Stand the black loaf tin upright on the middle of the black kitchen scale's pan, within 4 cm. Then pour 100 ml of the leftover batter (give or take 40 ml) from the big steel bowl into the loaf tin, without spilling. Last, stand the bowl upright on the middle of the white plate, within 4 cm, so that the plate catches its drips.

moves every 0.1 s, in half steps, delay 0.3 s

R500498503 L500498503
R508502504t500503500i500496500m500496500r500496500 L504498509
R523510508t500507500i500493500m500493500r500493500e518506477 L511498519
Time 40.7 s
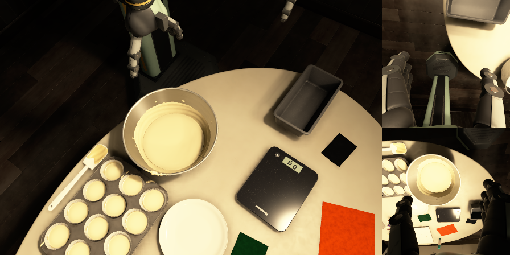C565 R472635370500600501557499582126t500425645i523574647m500574647r477574647e405552406 L568652423499600500442500418126t500576645i523426647m500426647r477426647e558568498

R537516511t500510500i500490500m500490500r500490500e525516463 L522500536
R544518511t500510500i500490500m500490500r500490500e530514462 L533500550
R535514507t500509499i500490499m500490499r500490499e526508474 L542498563
R515504507t500507499i500490499m500490499r500490499 L545498571
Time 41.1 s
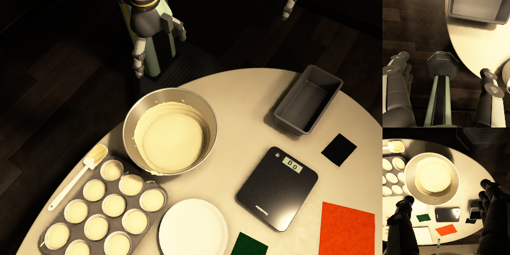C565 R476638371500600501557499582117t500431646i523566647m500566647r477566647e407554402 L571652427499600501442500418126t500576645i523426647m500426647r477426647e560568502

Rt500506500i500490500m500490500r500490500 L542498571
Rt500506500i500489500m500489500r500489500 L535496561
Rt500508500i500489500m500489500r500489500 L527498545
Rt500509500i500488500m500488500r500488500 L522500531
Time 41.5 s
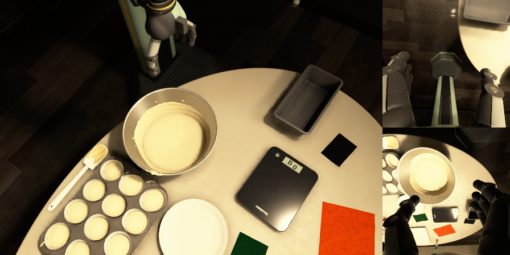C565 R481640372500600501557499582096t500440645i523554646m500554646r477554646e410555399 L580652441499600500442500418126t500576645i523426647m500426647r477426647e568566515

Rt500509500i500488500m500488500r500488500 L513500518
Rt500509500i500488500m500488500r500488500 L504498509
Rt500510500i500495500m500495500r500495500
Rt500510500i500495500m500495500r500495500
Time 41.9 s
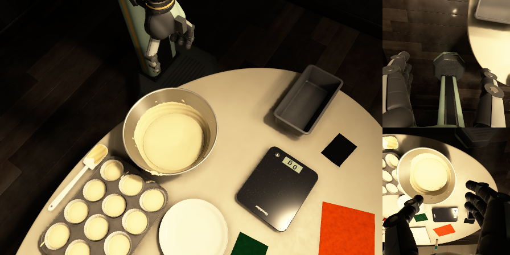C565 R481640371500600501557499582074t500449645i523540647m500540647r477540647e410555399 L585652448499600500442500418126t500576645i523426647m500426647r477426647e570566521

Rt500510500
Rt500510499
Rt500502500i500498500m500498500r500498500
R498496504t500509498i500494499m500494499r500494499 L499498506
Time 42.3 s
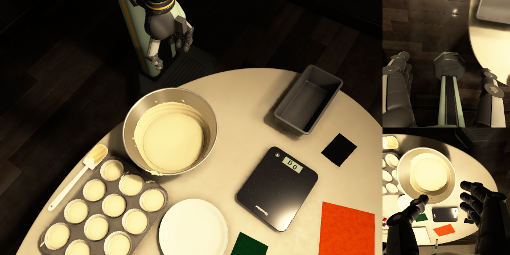C565 R481640372500600501557499582056t500459645i523533647m500533647r477533647e410555399 L585652448499600501442500418126t500576645i523426647m500426647r477426647e570566521

Rt500502500i500499500m500499500r500499500
R499496506t500503500i500499500m500499500r500499500
Rt500501500i500502500m500502500r500502500
R500498503t500501500
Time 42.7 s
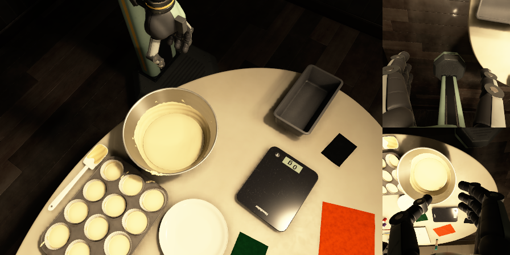C565 R481639372500600501557499582045t500466644i523529646m500529646r477529646e410555400 L585652448499600501442500418126t500576645i523426647m500426647r477426647e570566521

hold
R498498501
R496500498500500497500
R493500490500500493500
R490502482500500490500
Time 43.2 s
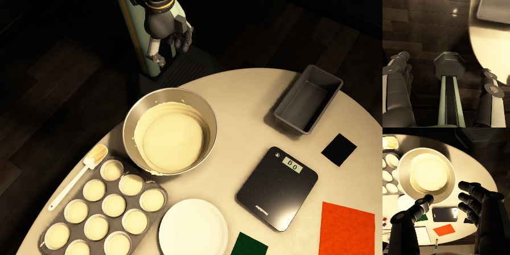C565 R481639372500600501557499582046t500467645i523531646m500531646r477531646e410555400 L585652448499600501442500418126t500576645i523426647m500426647r477426647e570566521

R487506478501502487500
R486510476501502484500
R485514472500500483500
R487518468502498482500e459540487
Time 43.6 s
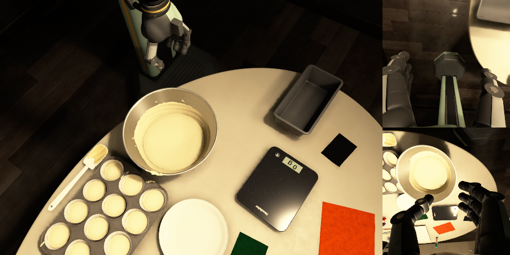C565 R479640368506600501557495582046t500467645i523531646m500531646r477531646e404559398 L585652448499600501442500418126t500576645i523426647m500426647r477426647e570566521

R490524468501498480500e461546486
R493532469501498477500
R497542468503496476500
R507548471502494474500e463582472
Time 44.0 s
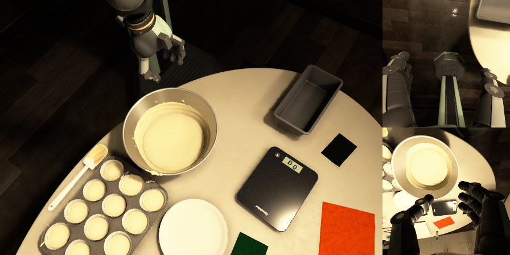C565 R477644361520598503556486582046t500467645i523531646m500531646r477531646e394569395 L585652448499600501442500418126t500576645i523426647m500426647r477426647e570566521

R516554477500492476500e471590469
R530558484498490477500e484590467
R543564492498488477500e496596463
R559566497498484477500e508598460
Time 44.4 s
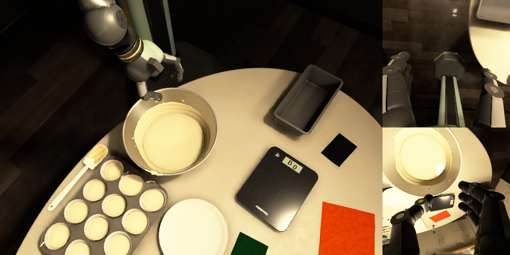C565 R478654354538592506549475583046t500467645i523531646m500531646r477531646e386586390 L585652448499600501442500418126t500576645i523426647m500426647r477426647e570566521

R572564505497480478500e527592459
R586562518495478479500e535588459
R600558528492476481500e552584456
R607548535489472484500e564576455
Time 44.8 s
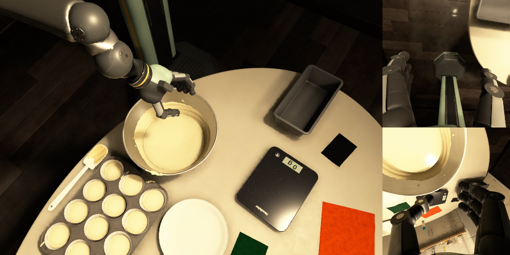C565 R489668352552585511534468588046t500467645i523531646m500531646r477531646e387607382 L585652448499600501442500418126t500576645i523426647m500426647r477426647e570566522

R612542541485470486500e574564460
R618534549484468487500e586548462
R616524553480468489500e589530467
R612520558476468490500e596520469
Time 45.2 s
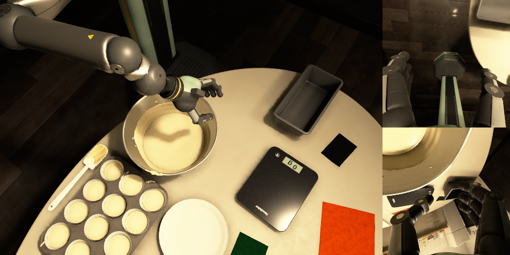C565 R512680358561578517511470595046t500467645i523531646m500531646r477531646e401623372 L585652448499600501442500418126t500576645i523426647m500426647r477426647e570566522

R605512559473468492500e598510475
R596508557471468493500e597500481
R587502551469470495500e593488486
R578498548471472496500e589478491
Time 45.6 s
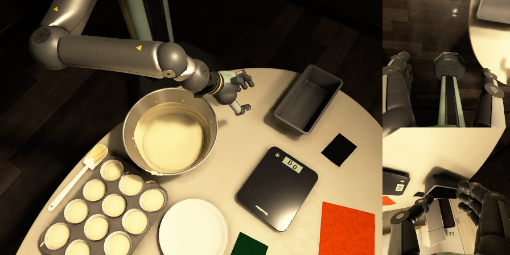C565 R538685370562576521485486598046t500467645i523531646m500531646r477531646e421628366 L585652448499600501442500418126t500576645i523426647m500426647r477426647e570566522

R568496541469474497500e583470496
R560494533469476497500e578466499
R552492529469478497500e568466503
R545490522470480499500e561468506
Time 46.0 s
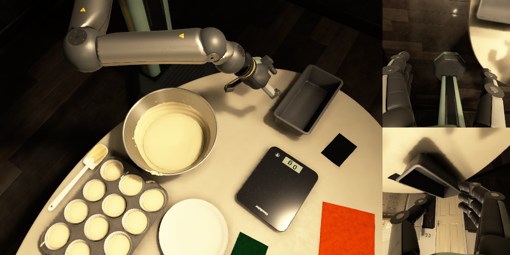C565 R557686380560578517462509592046t500467645i523531646m500531646r477531646e440623364 L585652448499600501442500418126t500576645i523426647m500426647r477426647e570566522

R536490516473482500500e549468507
R530490511477486499500e546470509
R525488507480488499500e539470510
R517492507484492499500e530478508
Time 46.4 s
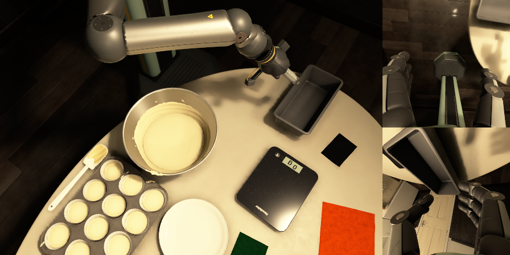C565 R568685385559580509448529580046t500467645i523531646m500531646r477531646e453616365 L585652448499600501442500418126t500576645i523426647m500426647r477426647e570566522

R511494505490494500500
R505494504493496500500
hold
hold
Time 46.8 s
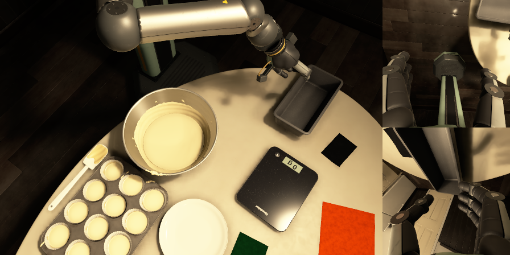C565 R573684387559581503442540571046t500467645i523531646m500531646r477531646e458611366 L585652448499600501442500418126t500576645i523426647m500426647r477426647e570566522

hold
R498514501
R498530501
R498542501
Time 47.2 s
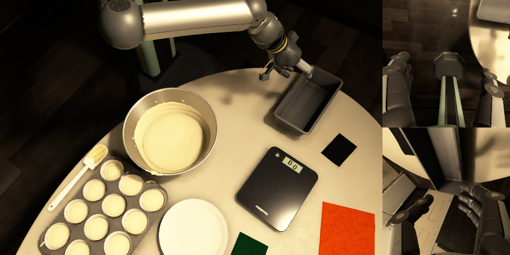C565 R573684387559581502441541570046t500467645i523531646m500531646r477531646e459610367 L585652448499600501442500418126t500576645i523426647m500426647r477426647e570566522

R498548501
R497542502
R498526501
R500510503
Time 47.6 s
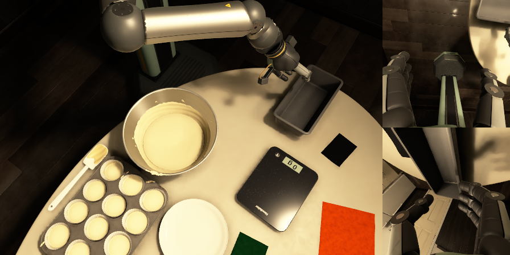C565 R573691386559581502441541570046t500467645i523531646m500531646r477531646e460615366 L585652448499600501442500418126t500576645i523426647m500426647r477426647e570566522

R498502504
hold
hold
hold
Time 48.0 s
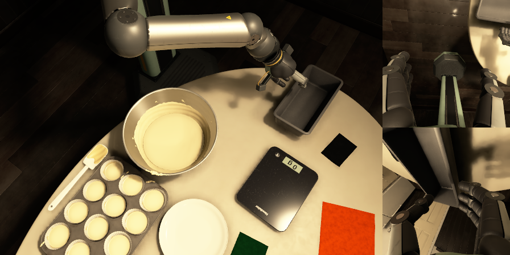C565 R573696386559581502442541570046t500467645i523531646m500531646r477531646e460617366 L585652448499600501442500418126t500576645i523426647m500426647r477426647e570566522

R501502502
R504506502
R504510502
R504508502500502500500
R504508502
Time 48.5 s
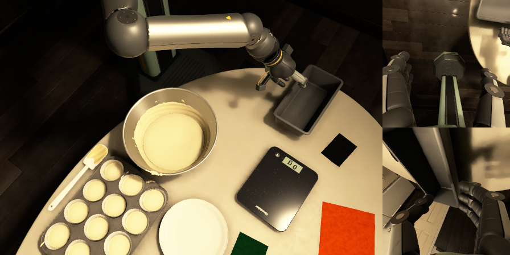C565 R573697386559581502442541570046t500467645i523531646m500531646r477531646e460618366 L585652448499600501442500418126t500576645i523426647m500426647r477426647e570566522

R504508502500500500500
R502508503
R502508503
R503508500
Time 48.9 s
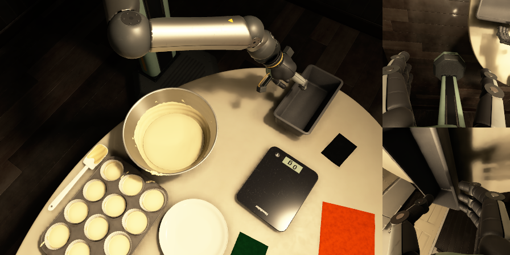C565 R574699386559581501442541571046t500467645i523531646m500531646r477531646e462619367 L585652448499600501442500418126t500576645i523426647m500426647r477426647e570566522

hold
R500500503
hold
hold
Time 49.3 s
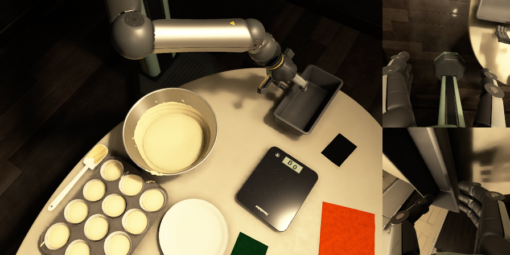C565 R575701386559581502442541570046t500467645i523531646m500531646r477531646e463620367 L585652448499600501442500418126t500576645i523426647m500426647r477426647e570566522

R500508500
R500520500e510508503
R502534499e512510504
R504542499t500501500i500499500m500499500r500499500
R503544500t500505500i500495500m500495500r500495500
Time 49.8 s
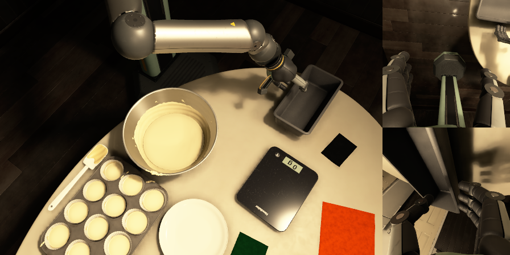C565 R575703386559581502442541570046t500467645i523531646m500531646r477531646e463621367 L585652448499600501442500418126t500576645i523426647m500426647r477426647e570566522

R500538500t500508500i500492500m500492500r500492500
R502526499t500510500i500496500m500496500r500496500
R501516502t500505500i500496500m500496500r500496500
R498508501t500504500i500496500m500496500r500496500
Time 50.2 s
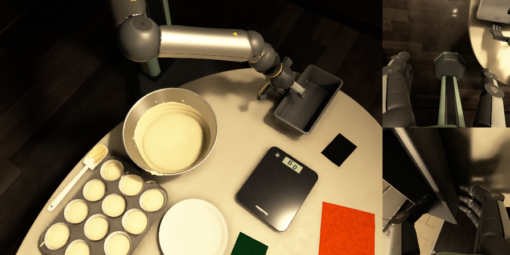C565 R576712386559581502442541571042t500469645i523528646m500528646r477528646e465625368 L585652448499600501442500418126t500576645i523426647m500426647r477426647e570565522

R498502501t500504499i500497500m500497500r500497500
Rt500501500i500500501m500500501r500500501
Rt500503500i500498500m500498500r500498500
Rt500504500i500495500m500495500r500495500
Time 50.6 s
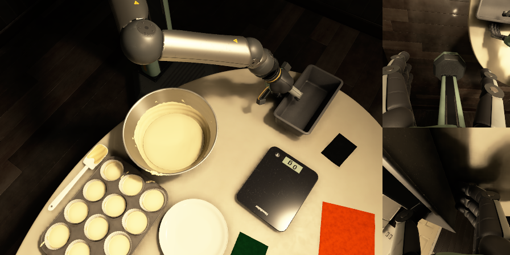C565 R576716386559581502442541571029t500476645i523523646m500523646r477523646e466626368 L585652448499600501442500418126t500576645i523426647m500426647r477426647e570565522

hold
Rt500504500i500495500m500495500r500495500
Rt500504500i500495500m500495500r500495500
Ri500495500m500495500r500495500
Rt500504501i500495500m500495500r500495500
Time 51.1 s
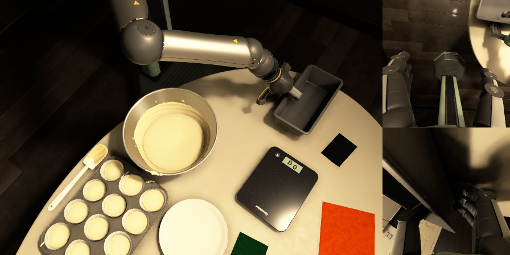C565 R576716385559581502442541571020t500480644i523518646m500518646r477518646e466626368 L585652448499600501442500418126t500576645i523426647m500426647r477426647e570565522

Rt500504501i500495500m500495500r500495500
Rt500504500i500495500m500495500r500495500
Rt500505500i500495500m500495500r500495500
Rt500505500i500495500m500495500r500500499
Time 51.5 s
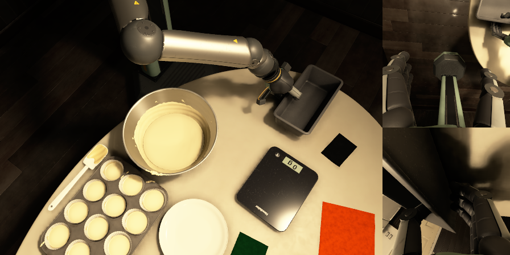C565 R576716386559581502442541571011t500484645i523513647m500513647r477513647e466626368 L585652448499600501442500418126t500576645i523426647m500426647r477426647e570565522

Rt500505500i500495500m500495500r500501500
Rt500505498i500498499m500497499r500496499
Rt500512493i500495497m500493496r500491497
Rt500520489i500491495m500489494r500487495
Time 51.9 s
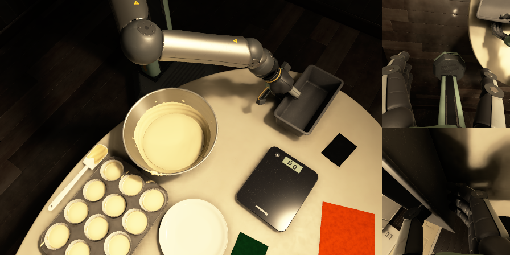C565 R576716386559581502442541571002t500488645i523507647m500508647r477511647e466626368 L585652448499600501442500418126t500576645i523426647m500426647r477426647e570565522

Rt500520488i500491495m500489494
Rt500520489i500491496m500489495r500488495
hold
Rm500489495
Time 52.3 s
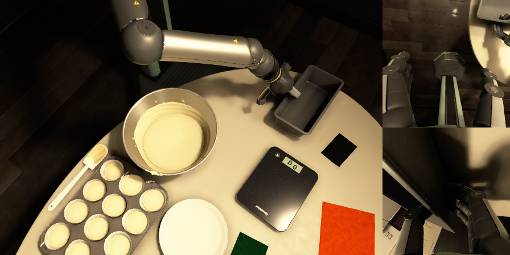C565 R576716386559581502442541571000t500490644i523505646m500507646r477508646e466626368 L585652448499600501442500418126t500576645i523426647m500426647r477426647e570565522

hold
hold
R500486503
R500474503
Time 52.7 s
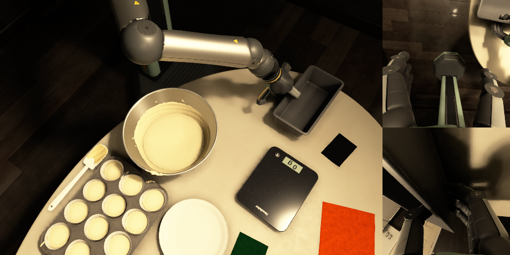C565 R576716386559581502442540571000t500490644i523505646m500507646r477508646e466626368 L585652448499600501442500418126t500576645i523426647m500426647r477426647e570565522

R500460503
R498448501
R498436494499504498500i500489495r500491496
R495432486499512498500
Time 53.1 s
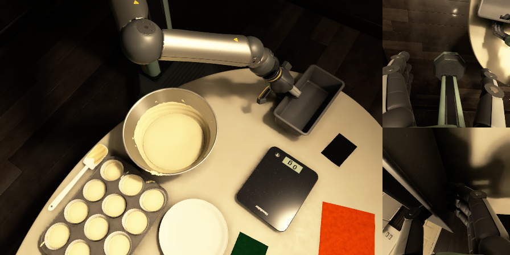C565 R576713386558581502442540571000t500490644i523507646m500507646r477507646e465624368 L585652448499600501442500418126t500576645i523426647m500426647r477426647e570565522

R492442471499522498500
R488460459499528498500
R488478452499532498500e499488498
R487490450499536498500
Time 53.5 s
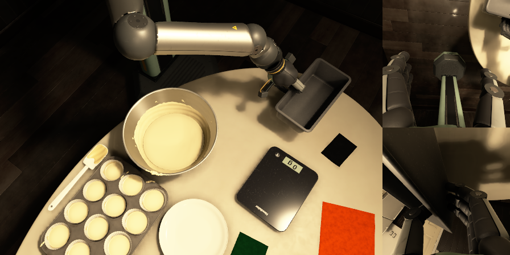C565 R576700383559581498446540574000t500490644i523506646m500507646r477507646e462619367 L585652448499600501442500418126t500576645i523426647m500426647r477426647e570565522

R487494450497536500500
R488494448497536500500
R487494450497536500500
R484496450500536500500
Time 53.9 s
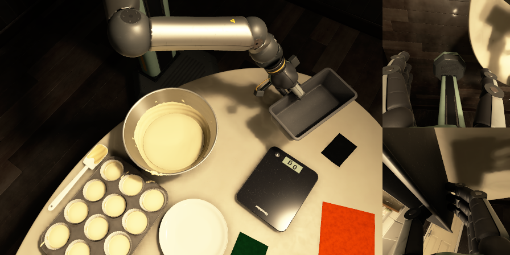C565 R573697371556581484467540585000t500490644i523506646m500507646r477507646e462617367 L585652448499600501442500418126t500576645i523426647m500426647r477426647e570565522

R486496449499536498500
R487496450497534500500
R488494452497534500500e527494508
R489494449497536500500e531494510
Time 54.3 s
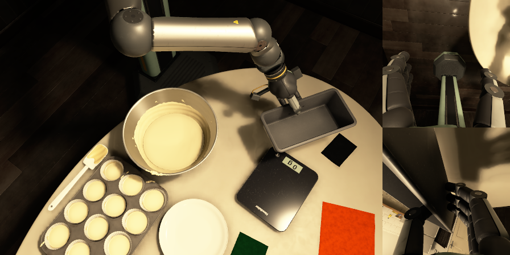C565 R570697359550581470491540591000t500490644i523507646m500507646r477507646e463618367 L585652448499600501442500418126t500576645i523426647m500426647r477426647e570565522

R488492448497536500500
R487494450498536501500
R486496449498536501500
R488494452497534500500
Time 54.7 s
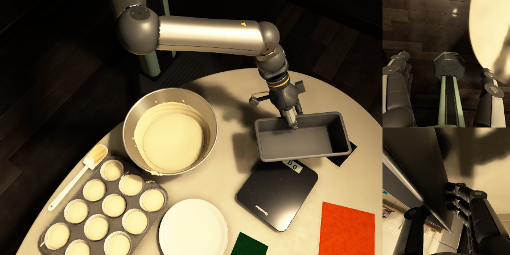C565 R568697347540581457515540590000t500490644i523507646m500507646r477507646e468617369 L585652448499600501442500418126t500576645i523426647m500426647r477426647e570566522

R489492449497536500500
R489492449497536500500
R487494450496534501500
R487496450497534502500
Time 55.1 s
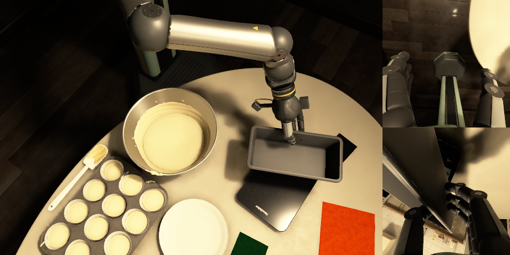C565 R565697335526581448539540583000t500490644i523507646m500507646r477507646e475618372 L585652448499600501442500418126t500576645i523426647m500426647r477426647e570566522

R490498451498534501500
R491504455497532500500
R489516464497526500500
R492526474497520500500
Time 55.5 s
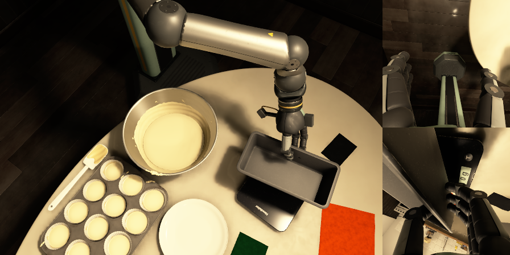C565 R563697323511582443559540570000t500490644i523507646m500507646r477507646e485620377 L585652448499600501442500418126t500576645i523426647m500426647r477426647e570566522

R494526485498512501500
R496522498497504502500
R497510502
hold
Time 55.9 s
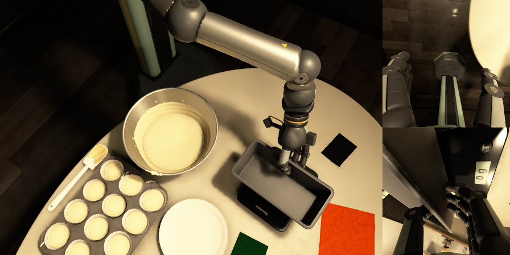C565 R561703315501582442572540557000t500490644i523507646m500507646r477507646e494626384 L585652448499600501442500418126t500576645i523426647m500426647r477426647e570566522

hold
hold
hold
hold
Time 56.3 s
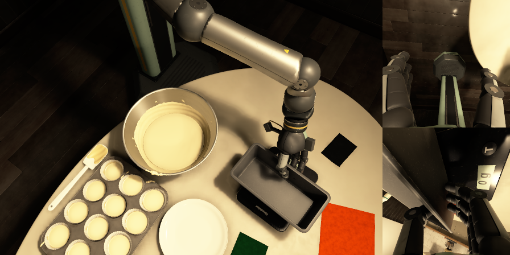C565 R561706314500581442572541557000t500490644i523507646m500507646r477507646e495627385 L585652448499600501442500418126t500576645i523426647m500426647r477426647e570566522

R495494506
hold
Ri500490496
hold
hold
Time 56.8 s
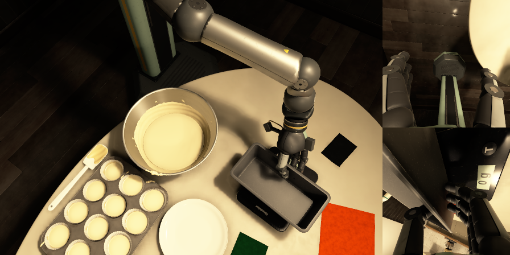C565 R561706314500581441572541557000t500490644i523507646m500507646r477507646e494627384 L585652448499600501442500418126t500576645i523426647m500426647r477426647e570566522

R499500506
R501504504
R501510504
R501514504
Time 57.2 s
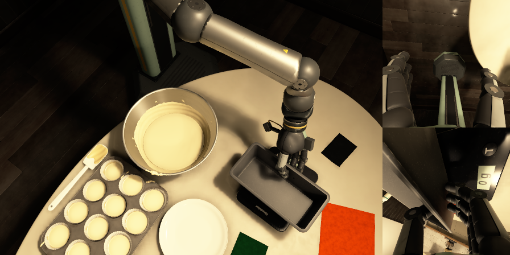C565 R561706314500581441572541557000t500490644i523507646m500507646r477507646e495627384 L585652448499600501442500418126t500576645i523426647m500426647r477426647e570566522

R501514504
R498512504
R498506504
R495502503
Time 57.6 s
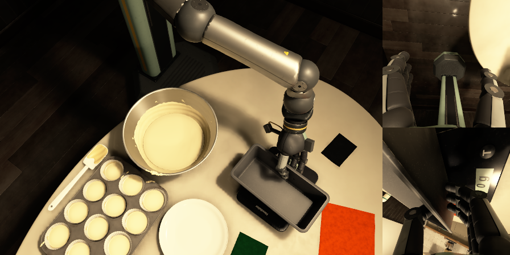C565 R562709314500581442572541557000t500490644i523507646m500507646r477507646e497630387 L585652448499600501442500418126t500576645i523426647m500426647r477426647e570566522

R496498505
hold
hold
R496496505t500511495i500495498m500494498r500496498
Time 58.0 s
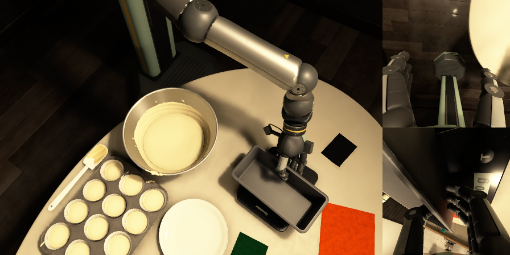C565 R562712314500581442572541557000t500490644i523506646m500507646r477507646e498631388 L585652448499600501442500418126t500576645i523426647m500426647r477426647e570566522

Rt500499500i500499500m500499500r500499500
Ri500501500m500501500r500501500
hold
R495496503500500500500t500500499i500501500m500501500r500501500
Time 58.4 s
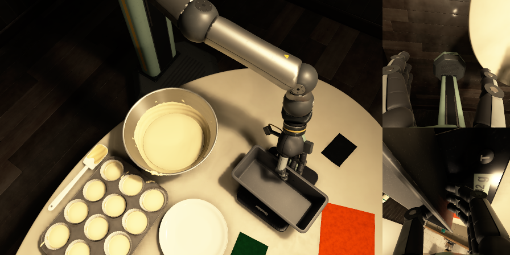C565 R562712314500581442572541557000t500490645i523507646m500507646r477508646e498631388 L585652448499600501442500418126t500576645i523426647m500426647r477426647e570566522

Ri500501500m500501500r500501500
Rt500495500i500506500m500505500r500505500
Rt500490500i500511500m500511500r500510500
R498498504t500488500i500513500m500513500r500512500
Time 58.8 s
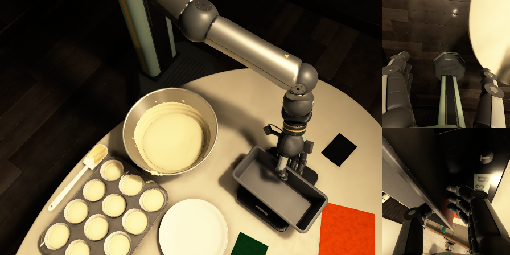C565 R562712314500581441572541557004t500488645i523508646m500509647r477509646e498631388 L585652448499600501442500418126t500576645i523426647m500426647r477426647e570566522

Rt500488500i500513500m500513500r500513500
Rt500491500i500510500m500510500r500510500
Rm500506500
hold
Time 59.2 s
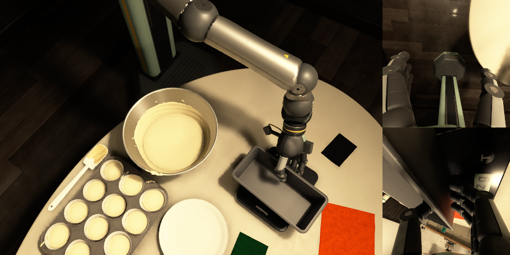C565 R562712314500581441572541556023t500479645i523519646m500519647r477519646e498631388 L585652448499600501442500418126t500576645i523426647m500426647r477426647e570566522

hold
hold
hold
R495492503 L500496503
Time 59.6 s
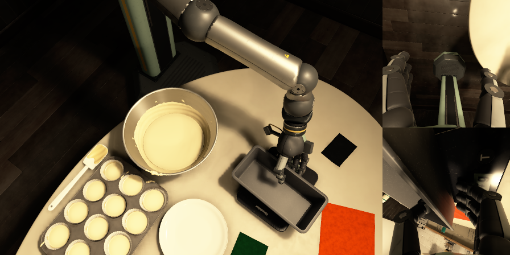C565 R562712314500581441572541557038t500472645i523527646m500527647r477527646e498631388 L585652448499600501442500418126t500576645i523426647m500426647r477426647e570566522

R495482503e509488509 L498484501e501486494
R495468503e510472510 L497468502e501470494
R496454505e509462509 L498456504e499460496
R496444505e505458504 L498448504e497458495
R495446503e505458504 L500450503e497460492
R495456503e507462507 L498456501e500462493
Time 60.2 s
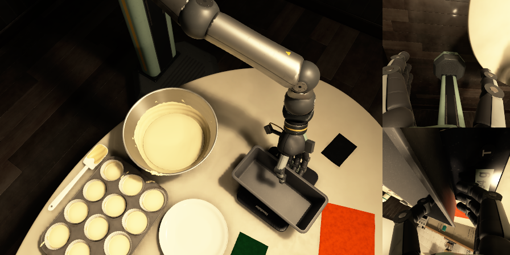C565 R562707314500581442571541557038t500472645i523527646m500527647r477527646e498625388 L585647448499600501442500418126t500576645i523426647m500426647r477426647e570559522

R496458505e509464509 L498458501e500462493
R498456504e509464509 L500458503e500462493
R497456502e509466509 L498460504e501462494
R495456503e509464509 L498458504e501462494
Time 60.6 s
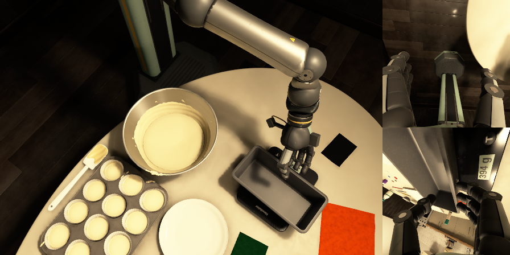C565 R562697314500581442572541557038t500472645i523527646m500527647r477527646e498615388 L585637448499600501442500418126t500576645i523426647m500426647r477426647e569550522

R496458505e509464509 L498460501e501464494
R496466505e511470512 L498468501e503468493
R496482505e512484514 L498482504e505480494
L500494503
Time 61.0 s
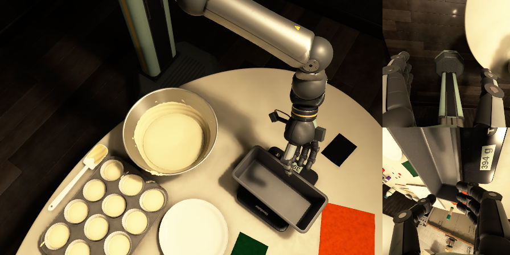C565 R562687314500581441571541557038t500472645i523527646m500527647r477527646e498606388 L585627448499600501442500418126t500576645i523426647m500426647r477426647e569541522

hold
hold
R495494503
Rt500499500
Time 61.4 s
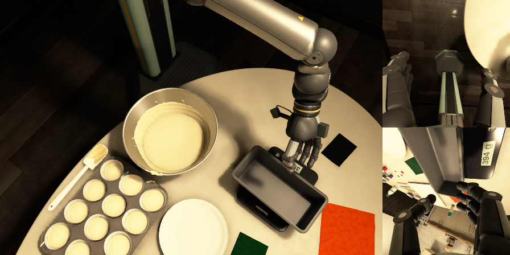C565 R562685314500581442572541557038t500472645i523527646m500527647r477527646e499604389 L585625448499600501442500418126t500576645i523426647m500426647r477426647e570538522

R487494506500496500500t500496500i500504500m500504500r500504500
R475492510500490503500
R455488512501482504500
R439484518500476507500 L497498502
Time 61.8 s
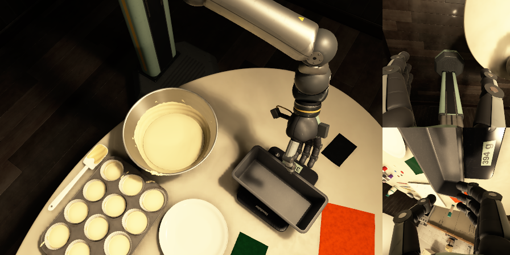C565 R562684314500581442571541557038t500471645i523527646m500527647r477527646e496603386 L585624448499600501442500418126t500576645i523426647m500426647r477426647e570538522

R426482523501470509500e389484436
R412478528500462510500
R405474528498458511500
R398474532498454511500
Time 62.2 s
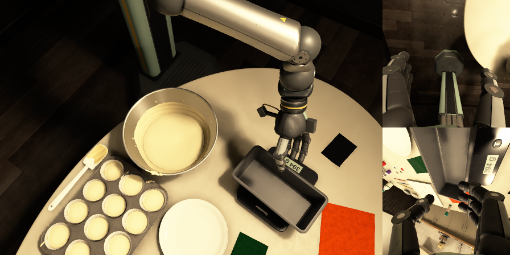C565 R552682317506581441560544567045t500468645i523531646m500531647r477531646e475597372 L585624448499600501442500418126t500576645i523426647m500426647r477426647e570538522

R396474534496452512500
R396476534496452512500
R396480534495452511500
R395480532492452510500
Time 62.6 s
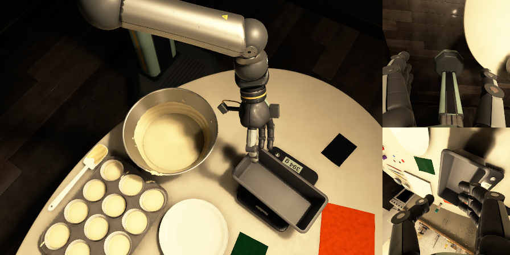C565 R531676323518580443532550581045t500468645i523531646m500531647r477531646e442593364 L585624448499600501442500418126t500576645i523426647m500426647r477426647e570538522

R395482532491452509500
R396482534491452509500
R397484531490450507500
R399488530491450504500e363514591
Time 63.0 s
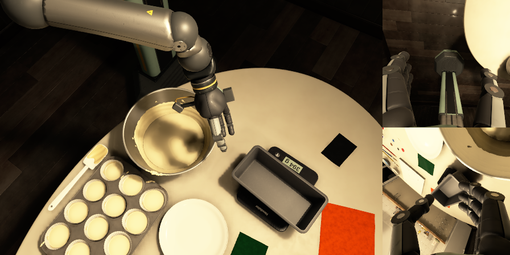C565 R508672329532579448497556583045t500468645i523531646m500531647r477531646e408593369 L585624448499600501442500418126t500576645i523426647m500426647r477426647e570538522

R396492529491452504500e378518601
R394494530488450504500e393516609
R396496529487450502500e412508608
R396502529488450501500e431496600
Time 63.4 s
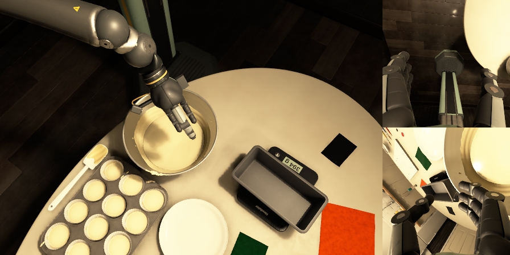C565 R485669336546577456465561571046t500468645i523531646m500531647r477531646e377595389 L585624448499600501442500418126t500576645i523426647m500426647r477426647e570538522

R396506529488450501500e449492587
R394506530487450499500e460486575
R396506529488450496500e475476562
R400506528488450496500e483474539
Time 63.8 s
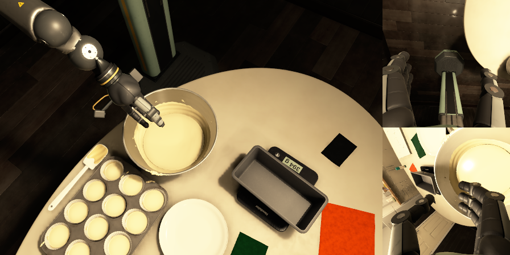C565 R463669342559574469442566548046t500468645i523531646m500531647r477531646e361596412 L585624448499600501442500418126t500576645i523426647m500426647r477426647e570538521

R412514525490456497500e492478516
R433530520493466497500
R460540513496478498500
R481538508
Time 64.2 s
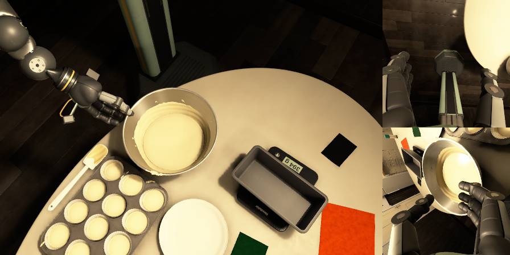C565 R441671348569571486431571517046t500468645i523531646m500531647r477531646e356590422 L585624448499600501442500418126t500576645i523426647m500426647r477426647e570538521

R493528505
R498512504
hold
hold
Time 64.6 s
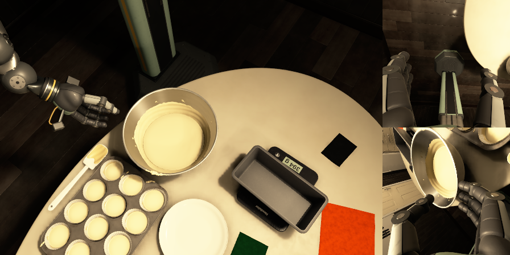C565 R433679350572569494431572506046t500468645i523531646m500531647r477531646e357590419 L585624448499600501442500418126t500576645i523426647m500426647r477426647e570538521

hold
hold
hold
R503498500
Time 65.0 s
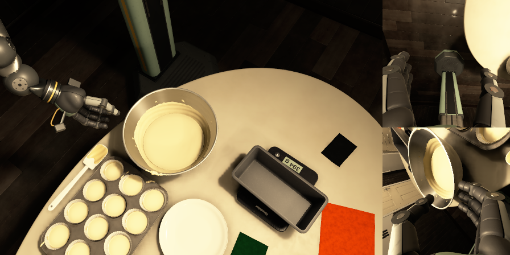C565 R433680350572569493431572507046t500468645i523531646m500531647r477531646e357590419 L585624448499600501442500418126t500576645i523426647m500426647r477426647e570538521

hold
hold
hold
R501500502
R504504502
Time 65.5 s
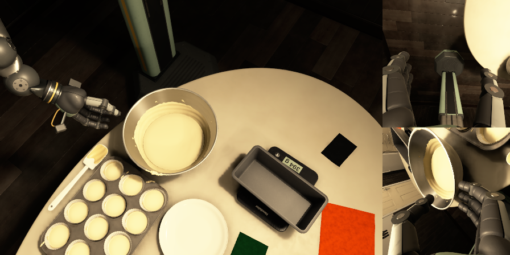C565 R433680350572569493431572507046t500468645i523531646m500531647r477531646e358591419 L585624448499600501442500418126t500576645i523426647m500426647r477426647e570538521

R507506503500498500500
R507506503
R507506503
R507506503497500500500
R507506503
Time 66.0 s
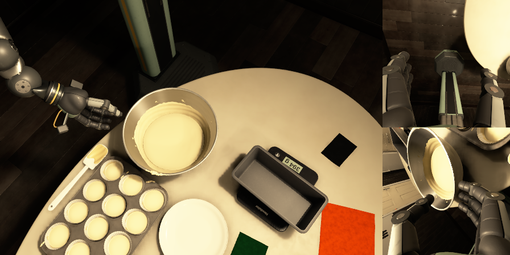C565 R435682350572570494431572506046t500468645i523531646m500531647r477531646e358591417 L585624448499600501442500418126t500576645i523426647m500426647r477426647e570538521

R507508503
R506508501
R506506501
R504504502
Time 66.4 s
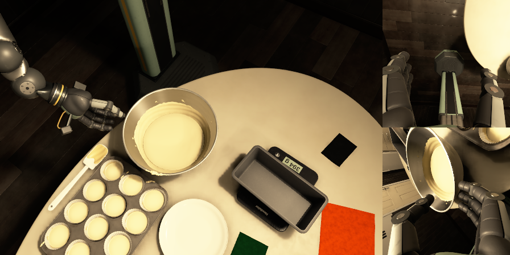C565 R436684350572569494431572506046t500468645i523531646m500531647r477531646e358592417 L585624448499600501442500418126t500576645i523426647m500426647r477426647e570538521

R502500503
hold
hold
hold
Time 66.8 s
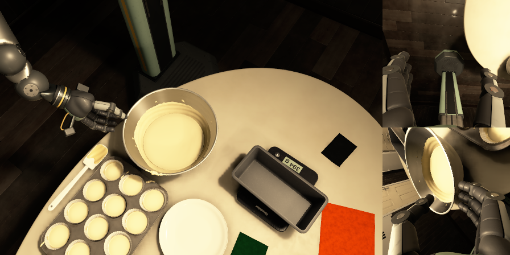C565 R437685349572569493431572505046t500468645i523531646m500531647r477531646e359593416 L585624448499600501442500418126t500576645i523426647m500426647r477426647e570538521

hold
R502506503
R507516503e503516490
R510530500
R513540501
R516544501
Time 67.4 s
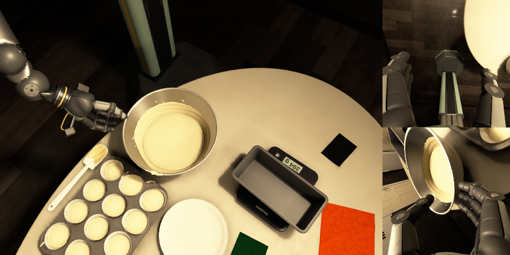C565 R438686350572569494431572506046t500468645i523531646m500531647r477531646e359594415 L585624448499600501442500418126t500576645i523426647m500426647r477426647e570538521

R517544500
R516546501
R516544501t500501500i500499500m500498500r500498500
R513536501t500505500i500495500m500495500r500495500e515522480
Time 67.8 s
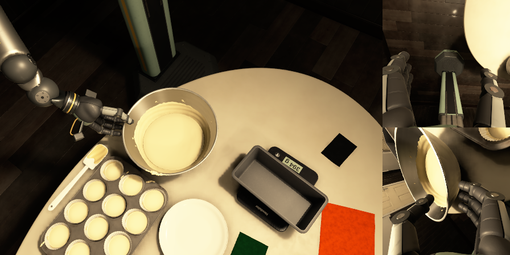C565 R441695349572569494431572506046t500468645i523531646m500531647r477531646e362598410 L585624448499600501442500418126t500576645i523426647m500426647r477426647e570538521

R511530502i500492500m500495500e513520484
R507522503t500505500i500495500m500495500r500495500e509514489
R505514504t500505500i500496500m500495500r500495500
Rt500505500i500496500m500495500r500495500
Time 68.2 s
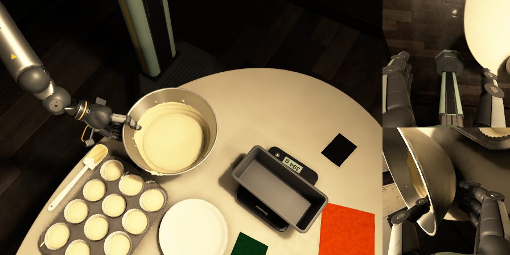C565 R444705348572569494431572506041t500470645i523528646m500528647r477528646e365603405 L585624448499600501442500418126t500576645i523426647m500426647r477426647e570538521

Rt500502500i500499500m500499500r500499500
Rt500507498i500496499m500496499r500497499
Rt500502500i500498500m500497500r500498500
Rt500504500i500496500m500495500r500496500
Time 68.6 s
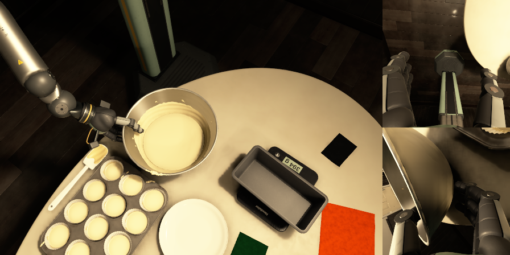C565 R445708349572569493431572506029t500476645i523522646m500522647r477522646e366604404 L585624448499600501442500418126t500576645i523426647m500426647r477426647e570538521

Rt500503501i500497501r500496501
Ri500496500m500495500r500496500
Rt500504500i500496500m500495500r500495500
Rt500505500i500495500m500495500r500495500
Ri500496500m500495500r500495500
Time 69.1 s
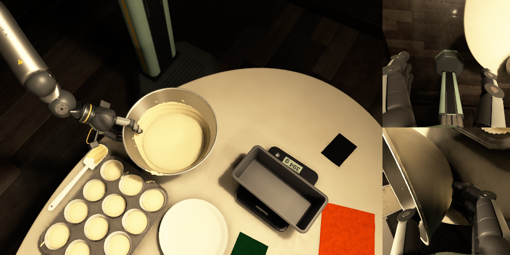C565 R445708349572569493431572506020t500480645i523518647m500517647r477518647e366604404 L585624448499600501442500418126t500576645i523426647m500426647r477426647e570538521

Rt500504500i500495500m500495500r500495500
Rt500504500i500495500m500495500r500495500
Rt500505500i500495500m500499500r500495500
Ri500495500r500495500
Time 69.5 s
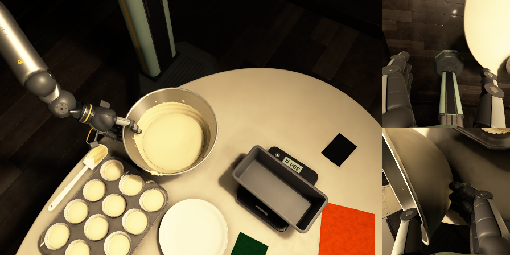C565 R445708349572569493431572506010t500485645i523513646m500512647r477513647e366604404 L585624448499600501442500418126t500576645i523426647m500426647r477426647e570538521

Rt500499500i500495500r500495500
Ri500495500r500496500
Rt500508497i500497498m500494498r500497498
Rt500517492i500494496m500490496r500494496
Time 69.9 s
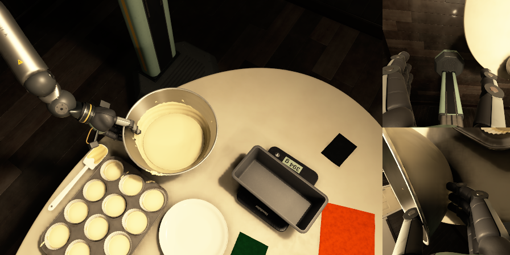C565 R445708349572569493431572506007t500487645i523508647m500511647r477507647e366604404 L585624448499600501442500418126t500576645i523426647m500426647r477426647e570538521

Rt500522489i500491495m500488495r500491495
Rt500519490i500490495
Rm500488495r500491496
hold
hold
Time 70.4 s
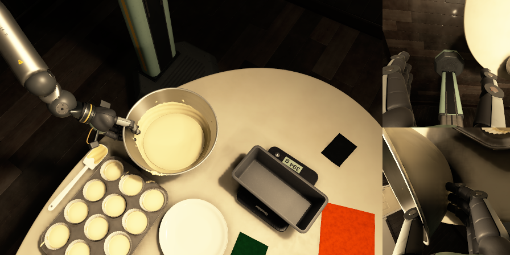C565 R446708349571570493431572506001t500491643i523507646m500509646r477506646e366604404 L585624448499600501442500418126t500576645i523426647m500426647r477426647e570538521

R498494504 L500494503
R498484504e503488498 L500484503e499486496
R498470501e502474496 L498472504e500470497
R500452500e502462499 L499460506e500460497
R500438503e498454501 L500448507e498456497
R502434503t500517492i500488495m500485494r500488495e496454505 L499444506e495454496
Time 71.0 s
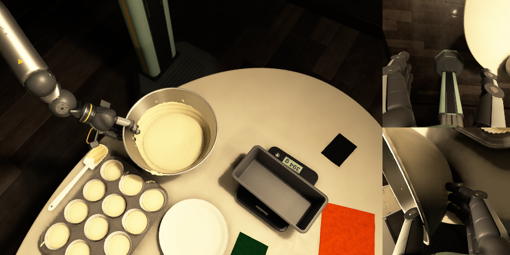C565 R445706349571570494430571506001t500491643i523507646m500510646r477506646e366600404 L585622448499600501442500418126t500576645i523426647m500426647r477426647e570535522

R502442503t500516492i500486494m500483493r500485493e498462504 L499454506e497458495
R500440503e497462507 L499456506e498460494
R498446504e497464507 L498458504e498462494
R500450503e498466504 L498460504e498462494
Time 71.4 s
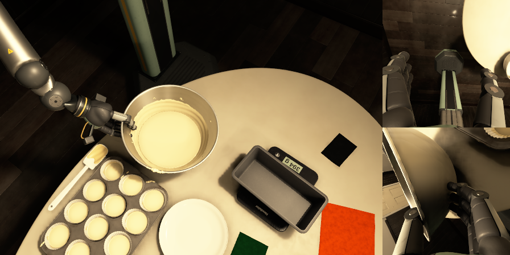C565 R445696349569572494428570506004t500492643i523510647m500513647r477510647e366589404 L585611448499600501442500418126t500576645i523426647m500426647r477426647e569525522

R500456503e500472503 L499464506e500464493
R500450503e498468504 L499460506e500462493
R500450503499500488500e498468504 L499460506e501462494
R498454504498500487500t500515492i500485493m500482492r500484493e500468503 L499462506e501462494
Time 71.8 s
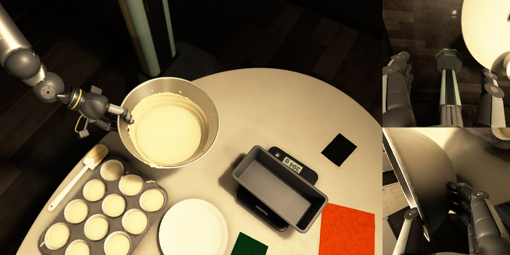C565 R445686349569572494428569506004t500492643i523510647m500513647r477510647e366580404 L585603448499600501442500418126t500576645i523426647m500426647r477426647e569516522

R498464504e502472499 L499470506e503466493
R499476506499500488500e503490498 L501484504e503480493
Re500504503
R500490503e498510504
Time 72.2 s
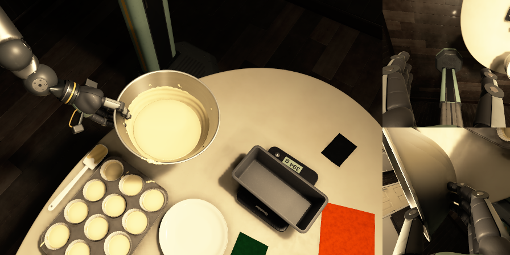C565 R445678348570571494430571506004t500492643i523510647m500513647r477510647e366572404 L585594448499600501442500418126t500576645i523426647m500426647r477426647e570508522

Re498510504 L499496506
R498490504498500490500e500510500
Re500508500
Re498510504
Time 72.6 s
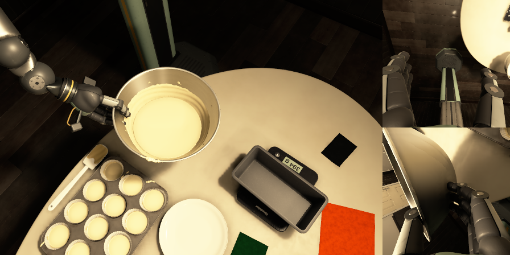C565 R445677348571570494430571506004t500492643i523510647m500513647r477510647e366571403 L586594448499600501442500418126t500576645i523426647m500426647r477426647e570507522

Re497510507
R506484505499502491500t500514493e498508504
R515476507498504494500e494504509
R529466509499510498500e490504514
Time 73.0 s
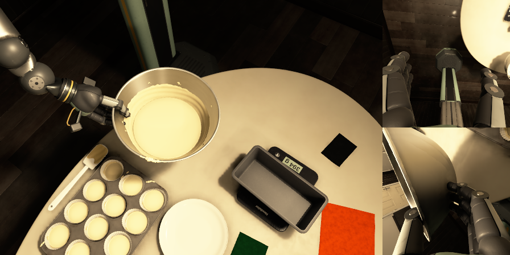C565 R445677348572569494431572506004t500492643i523510647m500513647r477510647e366571403 L585593448499600501442500418126t500576645i523426647m500426647r477426647e570507522

R540460511501514502500e492504513
R555456513502518503500e498504504
R568452513503524508500e508504490
R576450515504526509500e520504473
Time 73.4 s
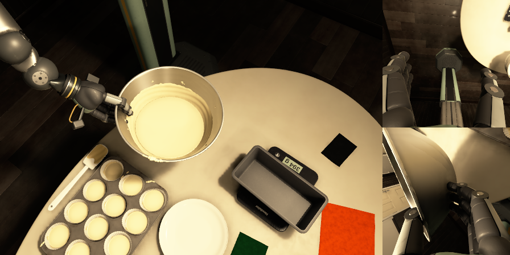C565 R450673349568572490428569510004t500491643i523510647m500513647r477510647e365570405 L585593448499600501442500418126t500576645i523426647m500426647r477426647e570507522

R580450512504526509500e534502454 Le499500496
R580452510504526509500m500481492e550500436 Le500500497
R579454505504528509500e567496421 Le500502497
R583454503506528508500e587488412 Le500502493
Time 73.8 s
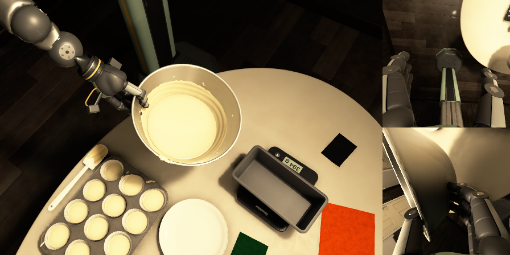C565 R464665352556581483423559525004t500491643i523510647m500513647r477510647e369569399 L585593448499600501442500418126t500576645i523426647m500426647r477426647e570507522

R583454500507526507500e607480408
R578458499507524507500e613474418 Le498500494
R580452503509526509500t500514494i500488495e618494427
R597452503508530504500e648466418 Le504494495
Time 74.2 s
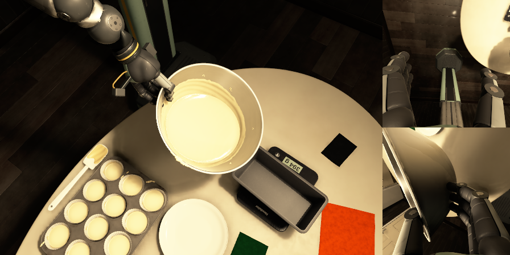C565 R482657352540589478423546543004t500491643i523509646m500513647r477510647e385565382 L586593448499600501442500418126t500576645i523426647m500426647r477426647e570508522

R582470501504522499500e620462445 Le500504493
R555464488501520502500t500517492i500491496m500486493r500490495e598448458 L501500504
R543456482498518501500e595446465
R525460483494514499500e564462480
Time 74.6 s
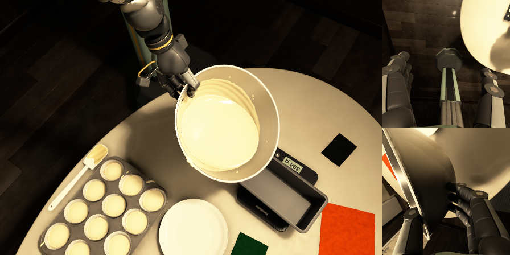C565 R494654353529594481426535557003t500489645i523506646m500510646r477506646e403563371 L586593448499600501442500419126t500576645i523426647m500426647r477426647e570507522

R507476493e524494493
Re506510498
Re503510498
Re504508499
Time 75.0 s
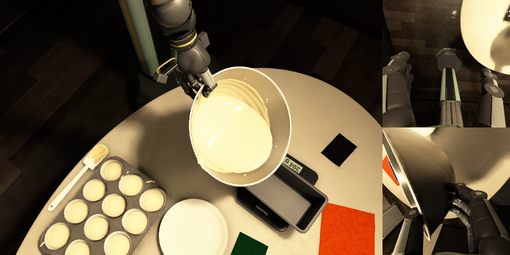C565 R501650350522596481430529565003t500489645i523507646m500510646r477506646e415555367 L586594448499600501442500418126t500576645i523426647m500426647r477426647e570507522

R501490504493500493500e506508498
Re506508498
Re503508498
Re502510499
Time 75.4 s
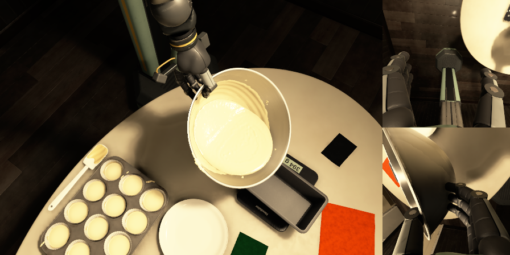C565 R501650350522596481430529565003t500489645i523507646m500510646r477507646e415555367 L585593448500600501442500418126t500576645i523426647m500426647r477426647e570507522

Re502510499
Re502508499
Re503508498
R499490506491500494500e503508498
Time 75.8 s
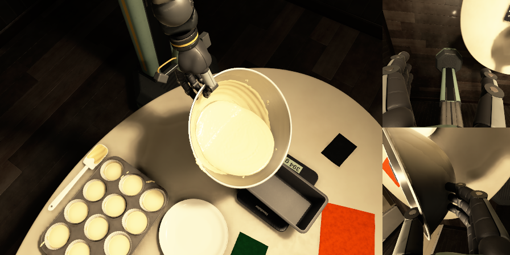C565 R501650350522596481430529565003t500489645i523507646m500510646r477507646e415555367 L586593448499600501442500418126t500576645i523426647m500426647r477426647e570507522

Re503508498
Rt500518490
hold
hold
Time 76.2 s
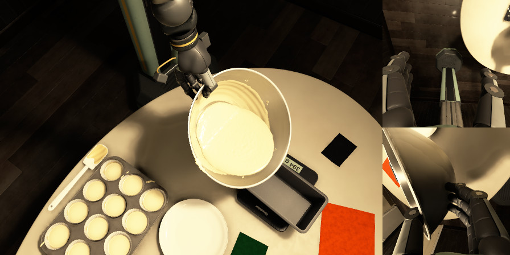C565 R501650350521596480430529565003t500489645i523507646m500510646r477507646e416555367 L585593448499600501442500418126t500576645i523426647m500426647r477426647e570507522

hold
hold
R501490504493500493500
hold
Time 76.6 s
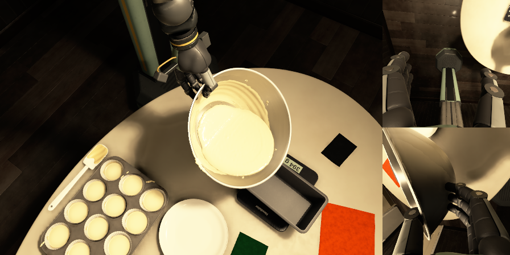C565 R501650350522595480430530564003t500489645i523507646m500510646r477507646e415555367 L585593448499600501442500418126t500576645i523426647m500426647r477426647e570507522

R498490504
Ri500491497r500490496
hold
hold
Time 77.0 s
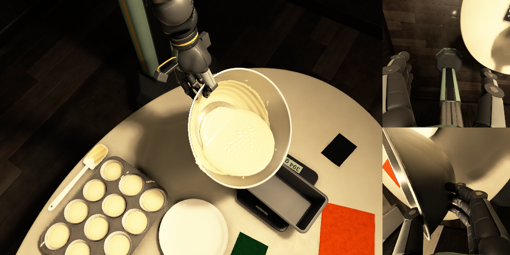C565 R501650350522595480430530564003t500489645i523507646m500510646r477507646e415555367 L586593448499600501442500418126t500576645i523426647m500426647r477426647e570507522

hold
hold
hold
hold
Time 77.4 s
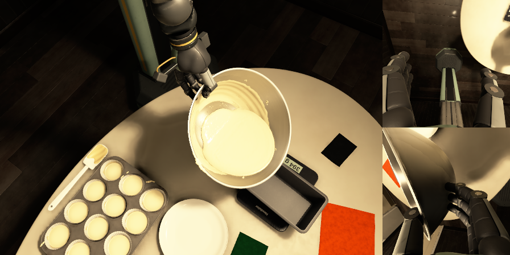C565 R501650350522595480430530564003t500489645i523507646m500510646r477507646e415556367 L585593448499600501442500418126t500576645i523426647m500426647r477426647e570507522

hold
hold
hold
hold
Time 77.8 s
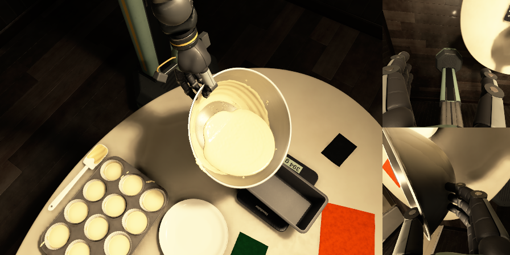C565 R501650350522595480430530564003t500489645i523507646m500510646r477507646e415556367 L585593448499600501442500418126t500576645i523426647m500426647r477426647e570507522

hold
hold
hold
hold
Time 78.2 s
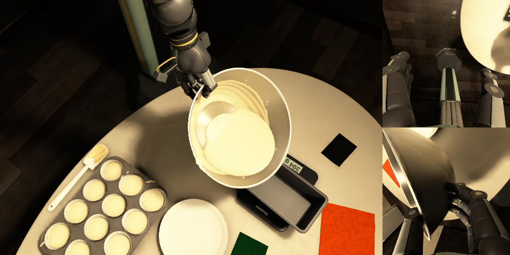C565 R501650350522595480430530564003t500489645i523507646m500510646r477507646e415556367 L585593448499600501442500418126t500576645i523426647m500426647r477426647e570507522

R501488504494500495500
R502486503498498497500
R504482502501498502500
R504480499505500507500
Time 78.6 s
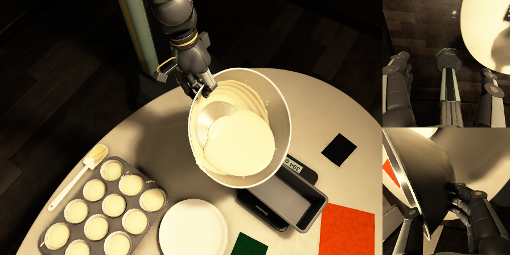C565 R501650350522595480430530564003t500489645i523507646m500510646r477507646e415555367 L585593448499600501442500418126t500576645i523426647m500426647r477426647e570507522

R508478497505500507500
R509476496506500505500 L499498506
R513474494507500507500
R513476491506500508500
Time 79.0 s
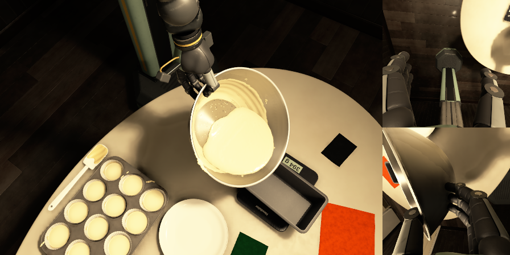C565 R502648350515598486427521566003t500489645i523507646m500510646r477507646e422553366 L585593448499600501442500418126t500576645i523426647m500426647r477426647e570507522

R515478490505500507500
R516478489505500507500
R515480490503500505500
R511482492501500502500
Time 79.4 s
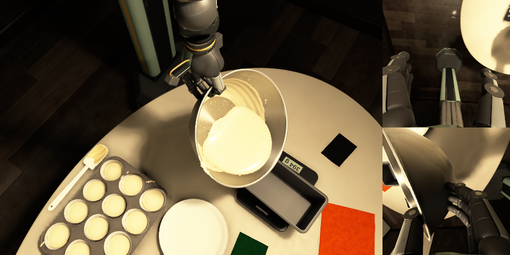C565 R504645347505600495426507567003t500489644i523506646m500510646r477507646e433550365 L585593448499600501442500418126t500576645i523426647m500426647r477426647e570507522

R507484495500500500500
R504484499497500500500
R503486500t500519490i500493497r500491497
hold
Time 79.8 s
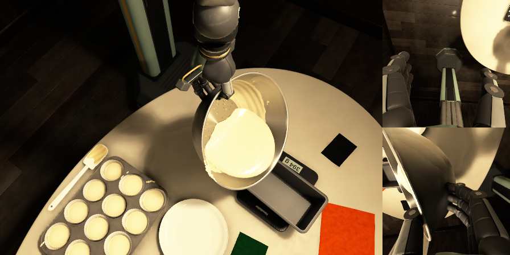C565 R508643345498600502426498567003t500489644i523506646m500510646r477507646e442548365 L586593448499600501442500418126t500576645i523426647m500426647r477426647e570506522

hold
R499490506497500495500
hold
hold
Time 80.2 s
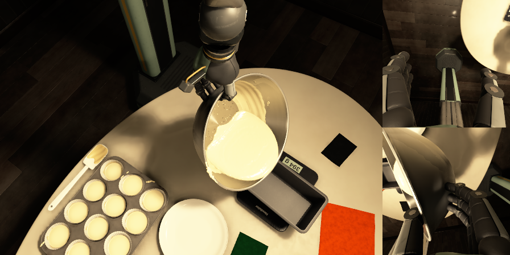C565 R508642344497600502426496567003t500489644i523506646m500510646r477507646e443548365 L585593448499600501442500418126t500576645i523426647m500426647r477426647e570506522

hold
hold
hold
R498488504
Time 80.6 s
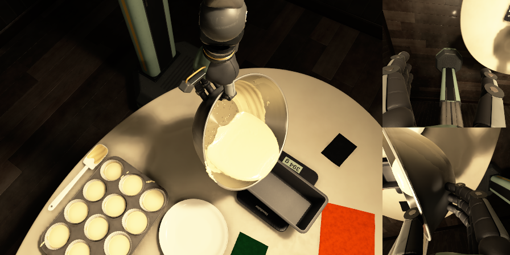C565 R508643344497600503426495567003t500489644i523506646m500510646r477507646e443548365 L585593448499600501442500418126t500576645i523426647m500426647r477426647e570506522

hold
hold
R501490504
hold
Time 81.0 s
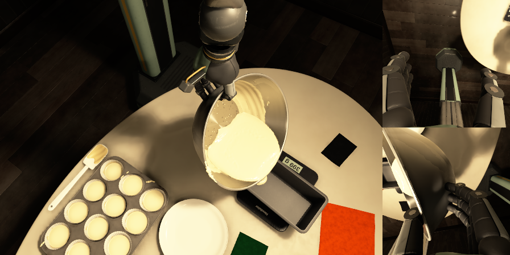C565 R508642344497600503426495567003t500489644i523506646m500510646r477507646e443548365 L585593448499600501442500418126t500576645i523426647m500426647r477426647e570506522

hold
hold
hold
hold
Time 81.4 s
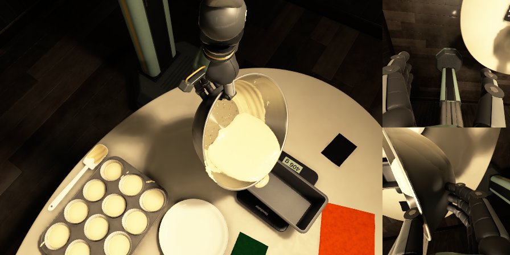C565 R508642345497600503426496567003t500489644i523506646m500510646r477507646e443548365 L585593448499600501442500418126t500576645i523426647m500426647r477426647e570506522

hold
hold
hold
hold
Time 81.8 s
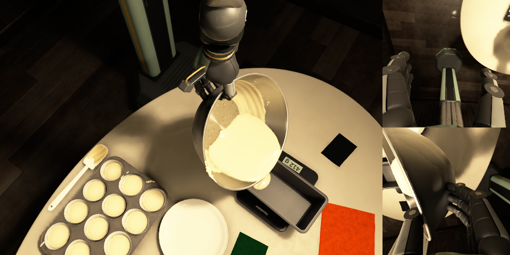C565 R508642345497600503426496567003t500489644i523506646m500510646r477507646e443548365 L585593448499600501442500418126t500576645i523426647m500426647r477426647e570506522

hold
hold
hold
hold
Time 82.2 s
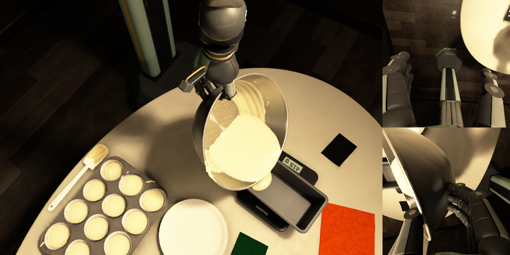C565 R508642345497600503426496567003t500489644i523506646m500510646r477507646e443548365 L585593448499600501442500418126t500576645i523426647m500426647r477426647e570506522

hold
hold
hold
hold
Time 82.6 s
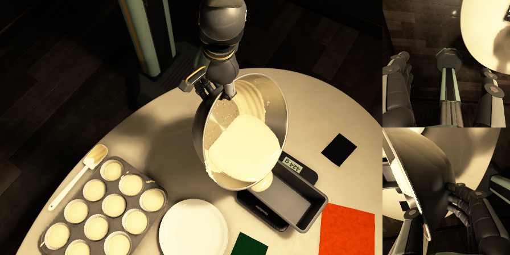C565 R508642345497600503426496567003t500489644i523506646m500510646r477507646e443548365 L585593448499600501442500418126t500576645i523426647m500426647r477426647e570506522

hold
hold
R500488503495500496500
R501488502
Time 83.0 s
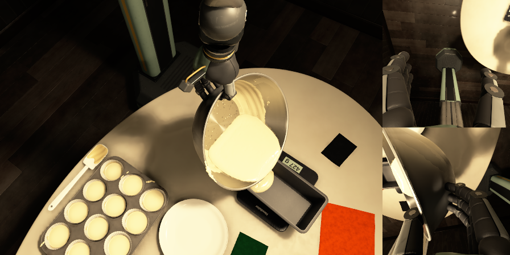C565 R508642345497600503426496567003t500489644i523506646m500510646r477507646e443548365 L585593448499600501442500418126t500576645i523426647m500426647r477426647e570506522

R503488500498500497500
R503488500
hold
hold
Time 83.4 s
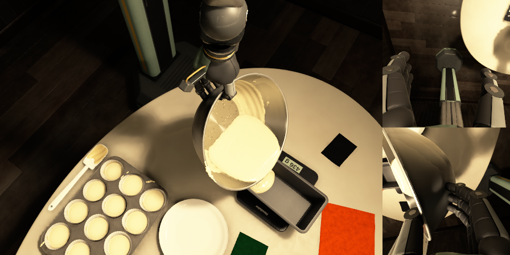C565 R508642344496600503426495567003t500489644i523506646m500510646r477506646e444547365 L585593448499600501442500418126t500576645i523426647m500426647r477426647e570506522

hold
hold
hold
hold
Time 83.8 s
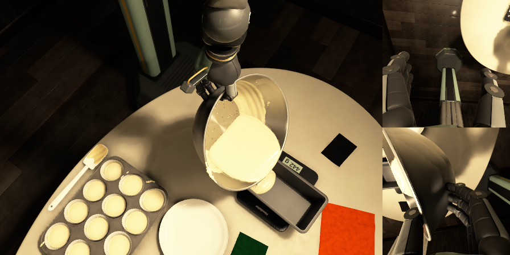C565 R508642344495600504426494567003t500489644i523506646m500510646r477507646e445547365 L585593448499600501442500418126t500576645i523426647m500426647r477426647e570506522

hold
hold
hold
hold
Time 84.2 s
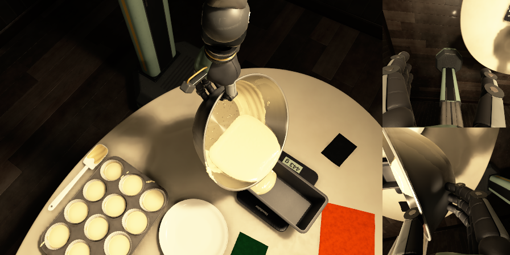C565 R508642344496600504426494567003t500489644i523506646m500510646r477507646e445547365 L585593448499600501442500418126t500576645i523426647m500426647r477426647e570506522

hold
hold
hold
hold
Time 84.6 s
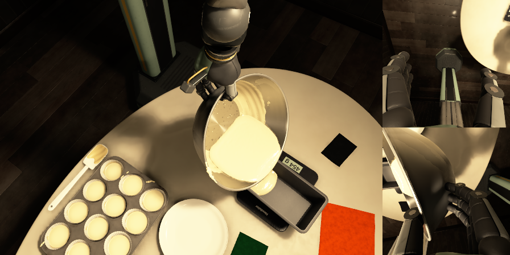C565 R508642344496600504426494567003t500489644i523506646m500510646r477507646e445547365 L585593448499600501442500418126t500576645i523426647m500426647r477426647e570506522

Rt500520489r500492497
hold
hold
hold
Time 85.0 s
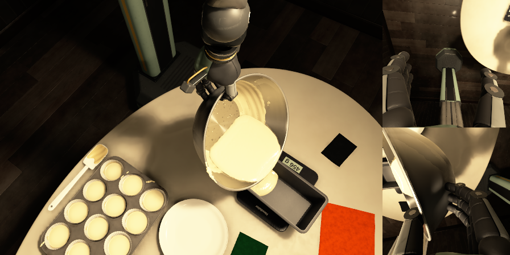C565 R508642344496600504426494567003t500489644i523506646m500510646r477507646e445547365 L585593448499600501442500418126t500576645i523426647m500426647r477426647e570506522

hold
hold
hold
hold
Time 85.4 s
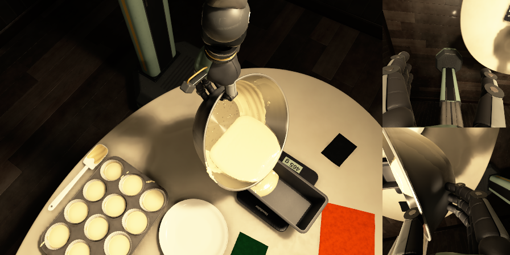C565 R508642344496600504426494567002t500490644i523506646m500510646r477507646e445547365 L585593448499600501442500418126t500576645i523426647m500426647r477426647e570506522

R499492506
R491496511491500491500
R484500519485500486500
R474504526481500479500
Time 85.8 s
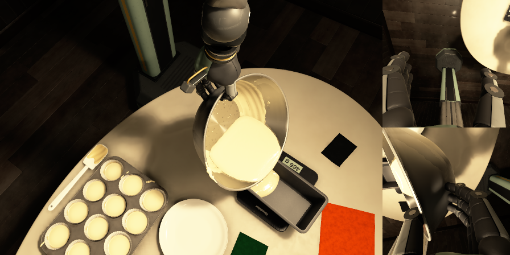C565 R508642344496600504426494567002t500490644i523506646m500510646r477507646e445547365 L585593448499600501442500418126t500576645i523426647m500426647r477426647e570506522

R469508532477500474500
R472512530476500473500
R483514521476500473500
R490518517476500473500
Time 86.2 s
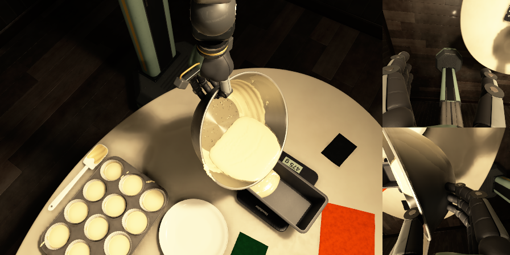C565 R505645347504600495426506567003t500490644i523506646m500510646r477507646e429551365 L586593448499600501442500418126t500576645i523426647m500426647r477426647e570506522

R492520513476498473500
R492522510473498472500
R494524509473500472500
R494526509475500471500
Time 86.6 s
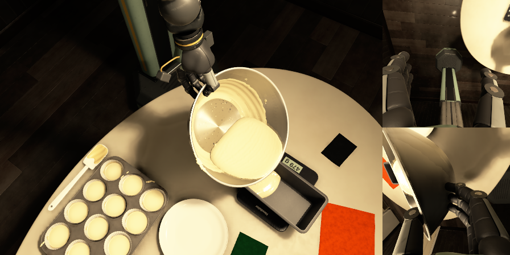C565 R501650351520596481429527565003t500489644i523507646m500510646r477507646e415557367 L585593448499600501442500418126t500576645i523426647m500426647r477426647e570507522

R494528509474500470500
R491530509472500471500
R491532509473500472500
R493530507476498473500e476524514
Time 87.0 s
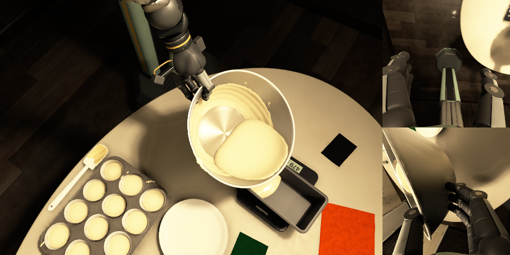C565 R501658351535588468435548559003t500490644i523507646m500511646r477508646e405562370 L585593448499600501442500418126t500576645i523426647m500426647r477426647e570507522

R495528506477498474500e489524508
R496530505478500476500e502528503
R495532506481500479500e517532496
R496526505483498483500e523532494
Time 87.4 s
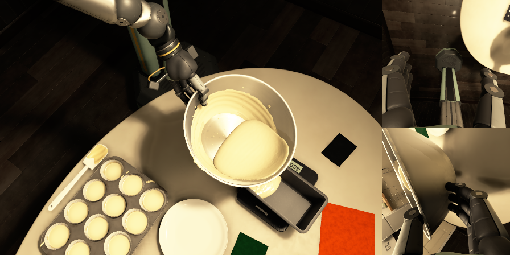C565 R500667352548576456443565551004t500490644i523507646m500511646r477508646e401567373 L585593448499600501442500418126t500576645i523426647m500426647r477426647e570507522

R500512503485498486500e515526497
Re509516499
hold
R503492505493500490500
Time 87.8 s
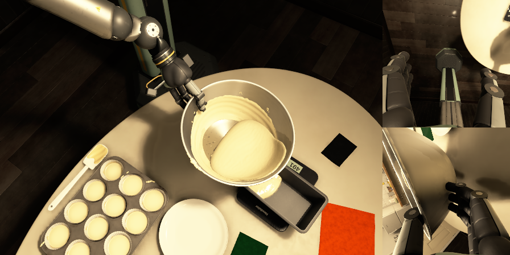C565 R499674352554568450449573546004t500490644i523508646m500511646r477509647e403572372 L585593448499600501442500418126t500576645i523426647m500426647r477426647e570507522

hold
hold
R501490502491500491500
hold
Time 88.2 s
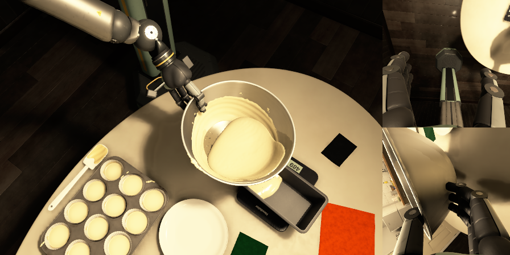C565 R499675352555567450450574545004t500490644i523508646m500512646r477509647e404572372 L585593448499600501442500418126t500576645i523426647m500426647r477426647e570507522

Ri500490496r500488496
hold
hold
hold
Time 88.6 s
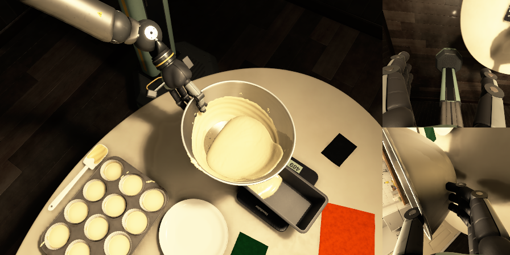C565 R499674352555566449451575544004t500490644i523508646m500512646r477509647e404573372 L585593448499600501442500418126t500576645i523426647m500426647r477426647e570507522

hold
R504490502
hold
R504490502
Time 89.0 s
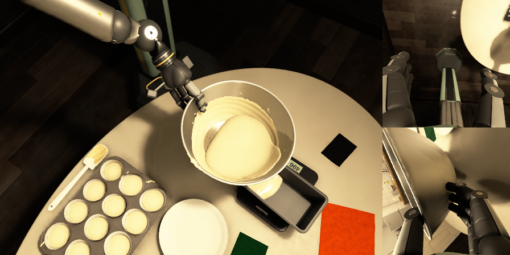C565 R499675352555566449451575544004t500490644i523508646m500512646r477509647e404573372 L585593448499600501442500418126t500576645i523426647m500426647r477426647e570507522

hold
hold
hold
hold
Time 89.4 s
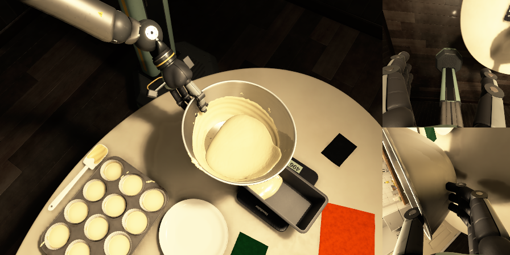C565 R500674352555566449451575544004t500490644i523508646m500512646r477509647e404573372 L585593448499600501442500418126t500576645i523426647m500426647r477426647e570507522

hold
hold
hold
hold
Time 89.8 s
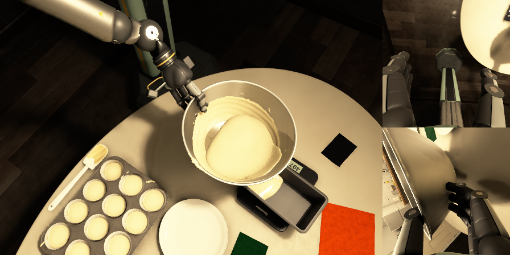C565 R500674352555566449451575544004t500490644i523508646m500511646r477509647e404573372 L585593448499600501442500418126t500576645i523426647m500426647r477426647e570506522

hold
hold
hold
hold
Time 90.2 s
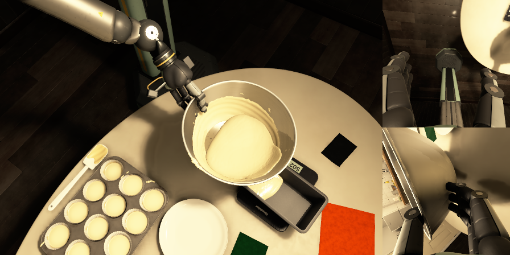C565 R500674352555566449451575544004t500490644i523508646m500511646r477509647e404573372 L585593448499600501442500418126t500576645i523426647m500426647r477426647e570506522

hold
hold
hold
hold
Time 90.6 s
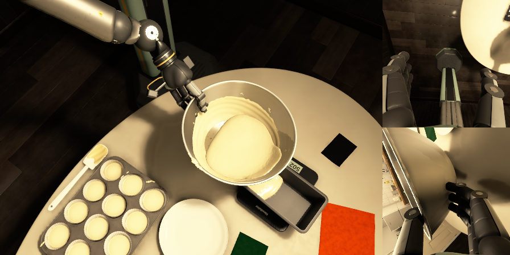C565 R500674352555566449451575544004t500490644i523508646m500511646r477509647e404573372 L585593448499600501442500418126t500576645i523426647m500426647r477426647e570507522

hold
R498492501
R497492495493502490500
R492492486493506490500
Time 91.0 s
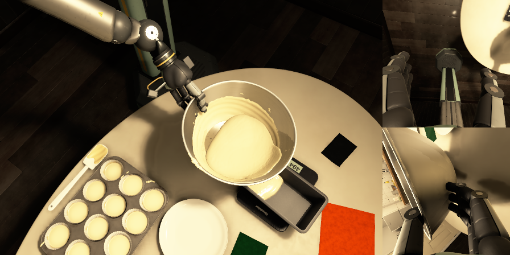C565 R500674352555566449451575544004t500490644i523508646m500511646r477509647e404573372 L585593448499600501442500418126t500576645i523426647m500426647r477426647e570507522

R487490470493510490500
R481492459493514493500
R479492449491518491500
R476490441491522491500
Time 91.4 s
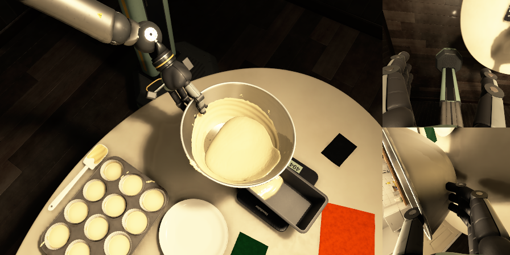C565 R499675349554565447453576546004t500490644i523508646m500511646r477509647e403572372 L585593448499600501442500418126t500576645i523426647m500426647r477426647e570506522

R475488437491524491500
R474490435491524491500
R476490431490522492500
R476490431490522492500
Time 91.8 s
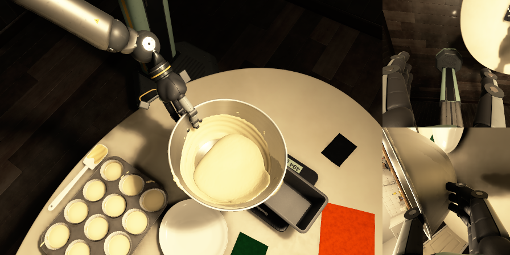C565 R493675337547565440461576551004t500490644i523508646m500511646r477509647e403572372 L585593448499600501442500418126t500576645i523426647m500426647r477426647e570506522

R479490432490522492500
R479492432490522492500
R480498436488522494500
R480510443488520494500
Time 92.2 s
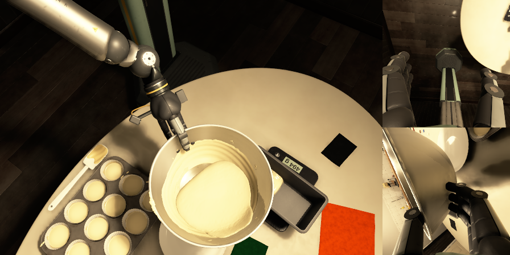C565 R488675321537564432471577557004t500490644i523508646m500512646r477509647e404572372 L585593448499600501442500418126t500576645i523426647m500426647r477426647e570507522

R486530459489514495500e547522487
R493546476490508497500e557530487
R499552491e551536493
R498552501e545542498
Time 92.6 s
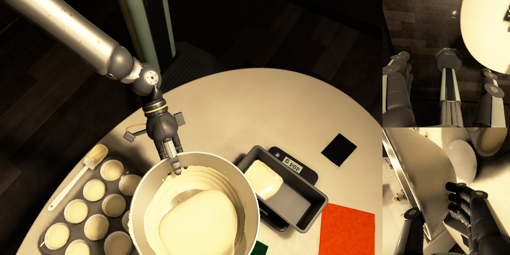C565 R483678306526562426481578559004t500490644i523508646m500511646r477509647e411575369 L585593448499600501442500418126t500576645i523426647m500426647r477426647e570507522

R496548505e542540500
R498542504e537540504
R499534506t500519490r500487495e531536505
R499530506e529534507
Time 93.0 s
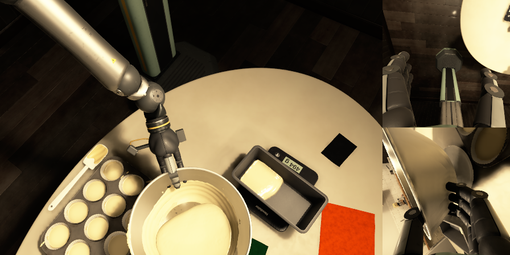C565 R483691304525563426482578560004t500490644i523508646m500512646r477509647e420582368 L586593448499600501442500418126t500576645i523426647m500426647r477426647e570507522

R500524503490500497500e525530507
R500518503493500497500e523524506
R500512503493500497500e521518505
R498506504494500499500e515514504
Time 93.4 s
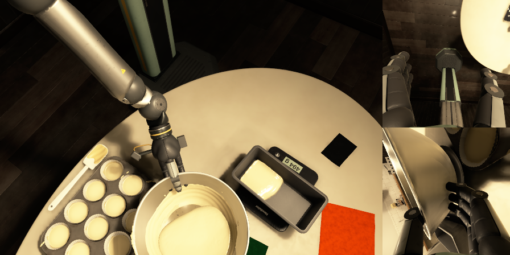C565 R483701304525563426482578560004t500490644i523508646m500512646r477509647e425588369 L585593448499600501442500418126t500576645i523426647m500426647r477426647e570507522

R498498504e510512503
Re505510504
hold
hold
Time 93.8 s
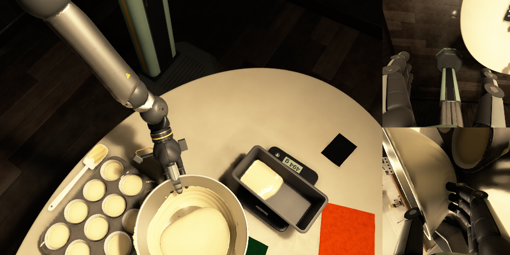C565 R483705304524564427482577562003t500491644i523508646m500511646r477508647e427589369 L585593448499600501442500418126t500576645i523426647m500426647r477426647e570507522

hold
R500498503499500506500t500516491i500491496m500486494r500489495
Rt500508497i500496499m500493498r500495498
Rt500499500i500501500m500501500r500501500
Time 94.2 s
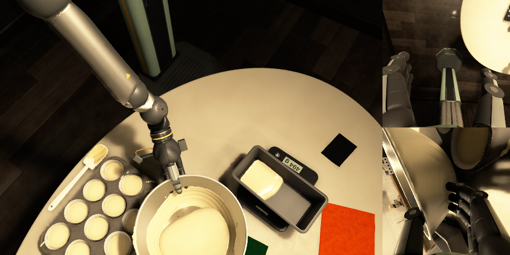C565 R483705304524564427482577562003t500491644i523508646m500511646r477508647e427590370 L585593448499600501442500418126t500576645i523426647m500426647r477426647e570507522

hold
Rt500499500i500501500m500501500r500502501
Ri500501500m500501500r500502500
R501498504t500499499i500503500m500502500r500503500
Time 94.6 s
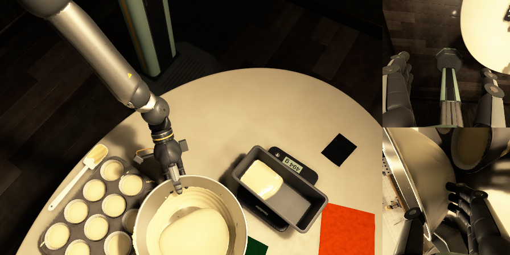C565 R483705304523565428480576562005t500489645i523508646m500512646r477508646e427589369 L585593448499600501442500418126t500576645i523426647m500426647r477426647e570507522

Rt500495499i500507500m500506500r500508500
Rt500490499i500511500m500511500r500510500
Rt500485500i500512500m500512500r500512500
Ri500510500m500509500r500510500
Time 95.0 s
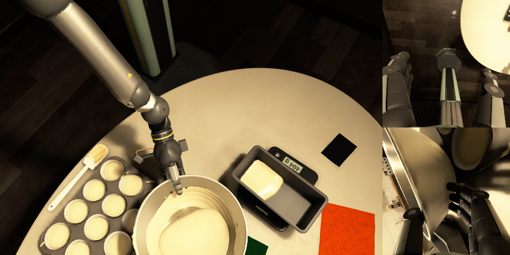C565 R483705304523565427480576562009t500487645i523511646m500514646r477511647e428590369 L585593448499600501442500418126t500576645i523426647m500426647r477426647e570507522

Rt500493501m500504500r500506500
Rm500501500
Rm500499500
hold
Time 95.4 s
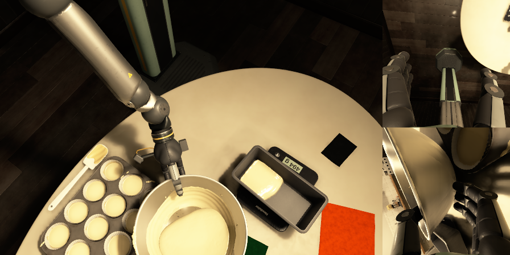C565 R483705304523564427480576561034t500474644i523523646m500526646r477523647e428590369 L585593448499600501442500418126t500576645i523426647m500426647r477426647e570507522

hold
hold
hold
R497498502
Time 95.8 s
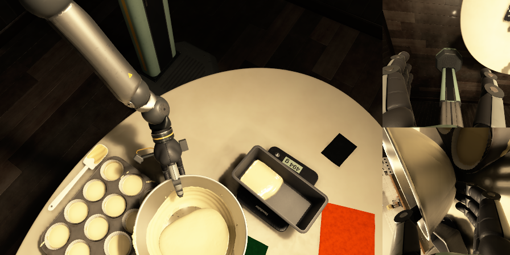C565 R483705304523564427480576561035t500473645i523525646m500525646r477525647e428590369 L585593448499600501442500418126t500576645i523426647m500426647r477426647e570507522

hold
hold
hold
R497486507t500498500i500503500m500503500r500503500
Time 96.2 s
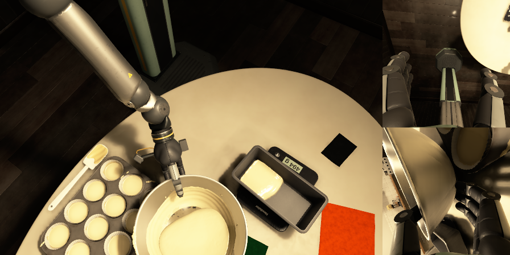C565 R483705304523564427480576561035t500473645i523525646m500525646r477525647e428590370 L585593448499600501442500418126t500576645i523426647m500426647r477426647e570507522

R496472512t500494500i500506500m500506500r500506500
R494454516
R493440522t500499500i500501500m500501500r500501500
R491424529t500498500i500502500m500502500r500502500
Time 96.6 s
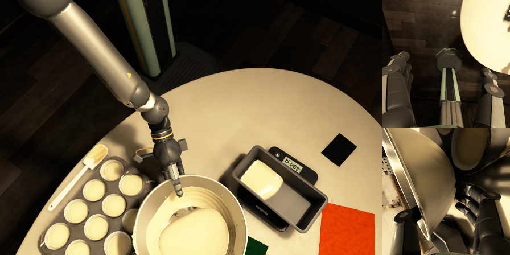C565 R482704304523564427480576561036t500472645i523526646m500526646r477526647e425588369 L585593448499600501442500418126t500576645i523426647m500426647r477426647e570507522

R489412532t500495500i500505500m500505500r500505500
R488412535502500499500t500491500i500509500m500509500r500509500
R491418536t500489500i500511500m500511500r500511500
R490432534t500488500i500512500m500512500r500512500
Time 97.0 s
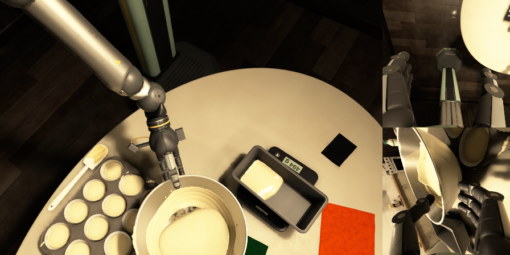C565 R481690309523564427480577561044t500468645i523530646m500530647r477530647e413578369 L585593448499600501442500418126t500576645i523426647m500426647r477426647e570507522

R492448530t500487500i500512500m500512500r500512500
R493462525t500487500i500512500m500512500r500512500
R495474518t500487500i500512500m500512500r500512500
R497486510t500487500i500512500m500511500r500512500
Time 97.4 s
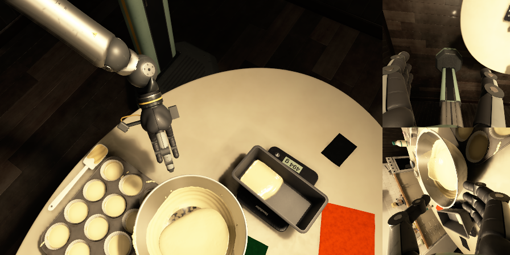C565 R478673316523565427480576562068t500457645i523543646m500543647r477543647e401570373 L585593448499600501442500418126t500576645i523426647m500426647r477426647e570507522

Rt500487500i500511500m500511500r500511500
R500498503t500489500i500511500m500511500r500511499
Rt500490500i500509500m500512500r500511499
Rt500487500i500510500m500510500r500511500
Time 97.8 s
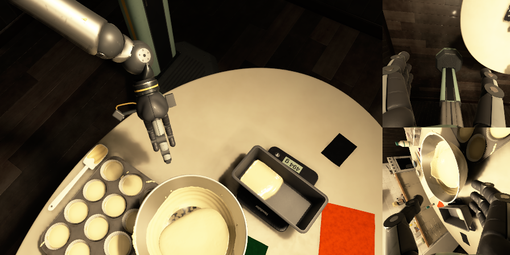C565 R478669319523565427480576561097t500442645i523557647m500557647r477557647e399569374 L585593448499600501442500418126t500576645i523426647m500426647r477426647e570507522

Rt500491500i500506501m500507500r500506501
R498498504i500506500m500504500r500504500
R498500504t500497499
hold
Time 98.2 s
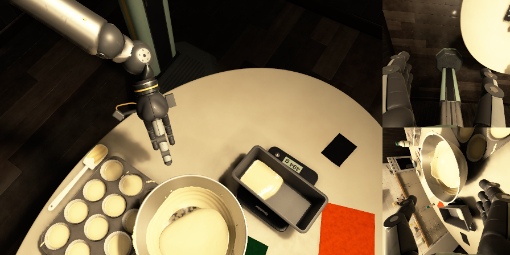C565 R478669319523564427481576561125t500428646i523570647m500571647r477572647e399569374 L585593448499600501442500418126t500576645i523426647m500426647r477426647e570507522

hold
hold
hold
hold
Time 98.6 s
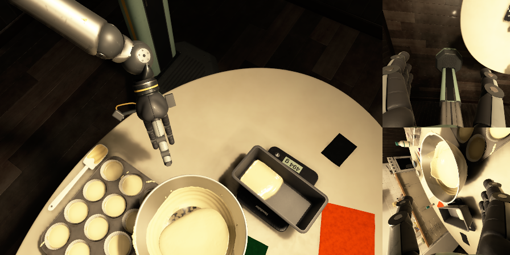C565 R477669319523565427481576562126t500425645i523575647m500574647r477573647e399569374 L585593448499600501442500418126t500576645i523426647m500426647r477426647e570507522

hold
hold
hold
hold
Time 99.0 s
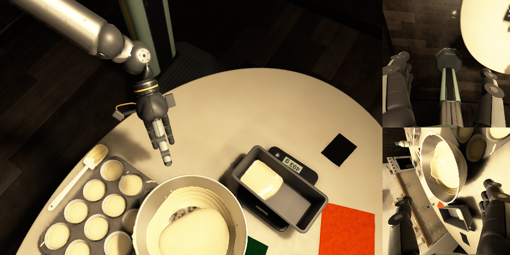C565 R477669319523565427480576561126t500424645i523575647m500574647r477573647e399569374 L585593448499600501442500418126t500576645i523426647m500426647r477426647e570507522

hold
hold
hold
hold
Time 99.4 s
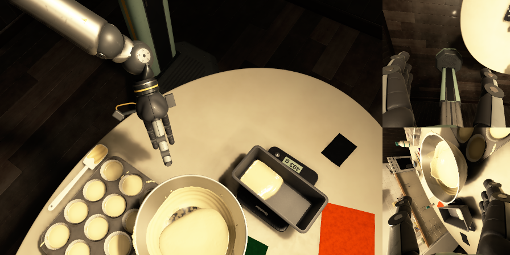C565 R477669319523565427480576561126t500424645i523575647m500574647r477573647e399569374 L585593448499600501442500418126t500576645i523426647m500426647r477426647e570507522

hold
hold
hold
hold
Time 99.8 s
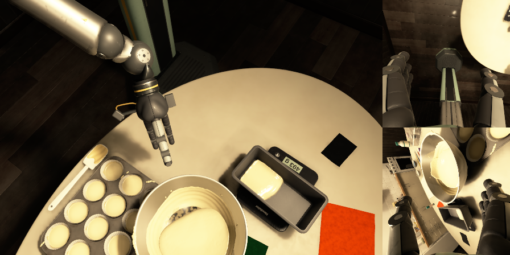C565 R477669319523565427481576561126t500424645i523575647m500574647r477573647e399569374 L585593448499600501442500418126t500576645i523426647m500426647r477426647e570507522

done
